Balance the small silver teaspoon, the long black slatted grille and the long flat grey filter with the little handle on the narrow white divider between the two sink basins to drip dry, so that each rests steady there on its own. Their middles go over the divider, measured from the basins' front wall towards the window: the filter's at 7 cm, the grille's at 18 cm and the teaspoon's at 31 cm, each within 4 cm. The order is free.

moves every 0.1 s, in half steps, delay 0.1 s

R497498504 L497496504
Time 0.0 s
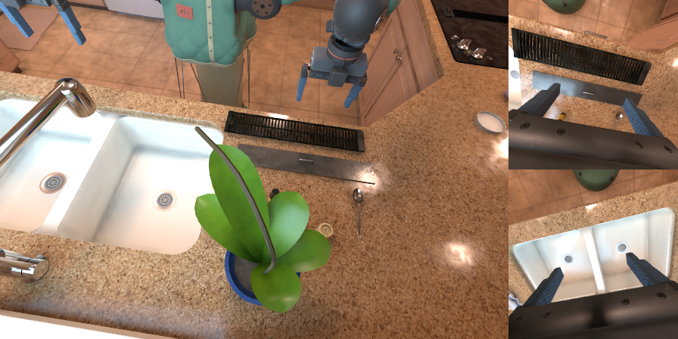C560 R399589380500600500599500486110e298555453 L553611363500600500599500486110e628542465

L499496504
L502496502
L504496501
L508496501498498500500
L512496502
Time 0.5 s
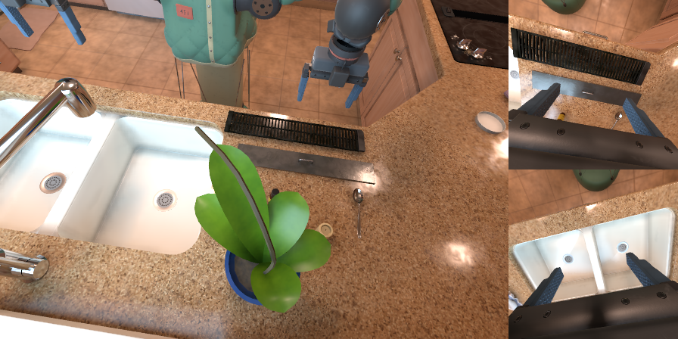C560 R399589380500600500599500486110e298555453 L555611362500600500599500487110e629543465

L514494502496498499500e500498500
L516494501496496501500e500498502
L520494501496496501500e501502504
L524496502496496501500e503504505
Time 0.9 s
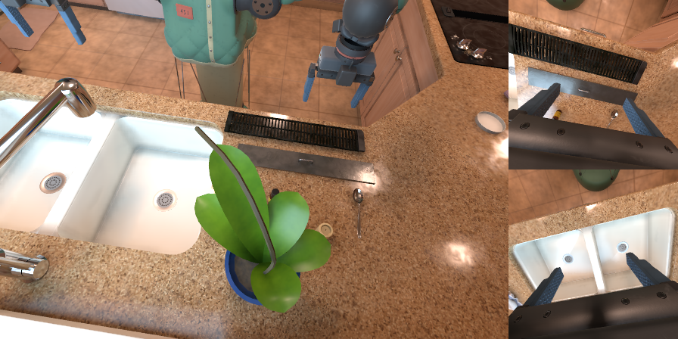C560 R399589380500600500599500486110e298555453 L558610362499600498599500489110e630543467

L528494501496496501500e505504507
L532494501496496501500e505506507
L532496501496494499500e509510510
L535496500494494501500e509512510
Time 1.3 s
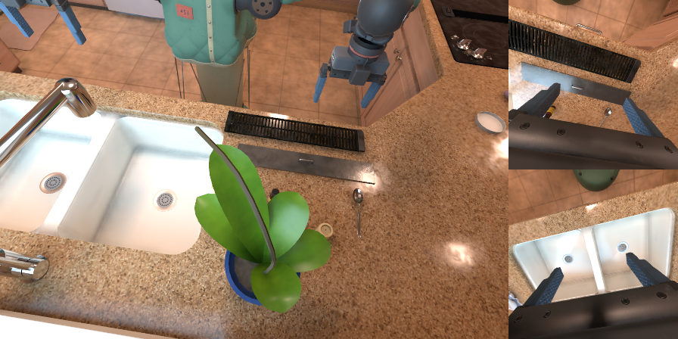C560 R399589380500600500599500486110e298555453 L565610362498600494600501492110e632546472

L536498500494494501500e512512514
L540496503494494501500e512514514
L542498503494494501500e512514514
L544500501494494501500e513518516
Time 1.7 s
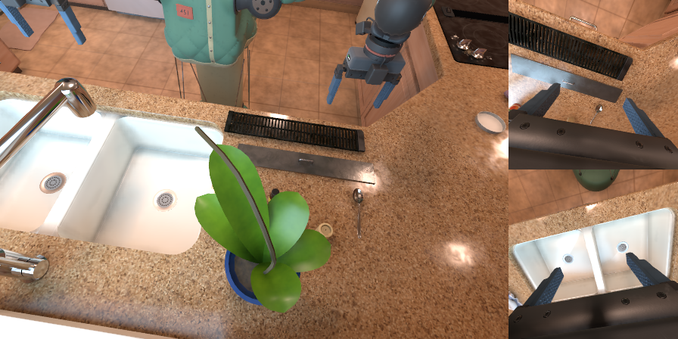C560 R399589380500600500599500486110e298555453 L573610362498599490600502497110e636550477

L544502501494494501500e513520516
L544504501493494503500e514522515
L542504501491492503500e515524517
L544508501491492503500e516528515
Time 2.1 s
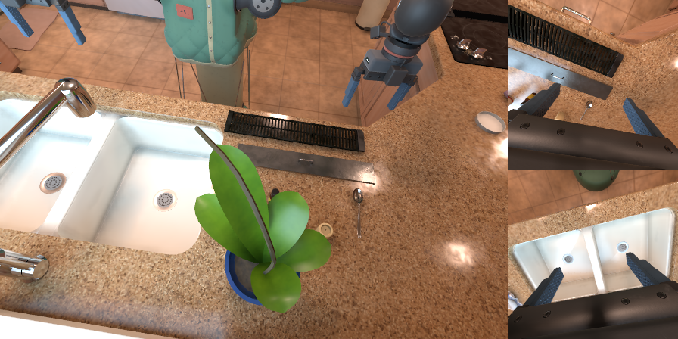C560 R399589380500600500599500486110e298555453 L584611361496599485600504501110e640556483

L544510501493494503500
L544510501494494501500
L540514501494494501500
R498498502 L539516498493496503500e517540507
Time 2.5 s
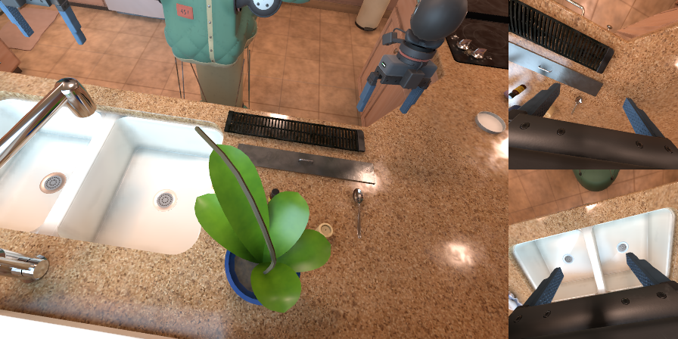C560 R399589380500600500599500486110e297555453 L594615361495598479600507506110e644563489

L537518498491496503500e517546505
L535520498493494503500e516544503
L533520495493496503500e516548501
L530524493493496503500e517554497
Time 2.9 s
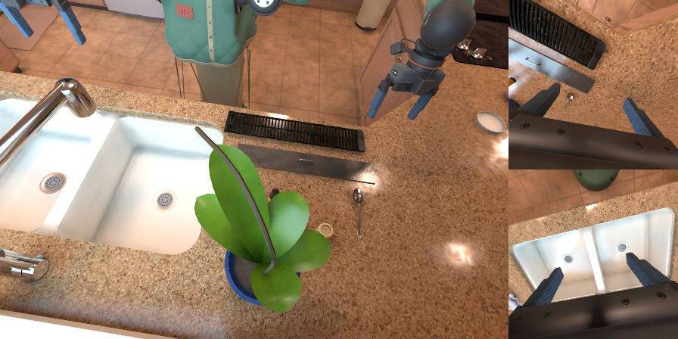C560 R399589380500600500599500486110e297555453 L602619360493596474599510509110e648571493

L526526492493496503500e515554494
L522524492493498503500e514554490
L520526489494500501500e514558488
L516528487494500501500e513558484
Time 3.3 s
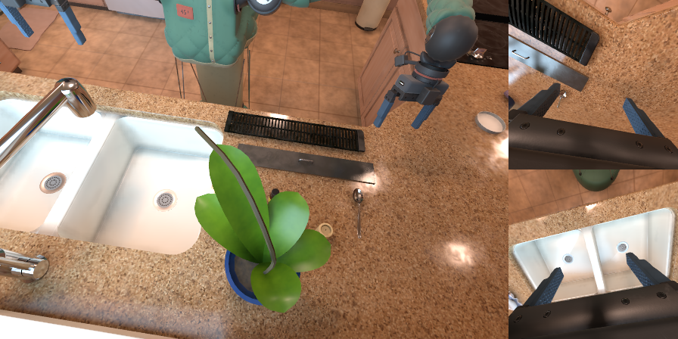C560 R399589380500600500599500486110e297555453 L608626357491595469599513510110e651581495

L511528484493498503500e512560480
L507524481493500503500e510558477
L503526480494502501500e508558475
L499526480494500499500e507554473
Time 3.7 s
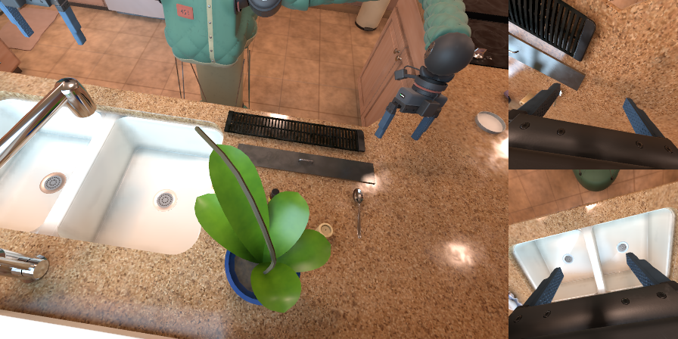C560 R399589380500600500599500486110e297555453 L611632353489593464598516510110e653591493

L496524477494500501500e505552470
L492522474494502501500e503550468
L491520472494504499500e502550464
L486518473494504499500e500542464
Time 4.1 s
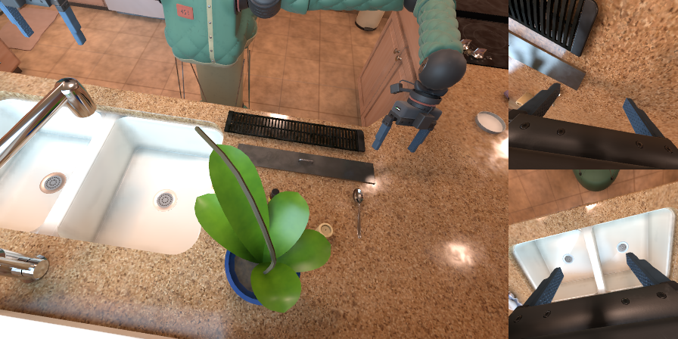C560 R399589380500600500599500486110e297555453 L610639347488591461598516508110e654601489

L485516471492504499500e500538465
L483516471494504499500e498538461
L481512470494504499500e497532459
L479510470494504497500e495528459
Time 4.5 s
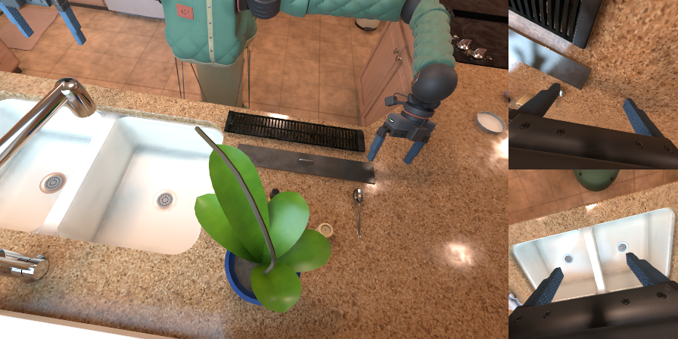C560 R399589380500600500599500486110e297555453 L607643340487589457599516504110e654608483

L477508470494504497500e493526458
L474506471494504497500
L474504471492506497500
L474502471494506497500
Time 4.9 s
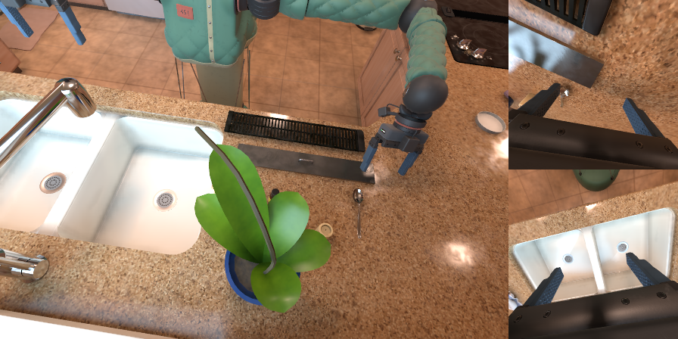C560 R399589380500600500599500486110e297555453 L602646333487588454599514500110e653613476

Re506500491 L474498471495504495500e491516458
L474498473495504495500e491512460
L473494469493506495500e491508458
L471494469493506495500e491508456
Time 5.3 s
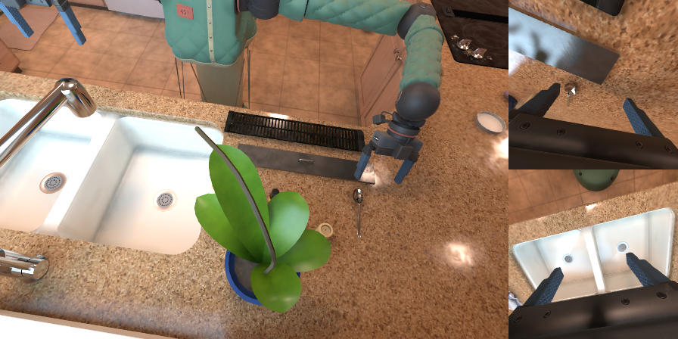C560 R399589380500600500599500486110e297555453 L597646326488586451599511496110e652615470

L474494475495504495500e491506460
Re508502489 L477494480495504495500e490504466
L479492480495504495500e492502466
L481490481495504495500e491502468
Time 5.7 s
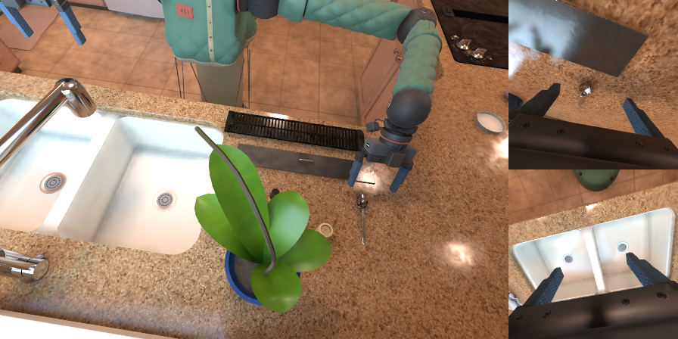C560 R399589380500600500599500486110e297555453 L592646320490585448599507492110e650616464

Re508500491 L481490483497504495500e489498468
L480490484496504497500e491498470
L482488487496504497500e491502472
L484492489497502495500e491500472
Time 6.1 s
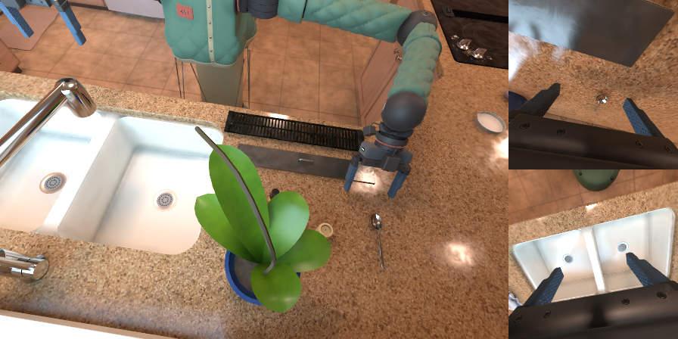C560 R399589380500600500599500486110e298555454 L588644316490583446599504489110e649615459

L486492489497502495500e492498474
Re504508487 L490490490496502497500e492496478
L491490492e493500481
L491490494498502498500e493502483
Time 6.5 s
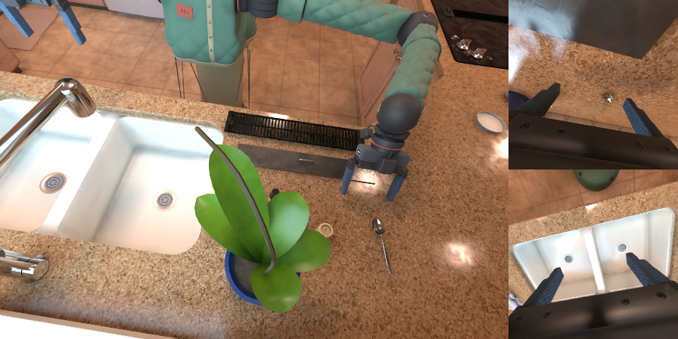C560 R399589380500600500599500486110e297555453 L585644313491582444599501487110e648615456

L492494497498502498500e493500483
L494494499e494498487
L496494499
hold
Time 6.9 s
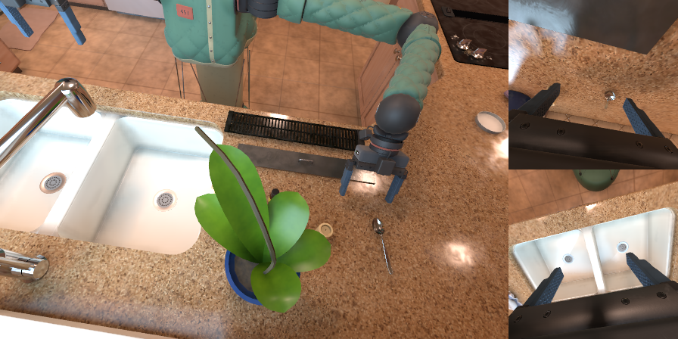C560 R399589380500600500599500486110e297555453 L584643312492582444599500486110e647614454

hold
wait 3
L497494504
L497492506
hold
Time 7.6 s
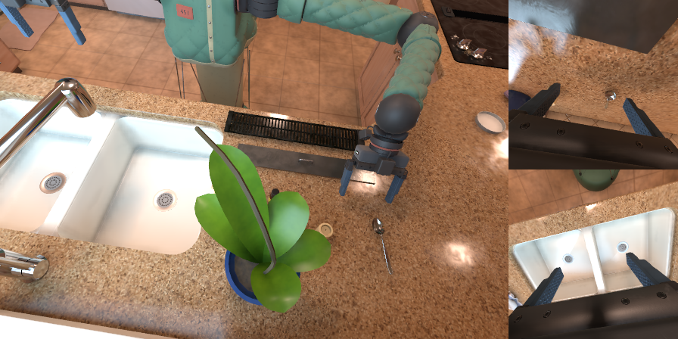C560 R399589380500600500599500486110e297555453 L584643312492582444599500486110e647614454

hold
hold
L504496489498496500474
L511498473498492500460
L518500456500488500460
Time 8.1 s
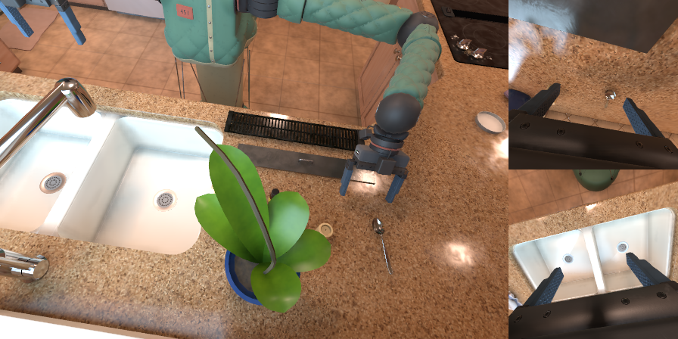C560 R399589380500600500599500486110e297555453 L584642311492582443599500487110e647614454

L523500445500486500460
L529502438500486498460
L529504436500486498472
Re506502491 L524508443498486500500e473500447
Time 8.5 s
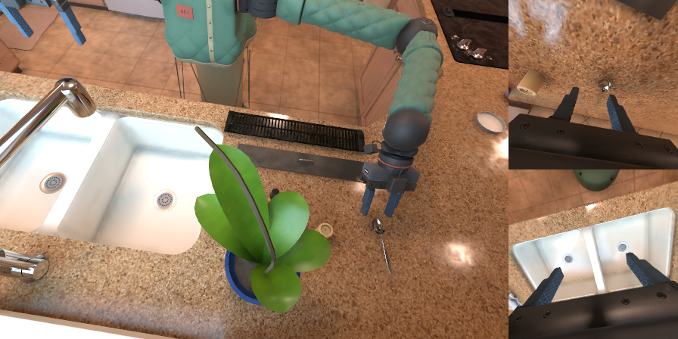C560 R399589380500600500599500486110e297555453 L590643299498582443600500497040e643615445

L518510452498488500500
L512510467498492500500
L503512480500496500500
L501506492
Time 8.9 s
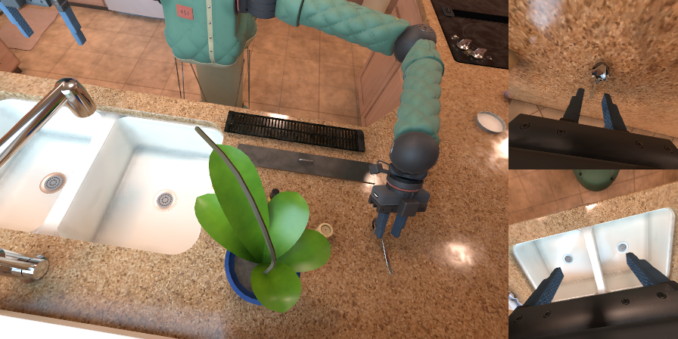C560 R399589380500600500599500486110e297555453 L594647288503582443600500505032e639615437

hold
hold
hold
L499508496
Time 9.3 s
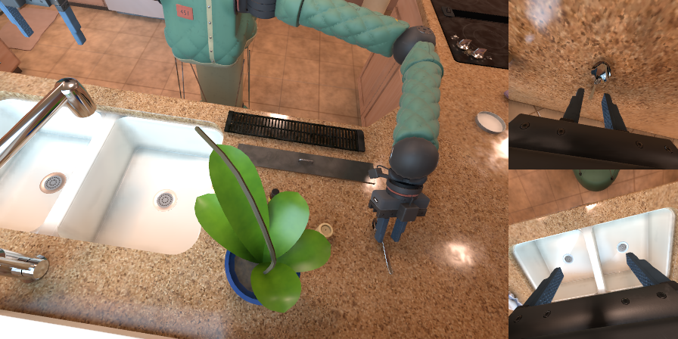C560 R399589380500600500599500486110e297555453 L595648287503582443600500506032e639615436

L498520489
L498520489
L499512492
L498502498
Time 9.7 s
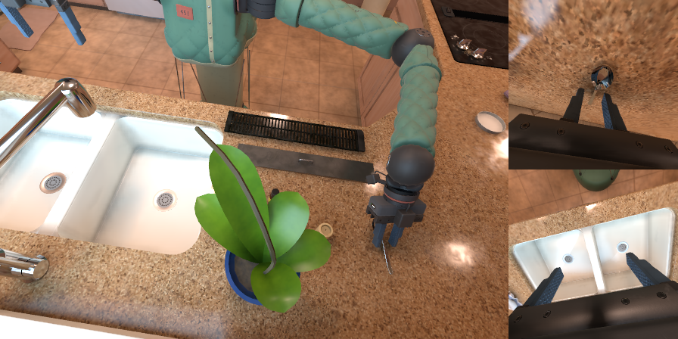C560 R399589380500600500599500486110e297555453 L595652284503582443600500506032e638616434

L498496502
hold
L500496502500502500468
hold
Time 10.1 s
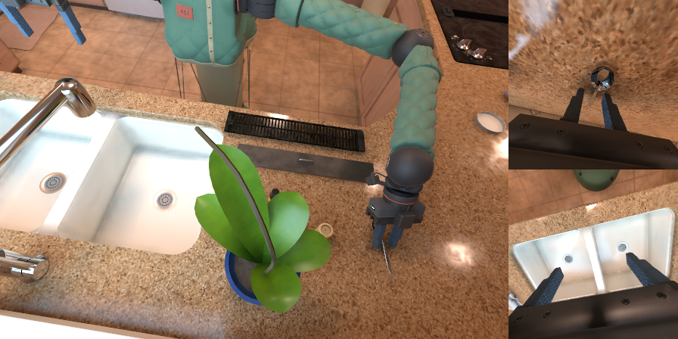C560 R399589380500600500599500486110e297555453 L595653284503582443600500506032e638616434

hold
hold
hold
hold
hold
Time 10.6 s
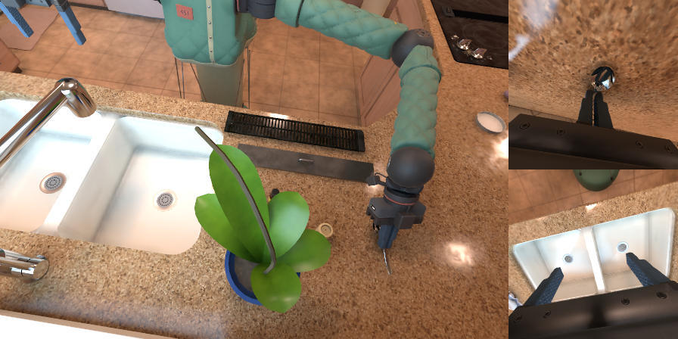C560 R399589380500600500599500486110e297555453 L595653284503582443600500505005e638616434

hold
R481500505 L499478508
R462502508 L497460516
R441504512 L495446532
R425506514e466528533 L493442552
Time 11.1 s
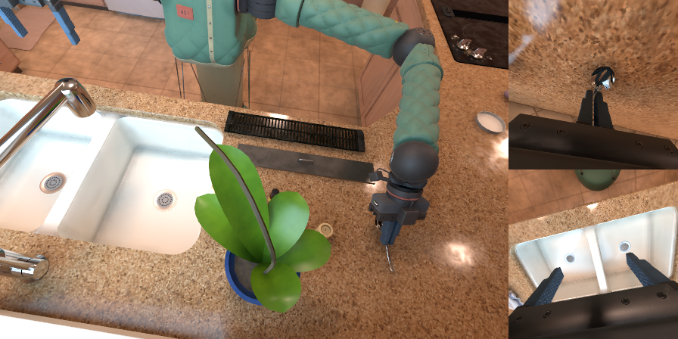C560 R393590381500600500599500486110e295557456 L595648286503582443600500505005e638616435

R416508514e463532538 L493456580
R416508516e465534539 L489476600500500500500
R414508514e465538541 L486488607
R415508512e467536539 L478494604
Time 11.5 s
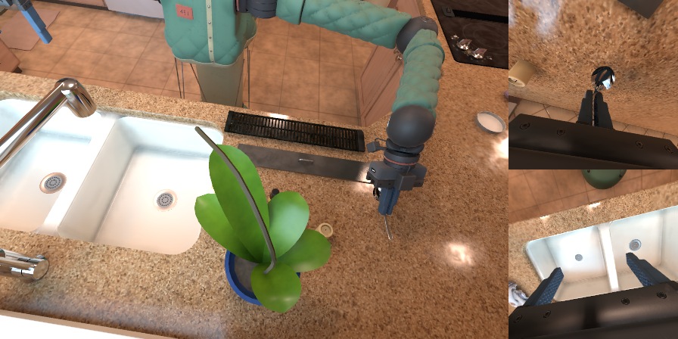C560 R375592384500600500599500486110e286564466 L593640304503582442600500505005e644614447

R411510511e469536539 L461496599
R409510513e471538542 L442496594502502502500
R413510514e475536540 L422496576
R414508514e477534539 L411496558501502504500
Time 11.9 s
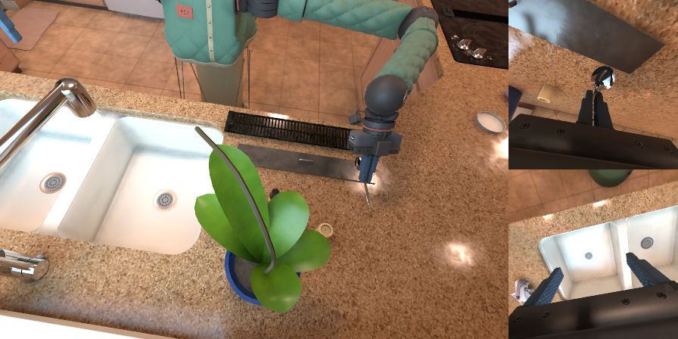C560 R356594386500600500599500486110e278573478 L583640325502582443600501505005e649614461

R413508514e477536539 L398498540501504504500
R413510514e479534539 L392500528501504504500
R413510514e481532539 L389500522499504504500
R414508514e484532536 L389500518499504506500
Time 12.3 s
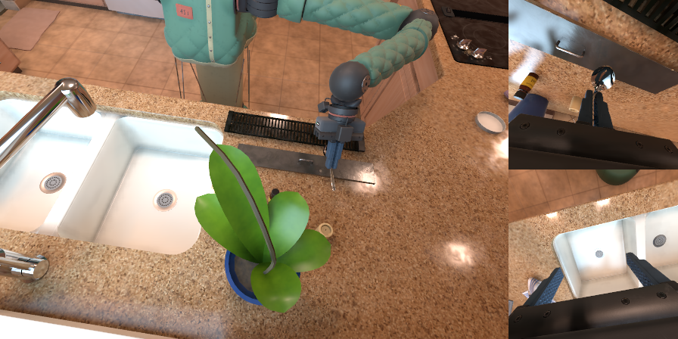C560 R337597388500600500599500486110e273581488 L561640333499582443600504503005e648614457

R423506513e487528530 L392500516501504506500
R435506511e492518521 L392498516501504504500
R450504510 L389498518499504504500e462494423
R464502508 L389500518499504506500e458494422
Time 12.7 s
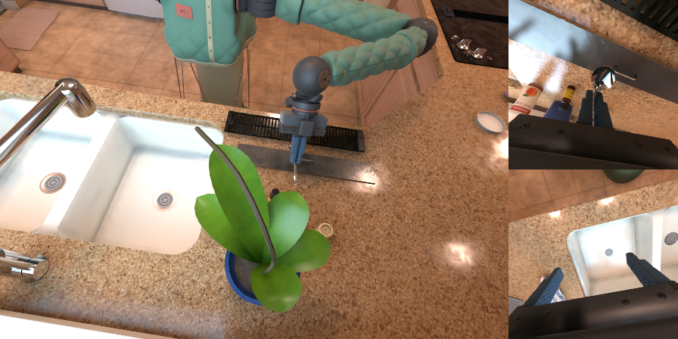C560 R321599391500600500599500486110e269587497 L537640336494582443600507500005e642613443

R483498505 L392498516501504506500
L389500518501504506500
L392500516501506506500
R502496502 L396500517501506506500e440500421
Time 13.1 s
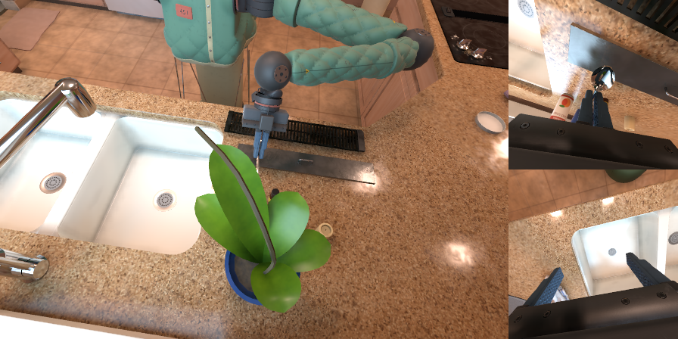C560 R317599391500600500599500486110e269589499 L512641340489582444599511497005e633613426

L394500516499504506500e436498420
L393498518499504506500e432498422
L391500518499504506500e424504420
L394500517501504506500e422504424
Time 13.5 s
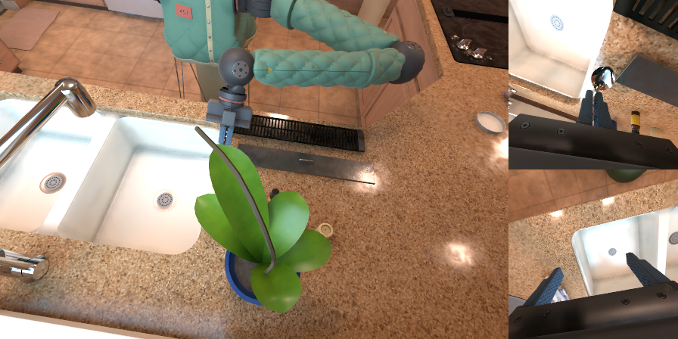C560 R317599391500600500599500486110e269589499 L488641343484581444599515493005e619612409

L394502517501506506500e417502427
L394504517499504506500e416504431
Re502496490 L393506518499504506500
L396508517499504504500e405514435
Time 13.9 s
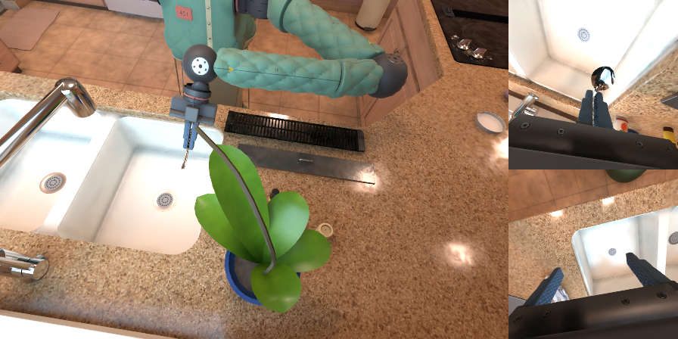C560 R317600391500600500599500486110e269589499 L464643346479581445598519491005e602612394

L394508517499504504500e403518437
Re502504490 L395516519501504504500e402520445
L394512517499504506500e399516448
L398516515499502504500e400516455
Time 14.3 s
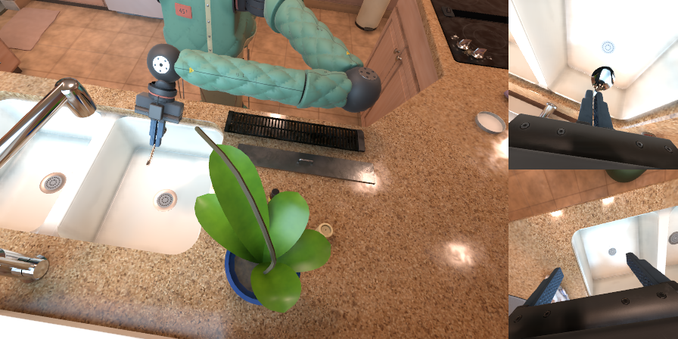C560 R317600391500600500599500486110e268588499 L440646350475580446597522488005e582613381

L396514517499502504500e394510458
R504498503 L396516517e391514463
L397514509500502502500e394514468
L397516499e391518473
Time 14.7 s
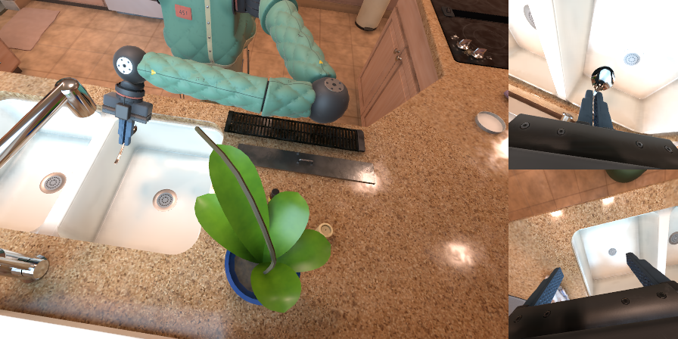C560 R317599391500600500599500486110e269589499 L417650353473580446596524487005e559615372

L399516483e396516478
Re501492494 L406514466e403514486
L421514442e417518490
L438510423e438512494
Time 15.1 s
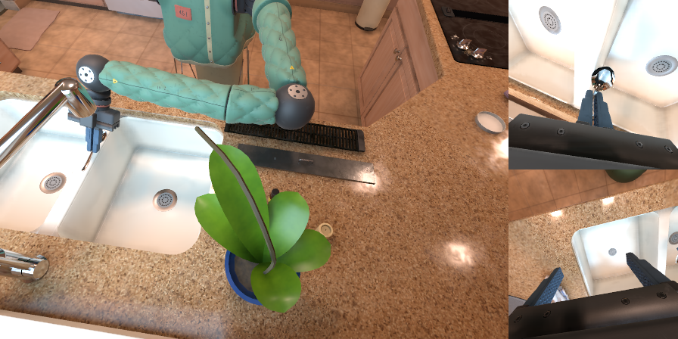C560 R317599391500600500599500486110e269588499 L392654344473580446596523487005e533618367

Re501502492 L460510414e454514496
R504494501 L475504410e466512498
L484498416
L490506425
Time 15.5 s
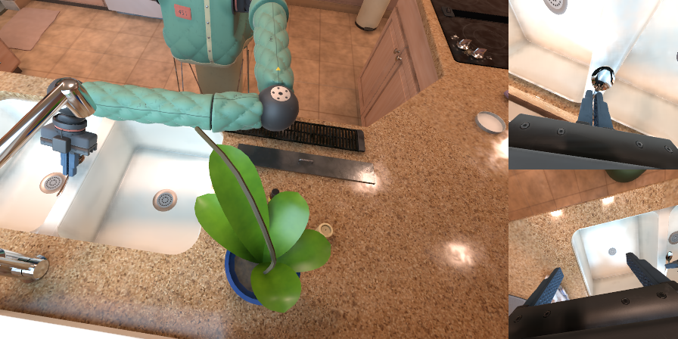C560 R317599391500600500599500486110e269588499 L385656328473580446596524487005e527618366

L491502434
R502496502 L493500444e474506500
L495506457e476506500
L497512469
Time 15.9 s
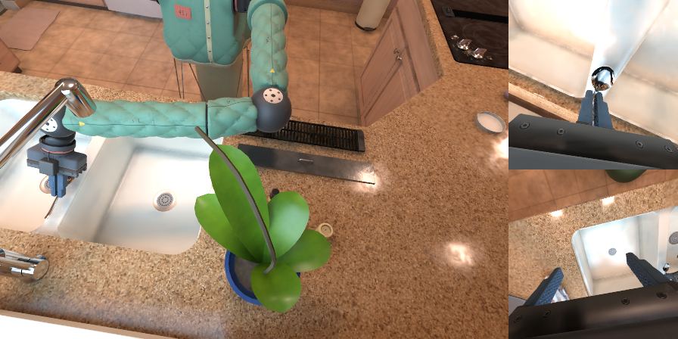C560 R317599391500600500599500486110e269588499 L382658314473580446596524487005e523620366

L499516482
L501512492
L503506496
L502500500
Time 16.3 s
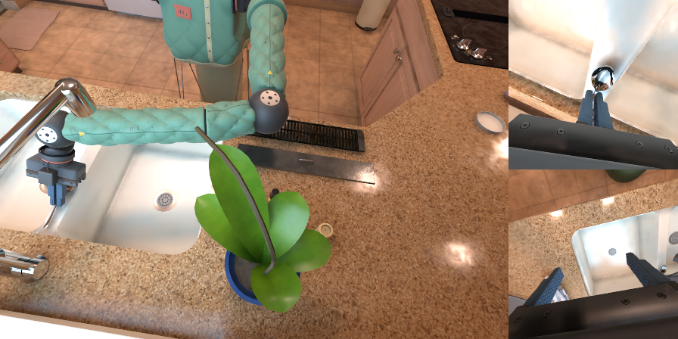C560 R317599391500600500599500486110e269588499 L382662310472580446596524486005e521622366

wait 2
R504496503
hold
R504494503 L504496501
R505492505 L506496501
hold
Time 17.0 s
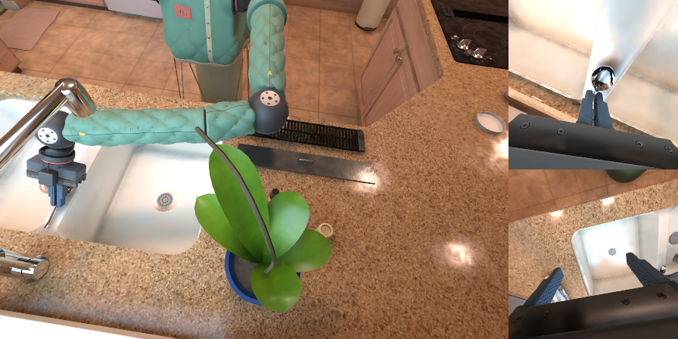C560 R317599391500600500599500486110e269588499 L382662310472580446596524486005e521622366

R506496503 L504498503
hold
hold
L502496500500500500520
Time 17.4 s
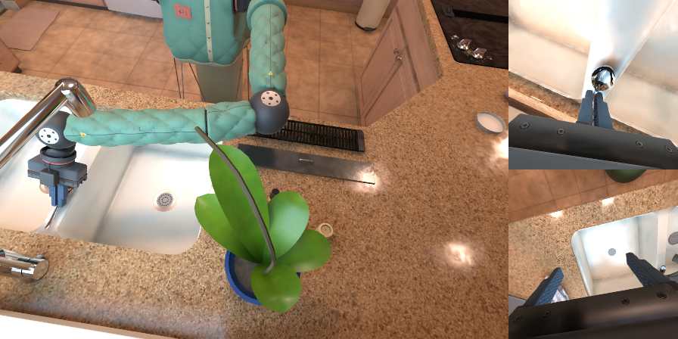C560 R318599392500600500599500486110e269588499 L382662310472580446596524486005e522622366

hold
hold
L504498503
hold
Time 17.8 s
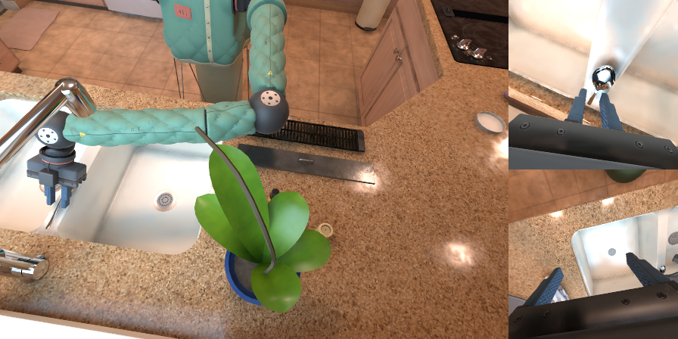C560 R318599392500600500599500486110e269588499 L382662310472580446596524486024e521622366

hold
L505488509
R502496502 L505476519
L507466530
L509462542e500488500
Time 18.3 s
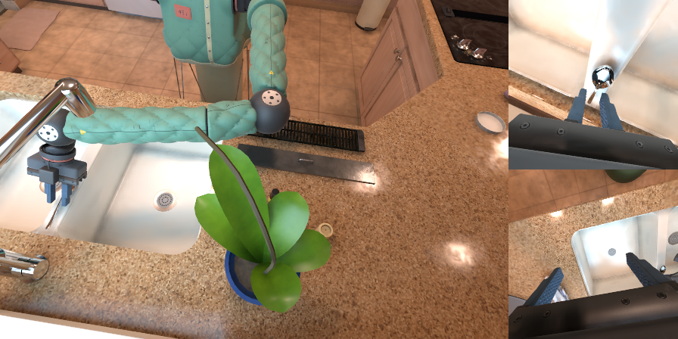C560 R318599391500600500599500486110e269588499 L383660311472580446596524486025e522621366

Re502502490 L512470559e508488501
L518480574e510490500
L520488583
L522482585
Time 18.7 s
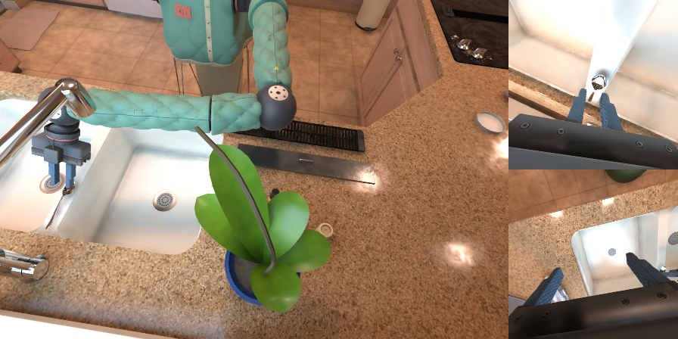C560 R318599392500600500599500486110e269588499 L385655324472579446596524486025e526618366

L526488586e516500501
Re502502490 L531486580e518498501
L540484576e524500502
L548484573e532498503
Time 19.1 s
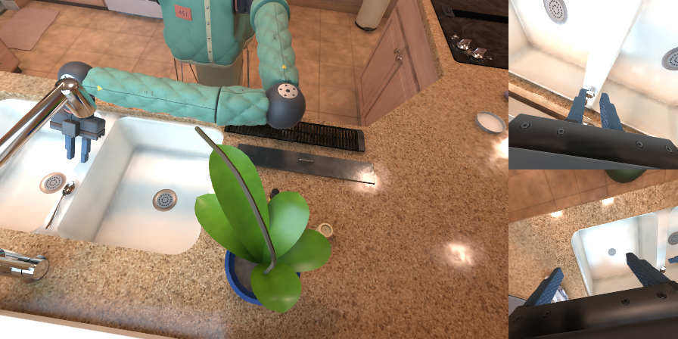C560 R318599392500600500599500486110e269589499 L390652342472579446596524486025e532617366

L560486563500502498500e544496503
L568484554503508496500
L576484543503512494500
L581486536503516492507
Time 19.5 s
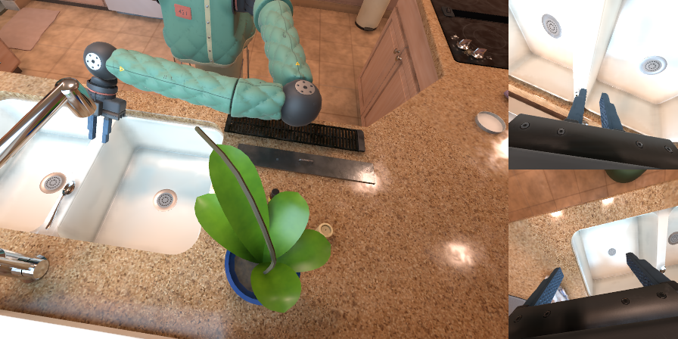C560 R318599392500600500599500486110e269588499 L403649356472580447596523484025e543615368

Re502500490 L582484530504520490500e580490520
L584484528504522490515e583484524
L582486528504524489500
L582486528504526489508
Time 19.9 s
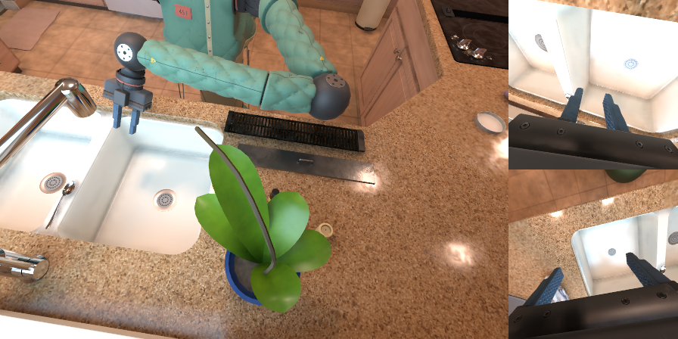C560 R318599392500600500599500486110e269588499 L421646363470583453594518470040e562612373

L585486526504528489500
L585488525504528487508
L589488523504530487500e584492543
L588488521504530487508e579488546
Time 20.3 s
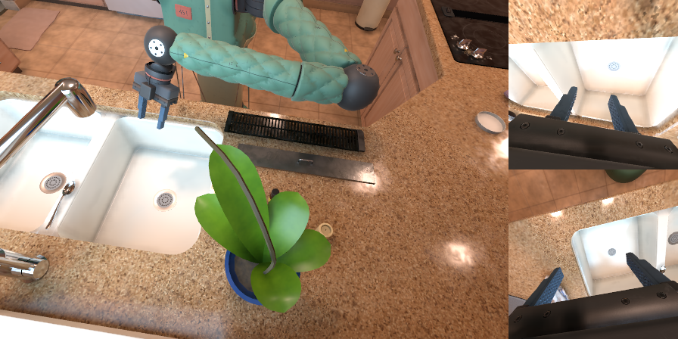C560 R318599392500600500599500486110e269588499 L439644369469587461587510452056e581610380

L588490517505532485500
L587494515505532485508
R502494500 L589492511505532485500
L591496511505532485508
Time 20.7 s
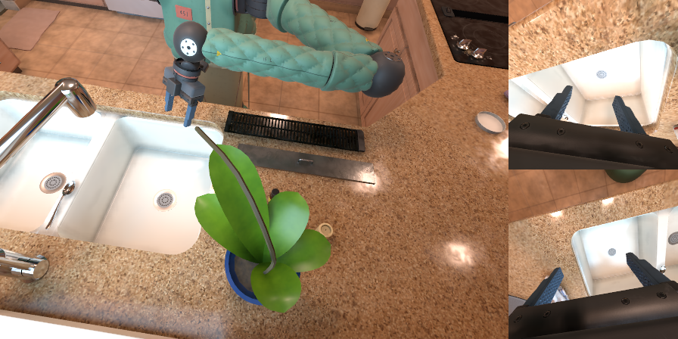C560 R318599392500600500599500486110e269589499 L458642372470591471574503432071e599608392

L592496507505532485500e566498554
L590498505505534485508
L591498503505534485500
L591498501505532485508
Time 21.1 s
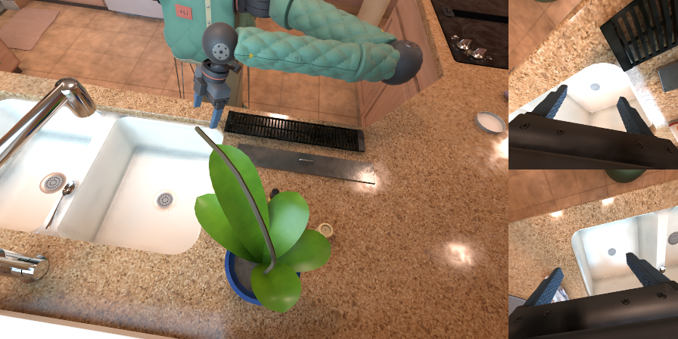C560 R318599392500600500599500486110e269589499 L480642374476595483551498414087e618608408

L591498501504532487500
L591500501504532487508
L593498502503530484500e540500549
L591498501502528486503e534498548
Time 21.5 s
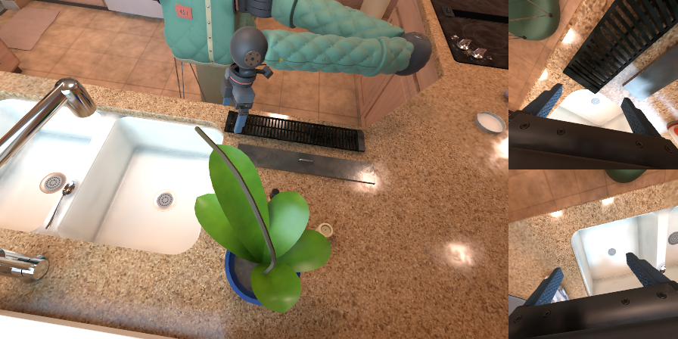C560 R318599392500600500599500486110e269589499 L498642374481598490531497405103e626610417

L591498501504528487500e534502548
L593498500504528487500e532506548
L591496499502526488500e532504550
L587500501502522490500
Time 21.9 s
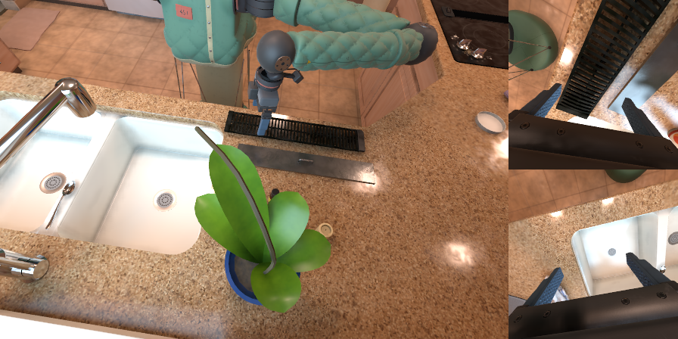C560 R318599392500600500599500486110e269589499 L518642374490599496509497400106e635609430

L583500500502522490500
L573502498502520490500
L561504496502516490500
L551506496503512492500
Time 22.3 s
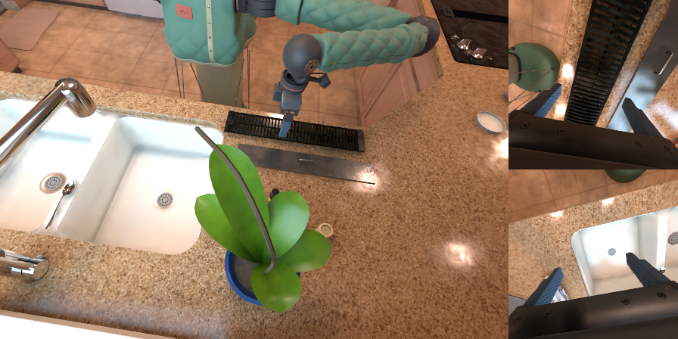C560 R318599392500600500599500486110e269589499 L535642373496600499492499400106e641611441

L537504498501508496500
L527502498
L514500500
hold
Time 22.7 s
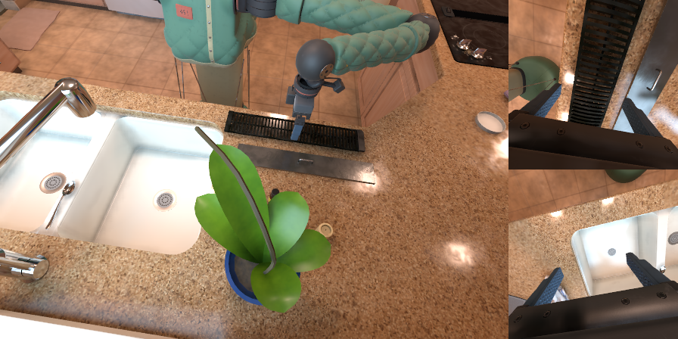C560 R318599391500600500599500486110e269589499 L544644372500600500486500401106e644612446

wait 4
L500498502
hold
hold
L498512502
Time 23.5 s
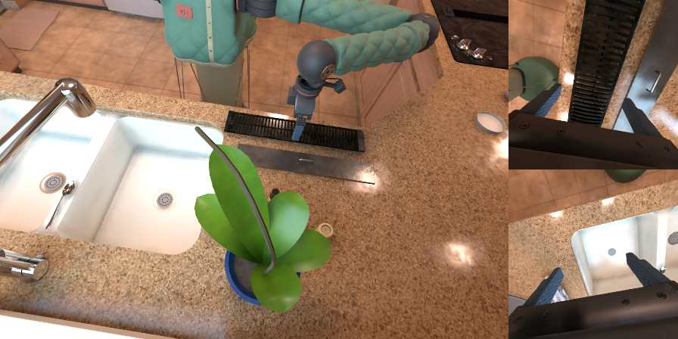C560 R318599392500600500599500486110e269589499 L545644372500600500486500401106e644612447

L498528500
L500532500
L500528502
L502520502
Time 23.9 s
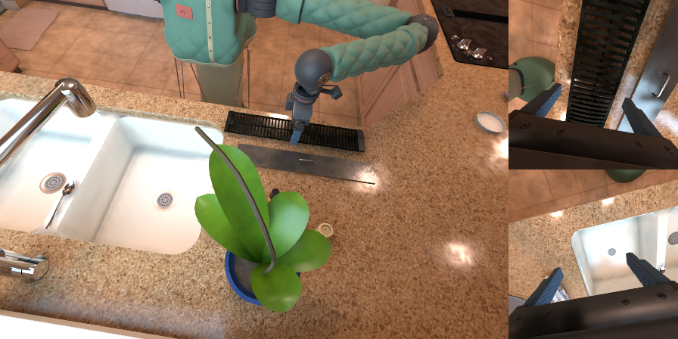C560 R318599392500600500599500486110e269589499 L544650372500600500486500401106e644613447

L502514502
hold
L500500502
L500498502500498500465
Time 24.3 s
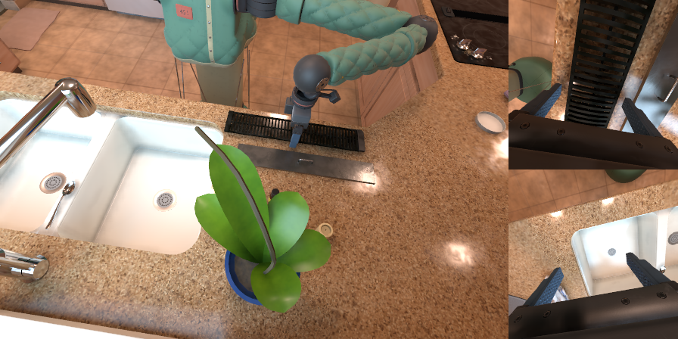C560 R318599392500600500599500486110e269589499 L544653372500600500486500401106e644614447

hold
hold
hold
hold
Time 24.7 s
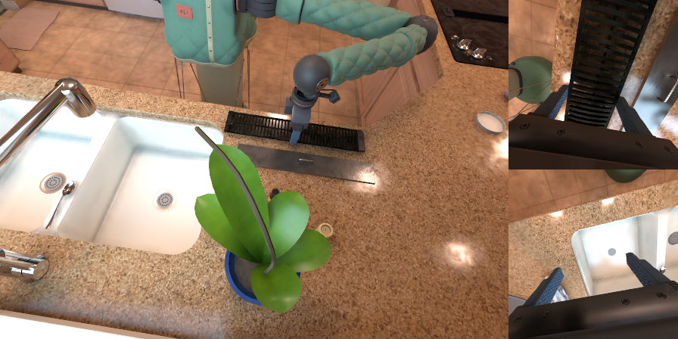C560 R318599392500600500599500486110e269589499 L544653372500600500487500401084e644614447

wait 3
L500480502e495490491
L498462502
L481446503
L461442504
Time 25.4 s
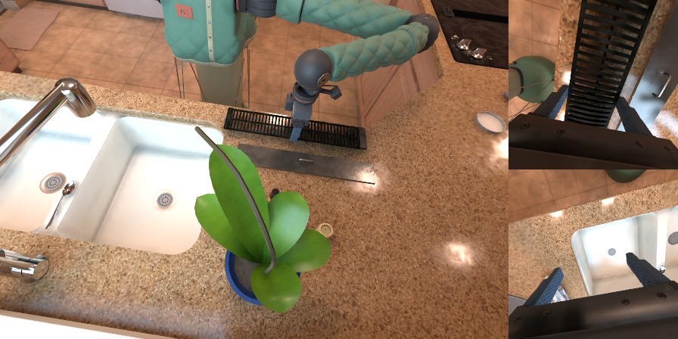C560 R318599392500600500599500486110e269588499 L543648372500600500487500401084e644612447

L430458504
L408480507
L395494509e445486407
L393498508
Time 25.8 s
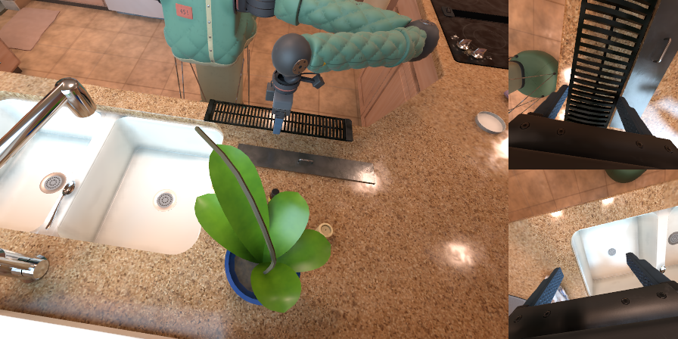C560 R318599391500600500599500486110e269588499 L527641373500600500487500401084e637610434

L397500509500502500500
L399500509
L397498507e426492412
L395498507e417490413
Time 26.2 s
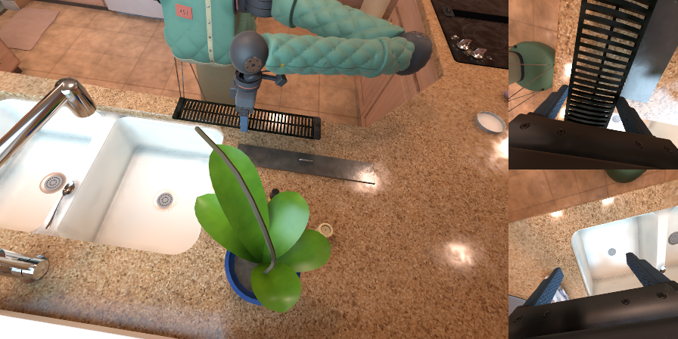C560 R318599392500600500599500486110e269589499 L504642374501600500487500401084e624608414

L395500507e413492416
L397500507e414496423
L399500507e413496428
L399500507e406498431
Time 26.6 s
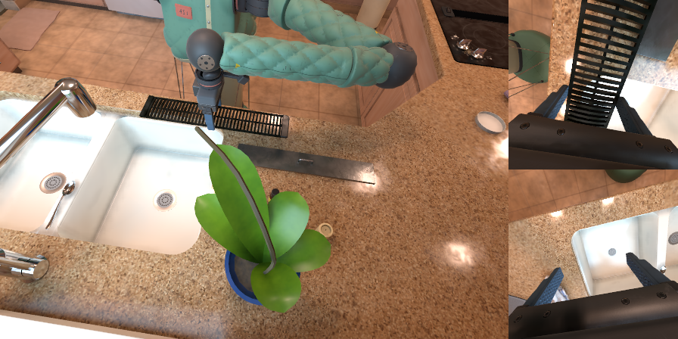C560 R318599392500600500599500486110e269588499 L480643375501600500487500401084e605605397

L397500509e402496435
L397500507e399496440
L400502503e400498446
L396506501e393502449
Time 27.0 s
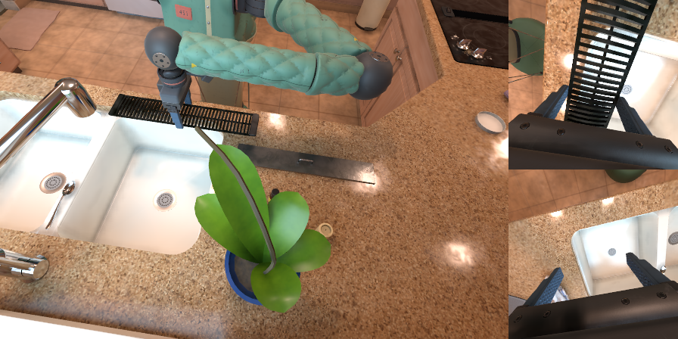C560 R318599392500600500599500486110e269589499 L457644376501600500487500401084e584603383

L399508499e392504455
L401510497e399512461
L400512493e398510465
L400518489e396512470
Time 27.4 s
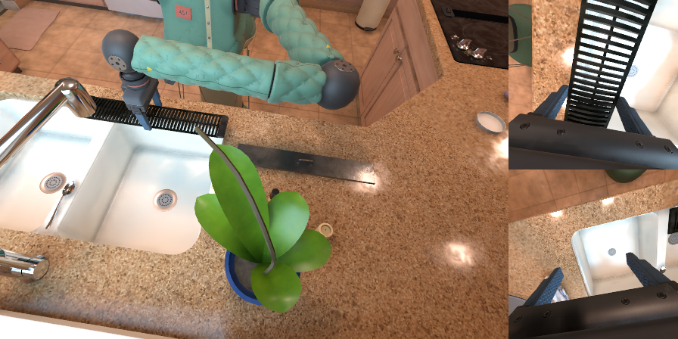C560 R318599391500600500599500486110e269589499 L433647375501600500487500401084e562603373

L403520486e396512476
L406522482e400516481
L407520476e401516485
L412520469e404516490
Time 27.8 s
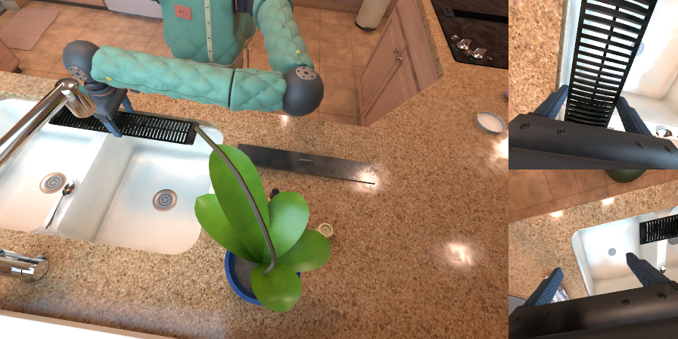C560 R318599392500600500599500486110e269588499 L411652372501600500486500401084e539605368

L422518456e414518494
Re501492494 L436514447e430518496
L453512441e441514498
L468510440e451512500
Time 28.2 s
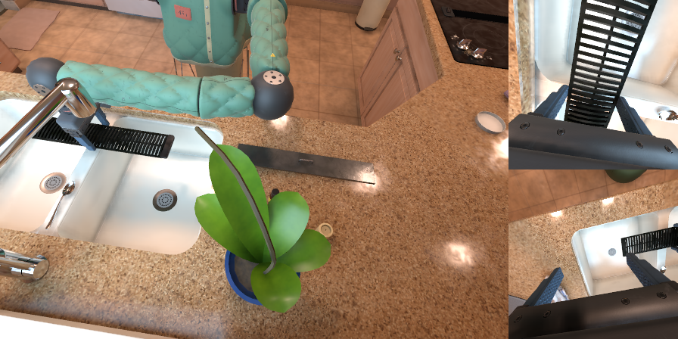C560 R318599391500600500599500486110e269588499 L394657361501600501486501401084e522607366

L477506443e462514500
Re501496492 L482504450e466512498
R504496503 L488510463e469512501
L494520475
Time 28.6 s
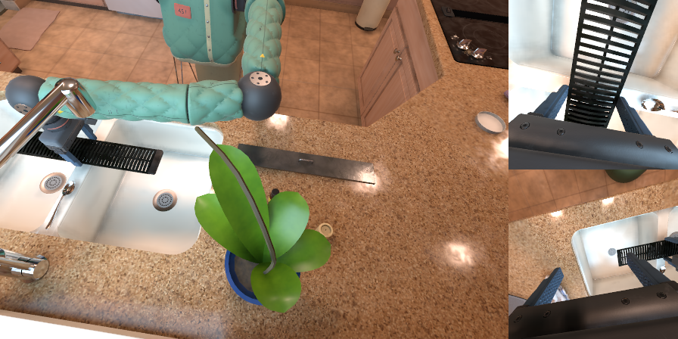C560 R318599392500600500599500486110e269587499 L388660350500600500486500401084e514608366

L499514484
L503512492
L502504498
hold
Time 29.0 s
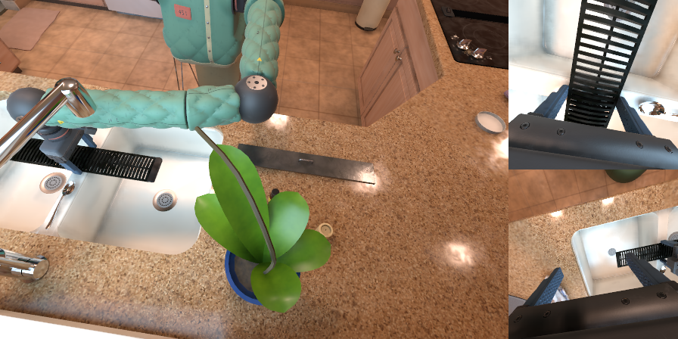C560 R318599392500600500599500486110e269588499 L387664347500600500486500401084e513611366

hold
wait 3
L506494501
hold
hold
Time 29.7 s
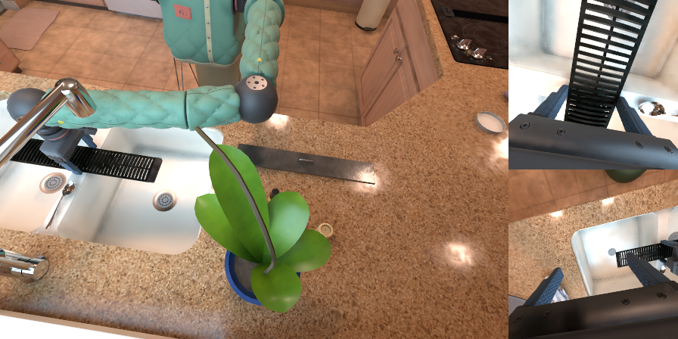C560 R318599392500600500599500486110e269588499 L387664347500600500486500401084e513611366

hold
L502498502500500500511
hold
hold
hold
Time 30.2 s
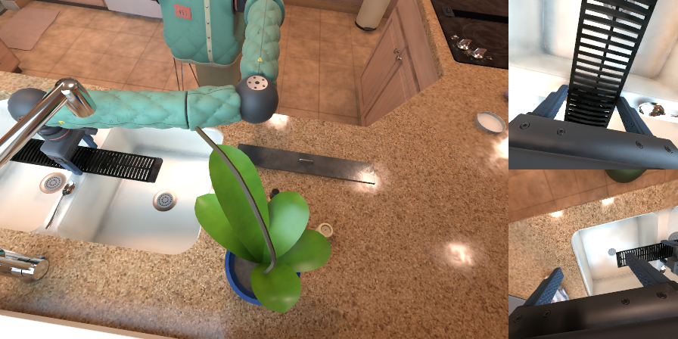C560 R318599392500600500599500486110e269588499 L388664347500600500486500401095e513611366

hold
hold
L504478503
L507460507
L520456528
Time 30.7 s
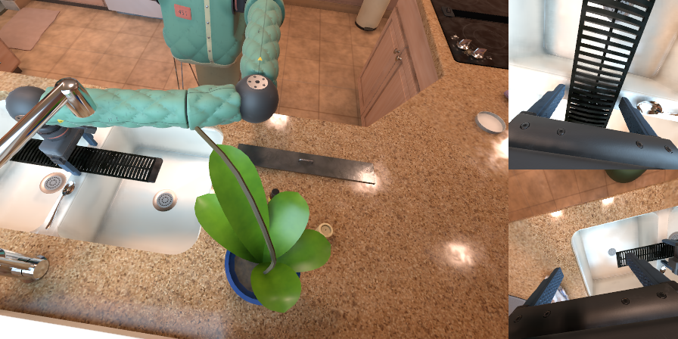C560 R318599391500600500599500486110e269588499 L388662347500600500486500401095e513611366

L536462553e526486500
L553466572e547490500
L566472580e553492501
L574474576e562492502
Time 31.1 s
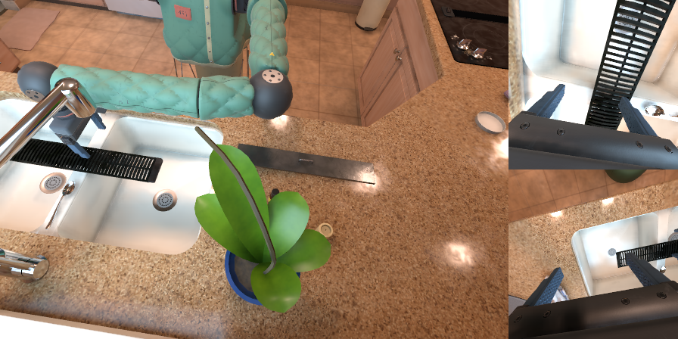C560 R318598392500600500599500486110e269588499 L396654359500600500486500401095e521607366

L588476566e576500505
L597474537e586500508
L605476514e591500513
L610476494e596498518
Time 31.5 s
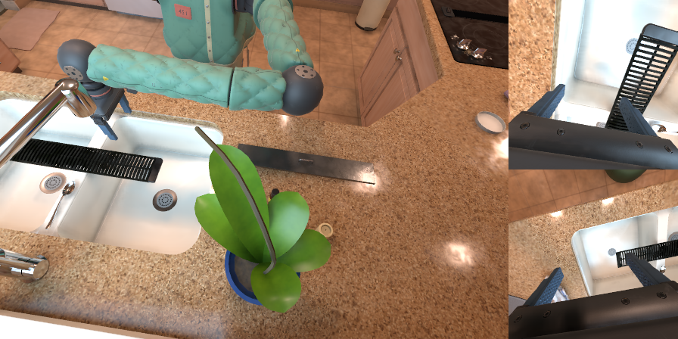C560 R318599392500600500599500486110e269588499 L416649370500600499486499401095e539604368

L609476482502500500492e596500522
L608478476
L610480476500500500483
L610484476
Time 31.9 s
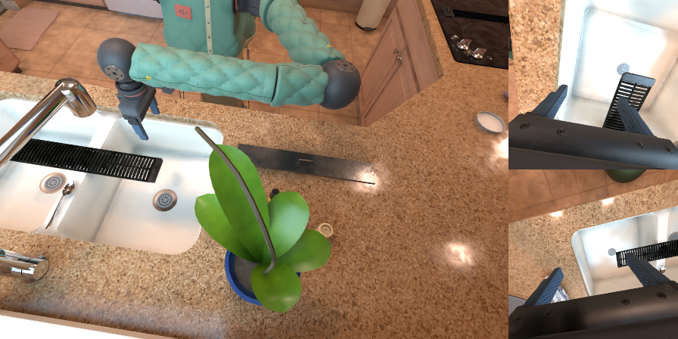C560 R318599392500600500599500486110e269588499 L439645366500600500486500401078e562603373

L609484478500500498492e589504537
L609488478e584500541
L607490480500500500492e584504545
L609492480
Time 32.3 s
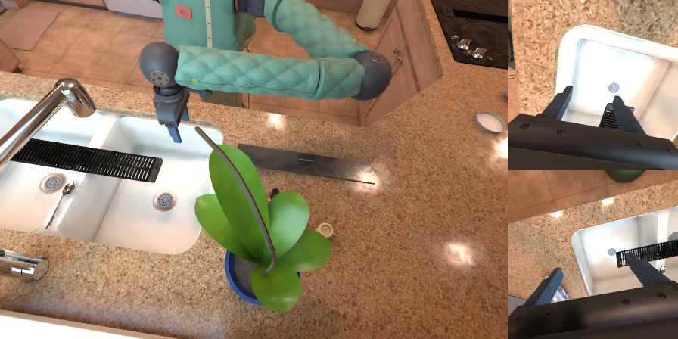C560 R318599392500600500599500486110e269588499 L463642360500600500486500401062e584604382

L611494478500500500492
L609496480
L609496480500500498491e572506555
L609494480
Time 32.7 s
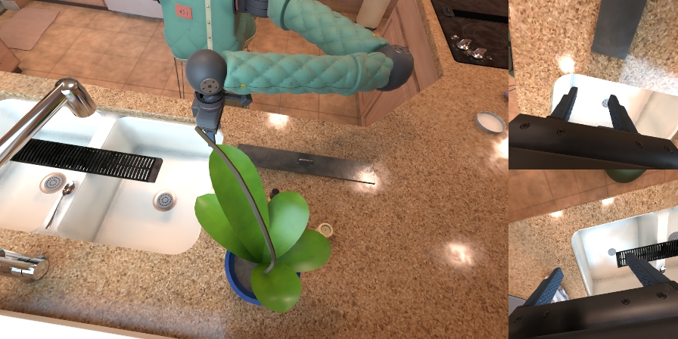C560 R318599392500600500599500486110e269588499 L487642355499600500486500401045e603606395

L611494480500500500492
L611496480
L609496480498500500495e551506555
L611496480
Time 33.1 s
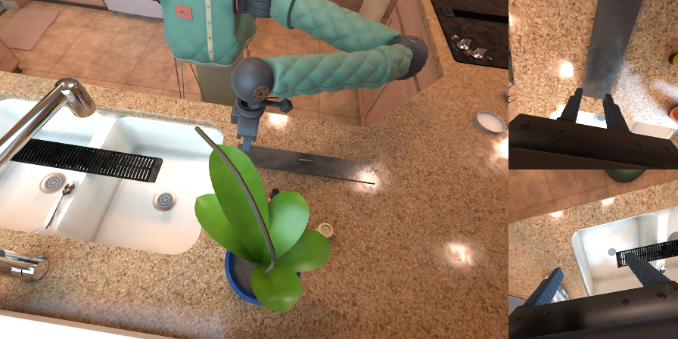C560 R318599392500600500599500486110e269589499 L511641351499600500486500401032e619608409

L609496480
L607498482
L600500484
L589502487e526502539
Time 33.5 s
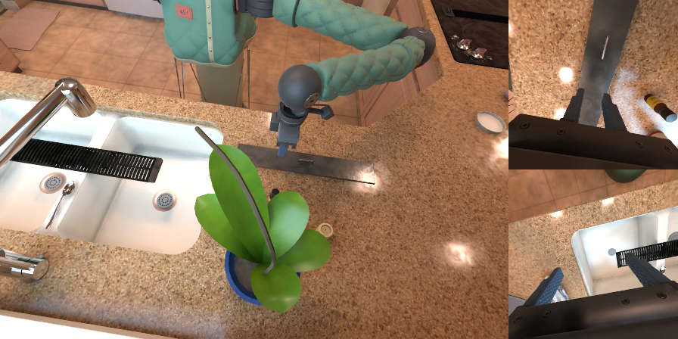C560 R318599392500600500599500486110e269589499 L535641346499600500486500401032e630609423

L573504490
L554504493
L537504496
L518502499
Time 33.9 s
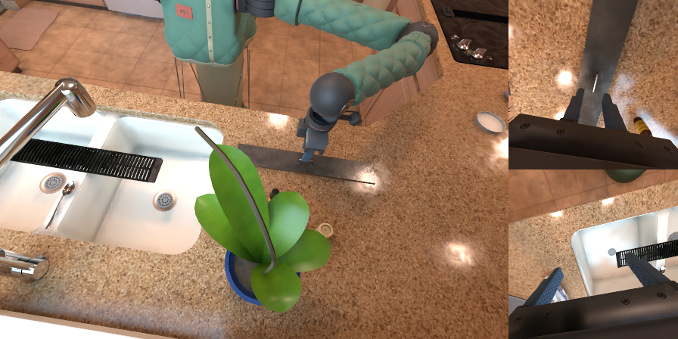C560 R318599392500600500599500486110e269588499 L549642344499600500486500401032e636610432

hold
hold
hold
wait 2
L498498502
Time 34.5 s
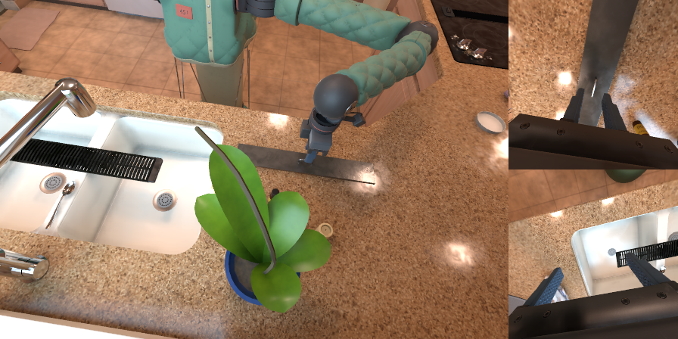C560 R318599392500600500599500486110e269588499 L551643344500600500486500401032e637611433

hold
hold
hold
L502512502
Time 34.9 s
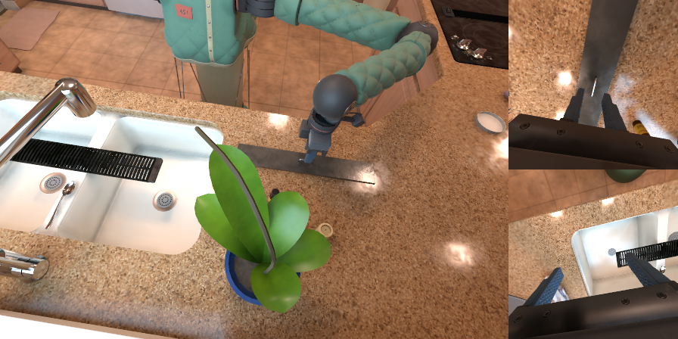C560 R318599392500600500599500486110e269588499 L550643344500600500486500401032e637611433

L504528501
L504532501
L502526500500500500500
L500520502
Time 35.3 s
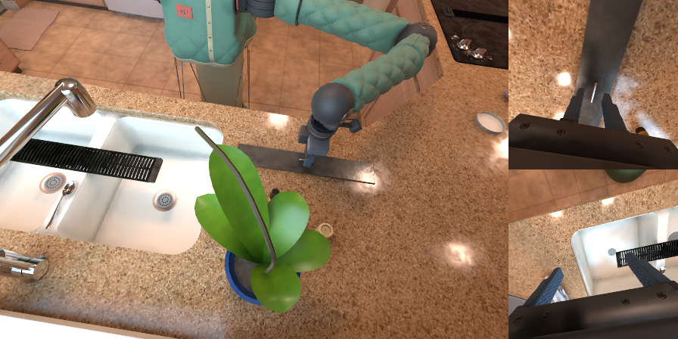C560 R318599392500600500599500486110e269588499 L551649343500600500486500401032e637612434

L500514502
hold
L502500502
L502498502500500500468
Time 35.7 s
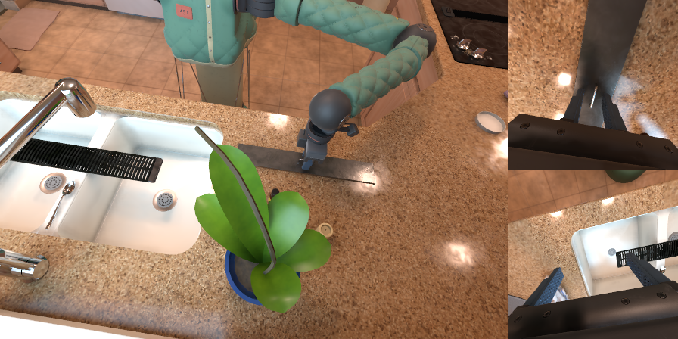C560 R318599392500600500599500486110e269588499 L551652343500600500486500401032e638613434

hold
hold
hold
L500496502
hold
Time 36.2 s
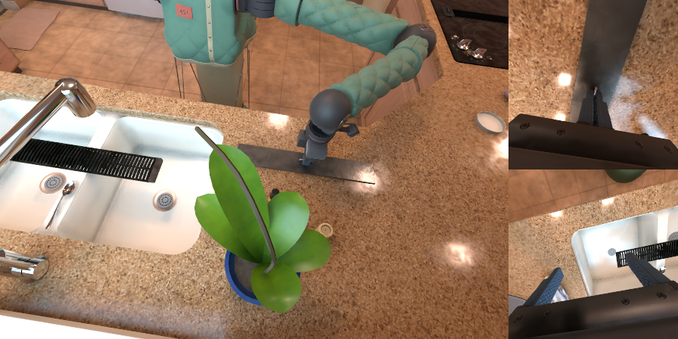C560 R318599392500600500599500486110e269588499 L551652343500600500486500401003e638613434

hold
hold
L500480502
L493460503
L476448508e484482475
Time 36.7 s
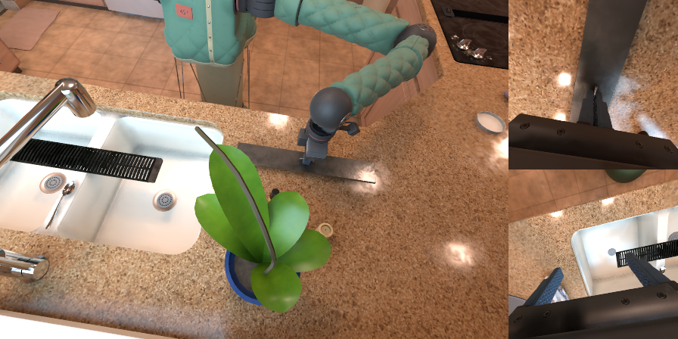C560 R318599392500600500599500486110e269588499 L550649343500600500486500401003e637613434

L453448512
L426464518
L405486524
L396498525e454494435
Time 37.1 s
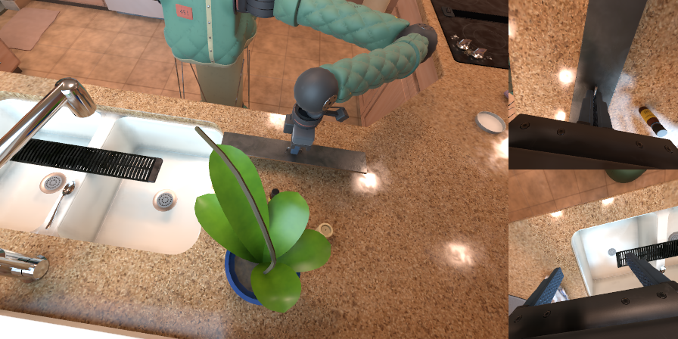C560 R318599392500600500599500486110e269588499 L538641346500600500486500401003e634610428

L394500525e449492432
L394500527e445492432
L394500527e441494431
L396498525
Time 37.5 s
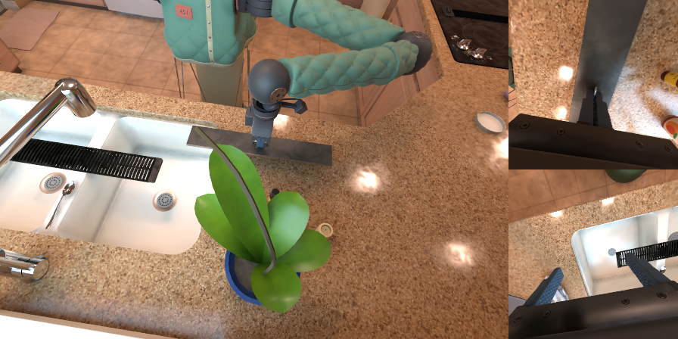C560 R318599391500600500599500486110e269588499 L514642351500600500486500401003e624608414

L396498527
L398500525
L394500525e422496432
L394500525e420488436
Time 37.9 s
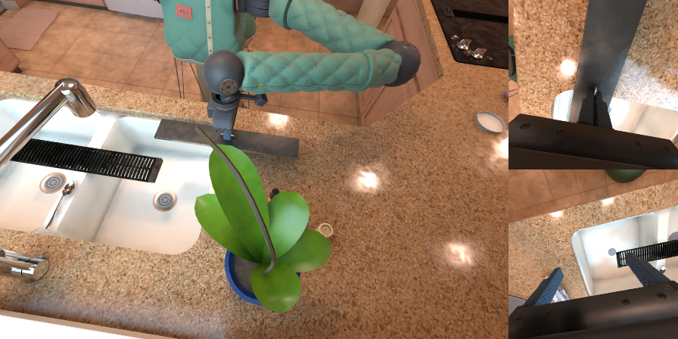C560 R318599392500600500599500486110e269588499 L490642357500600500486500401003e610607400

L398498525
L396500527
L398500525
L398500525e405496447
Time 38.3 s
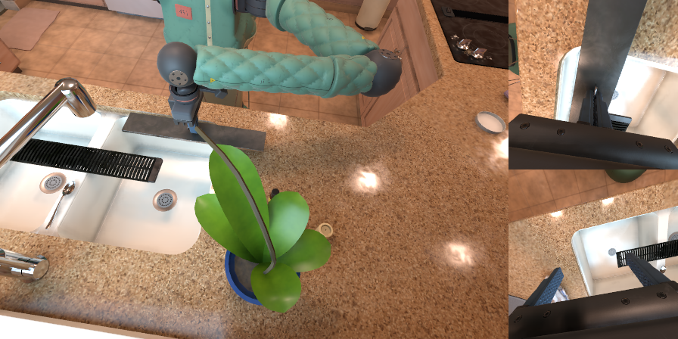C560 R318599392500600500599500486110e269588499 L467643362500600500486500401003e592604387

L396500525e403492451
L398502525
L397504523
L397506521
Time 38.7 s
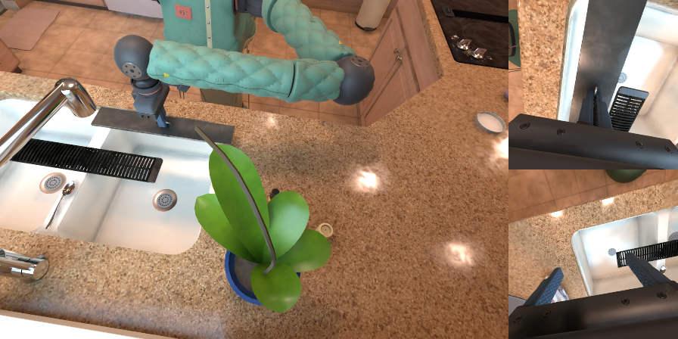C560 R318599392500600500599500486110e269588499 L443644367500600500486500401003e571602377

L395508519e390500467
L396512517
L400512516
L402516514
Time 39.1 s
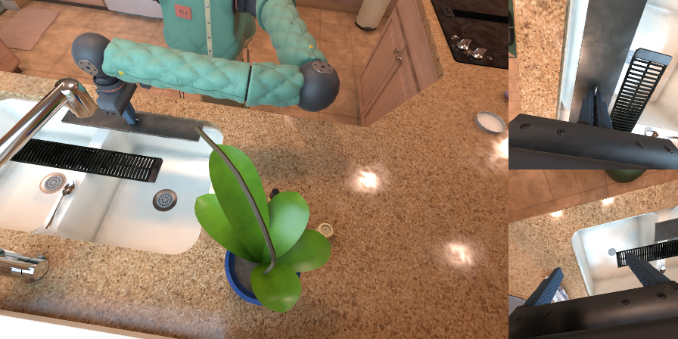C560 R318599392500600500599500486110e269588499 L420646371501600500486500401003e548602370

L409516509
L419516509e414510492
L432516509e424510495
L444520507e436514497
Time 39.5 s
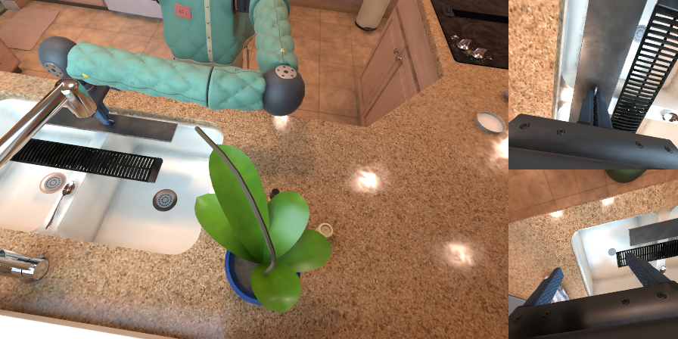C560 R318599391500600500599500486110e269588499 L400651373500600500486500401003e528604367

L457528505
L473532504
L488532502
L498524502
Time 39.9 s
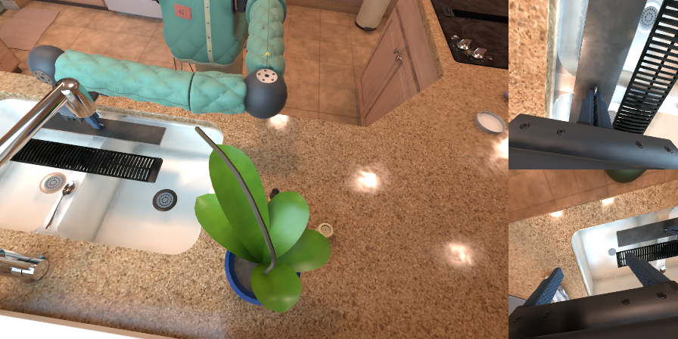C560 R318599392500600500599500486110e269588499 L391658373500600500486500401003e518607366

L502516502
hold
L502500502
hold
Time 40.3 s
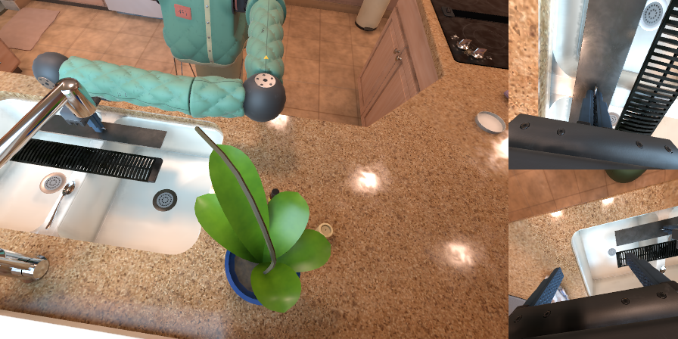C560 R318599392500600500599500486110e269588499 L391661373500600500486500401003e517609366

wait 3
L504496501
L506496501
hold
hold
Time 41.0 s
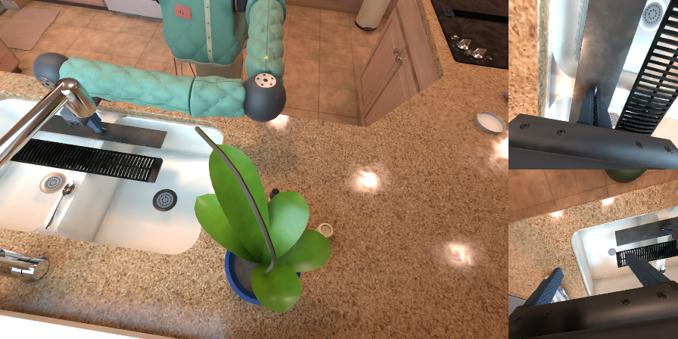C560 R318599392500600500599500486110e269588499 L391661373500600500486500401003e517610366

hold
L502496502500500500521
hold
hold
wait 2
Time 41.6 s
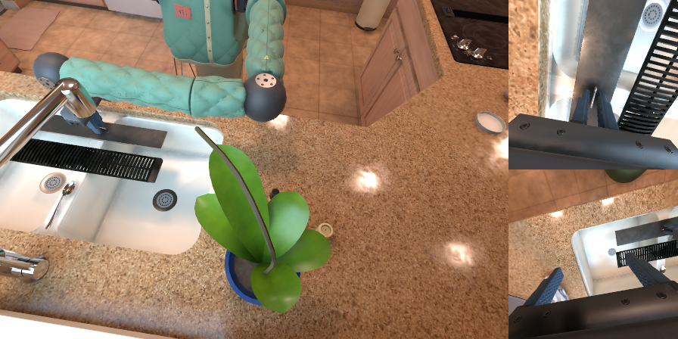C560 R318599392500600500599500486110e269588499 L391661373500600500486500401024e517610366

hold
L502488502
L502472502
L503452505
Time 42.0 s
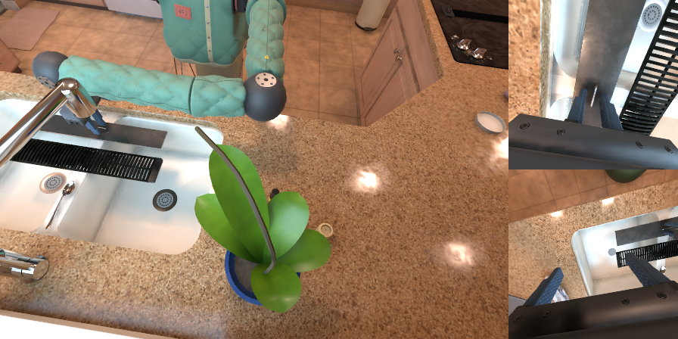C560 R318599392500600500599500486110e269588499 L391660373500600500486500401024e517609366

L503434507e491466503
L505418517500500500514
L506410534
L508416546500500500527
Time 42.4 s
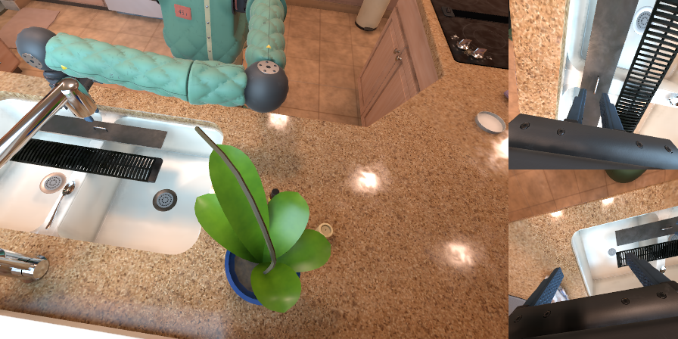C560 R318599392500600500599500486110e269588499 L392643377500600500486500401038e517599367

L509428552
L508446546500500500514
L507458540
L506472525
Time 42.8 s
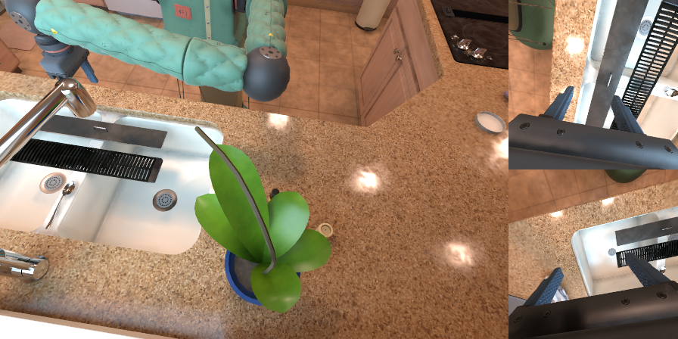C560 R318599392500600500599500486110e269588499 L393631386500600500486500401066e517594368

L504488511
hold
hold
hold
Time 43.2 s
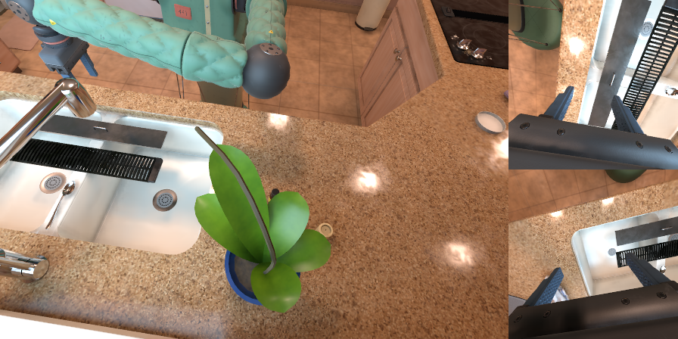C560 R318599392500600500599500486110e269588499 L393629388500600500486500401066e517592368

hold
hold
hold
hold
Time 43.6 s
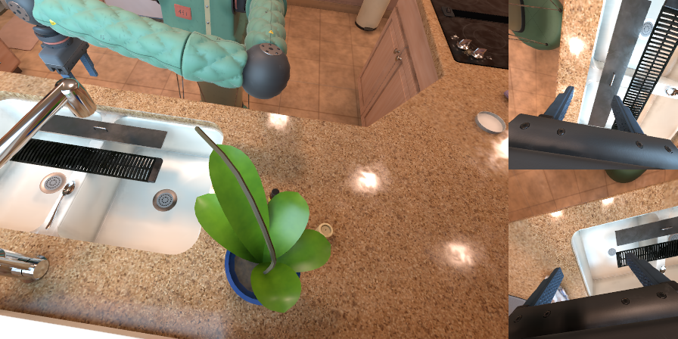C560 R318599392500600500599500486110e269588499 L393629388500600500486500401066e517592368

hold
hold
hold
hold
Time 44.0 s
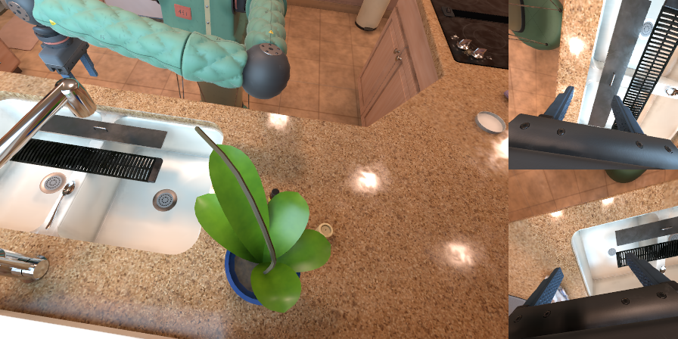C560 R318599392500600500599500486110e269588499 L393629388500600500486500401066e517592368

done
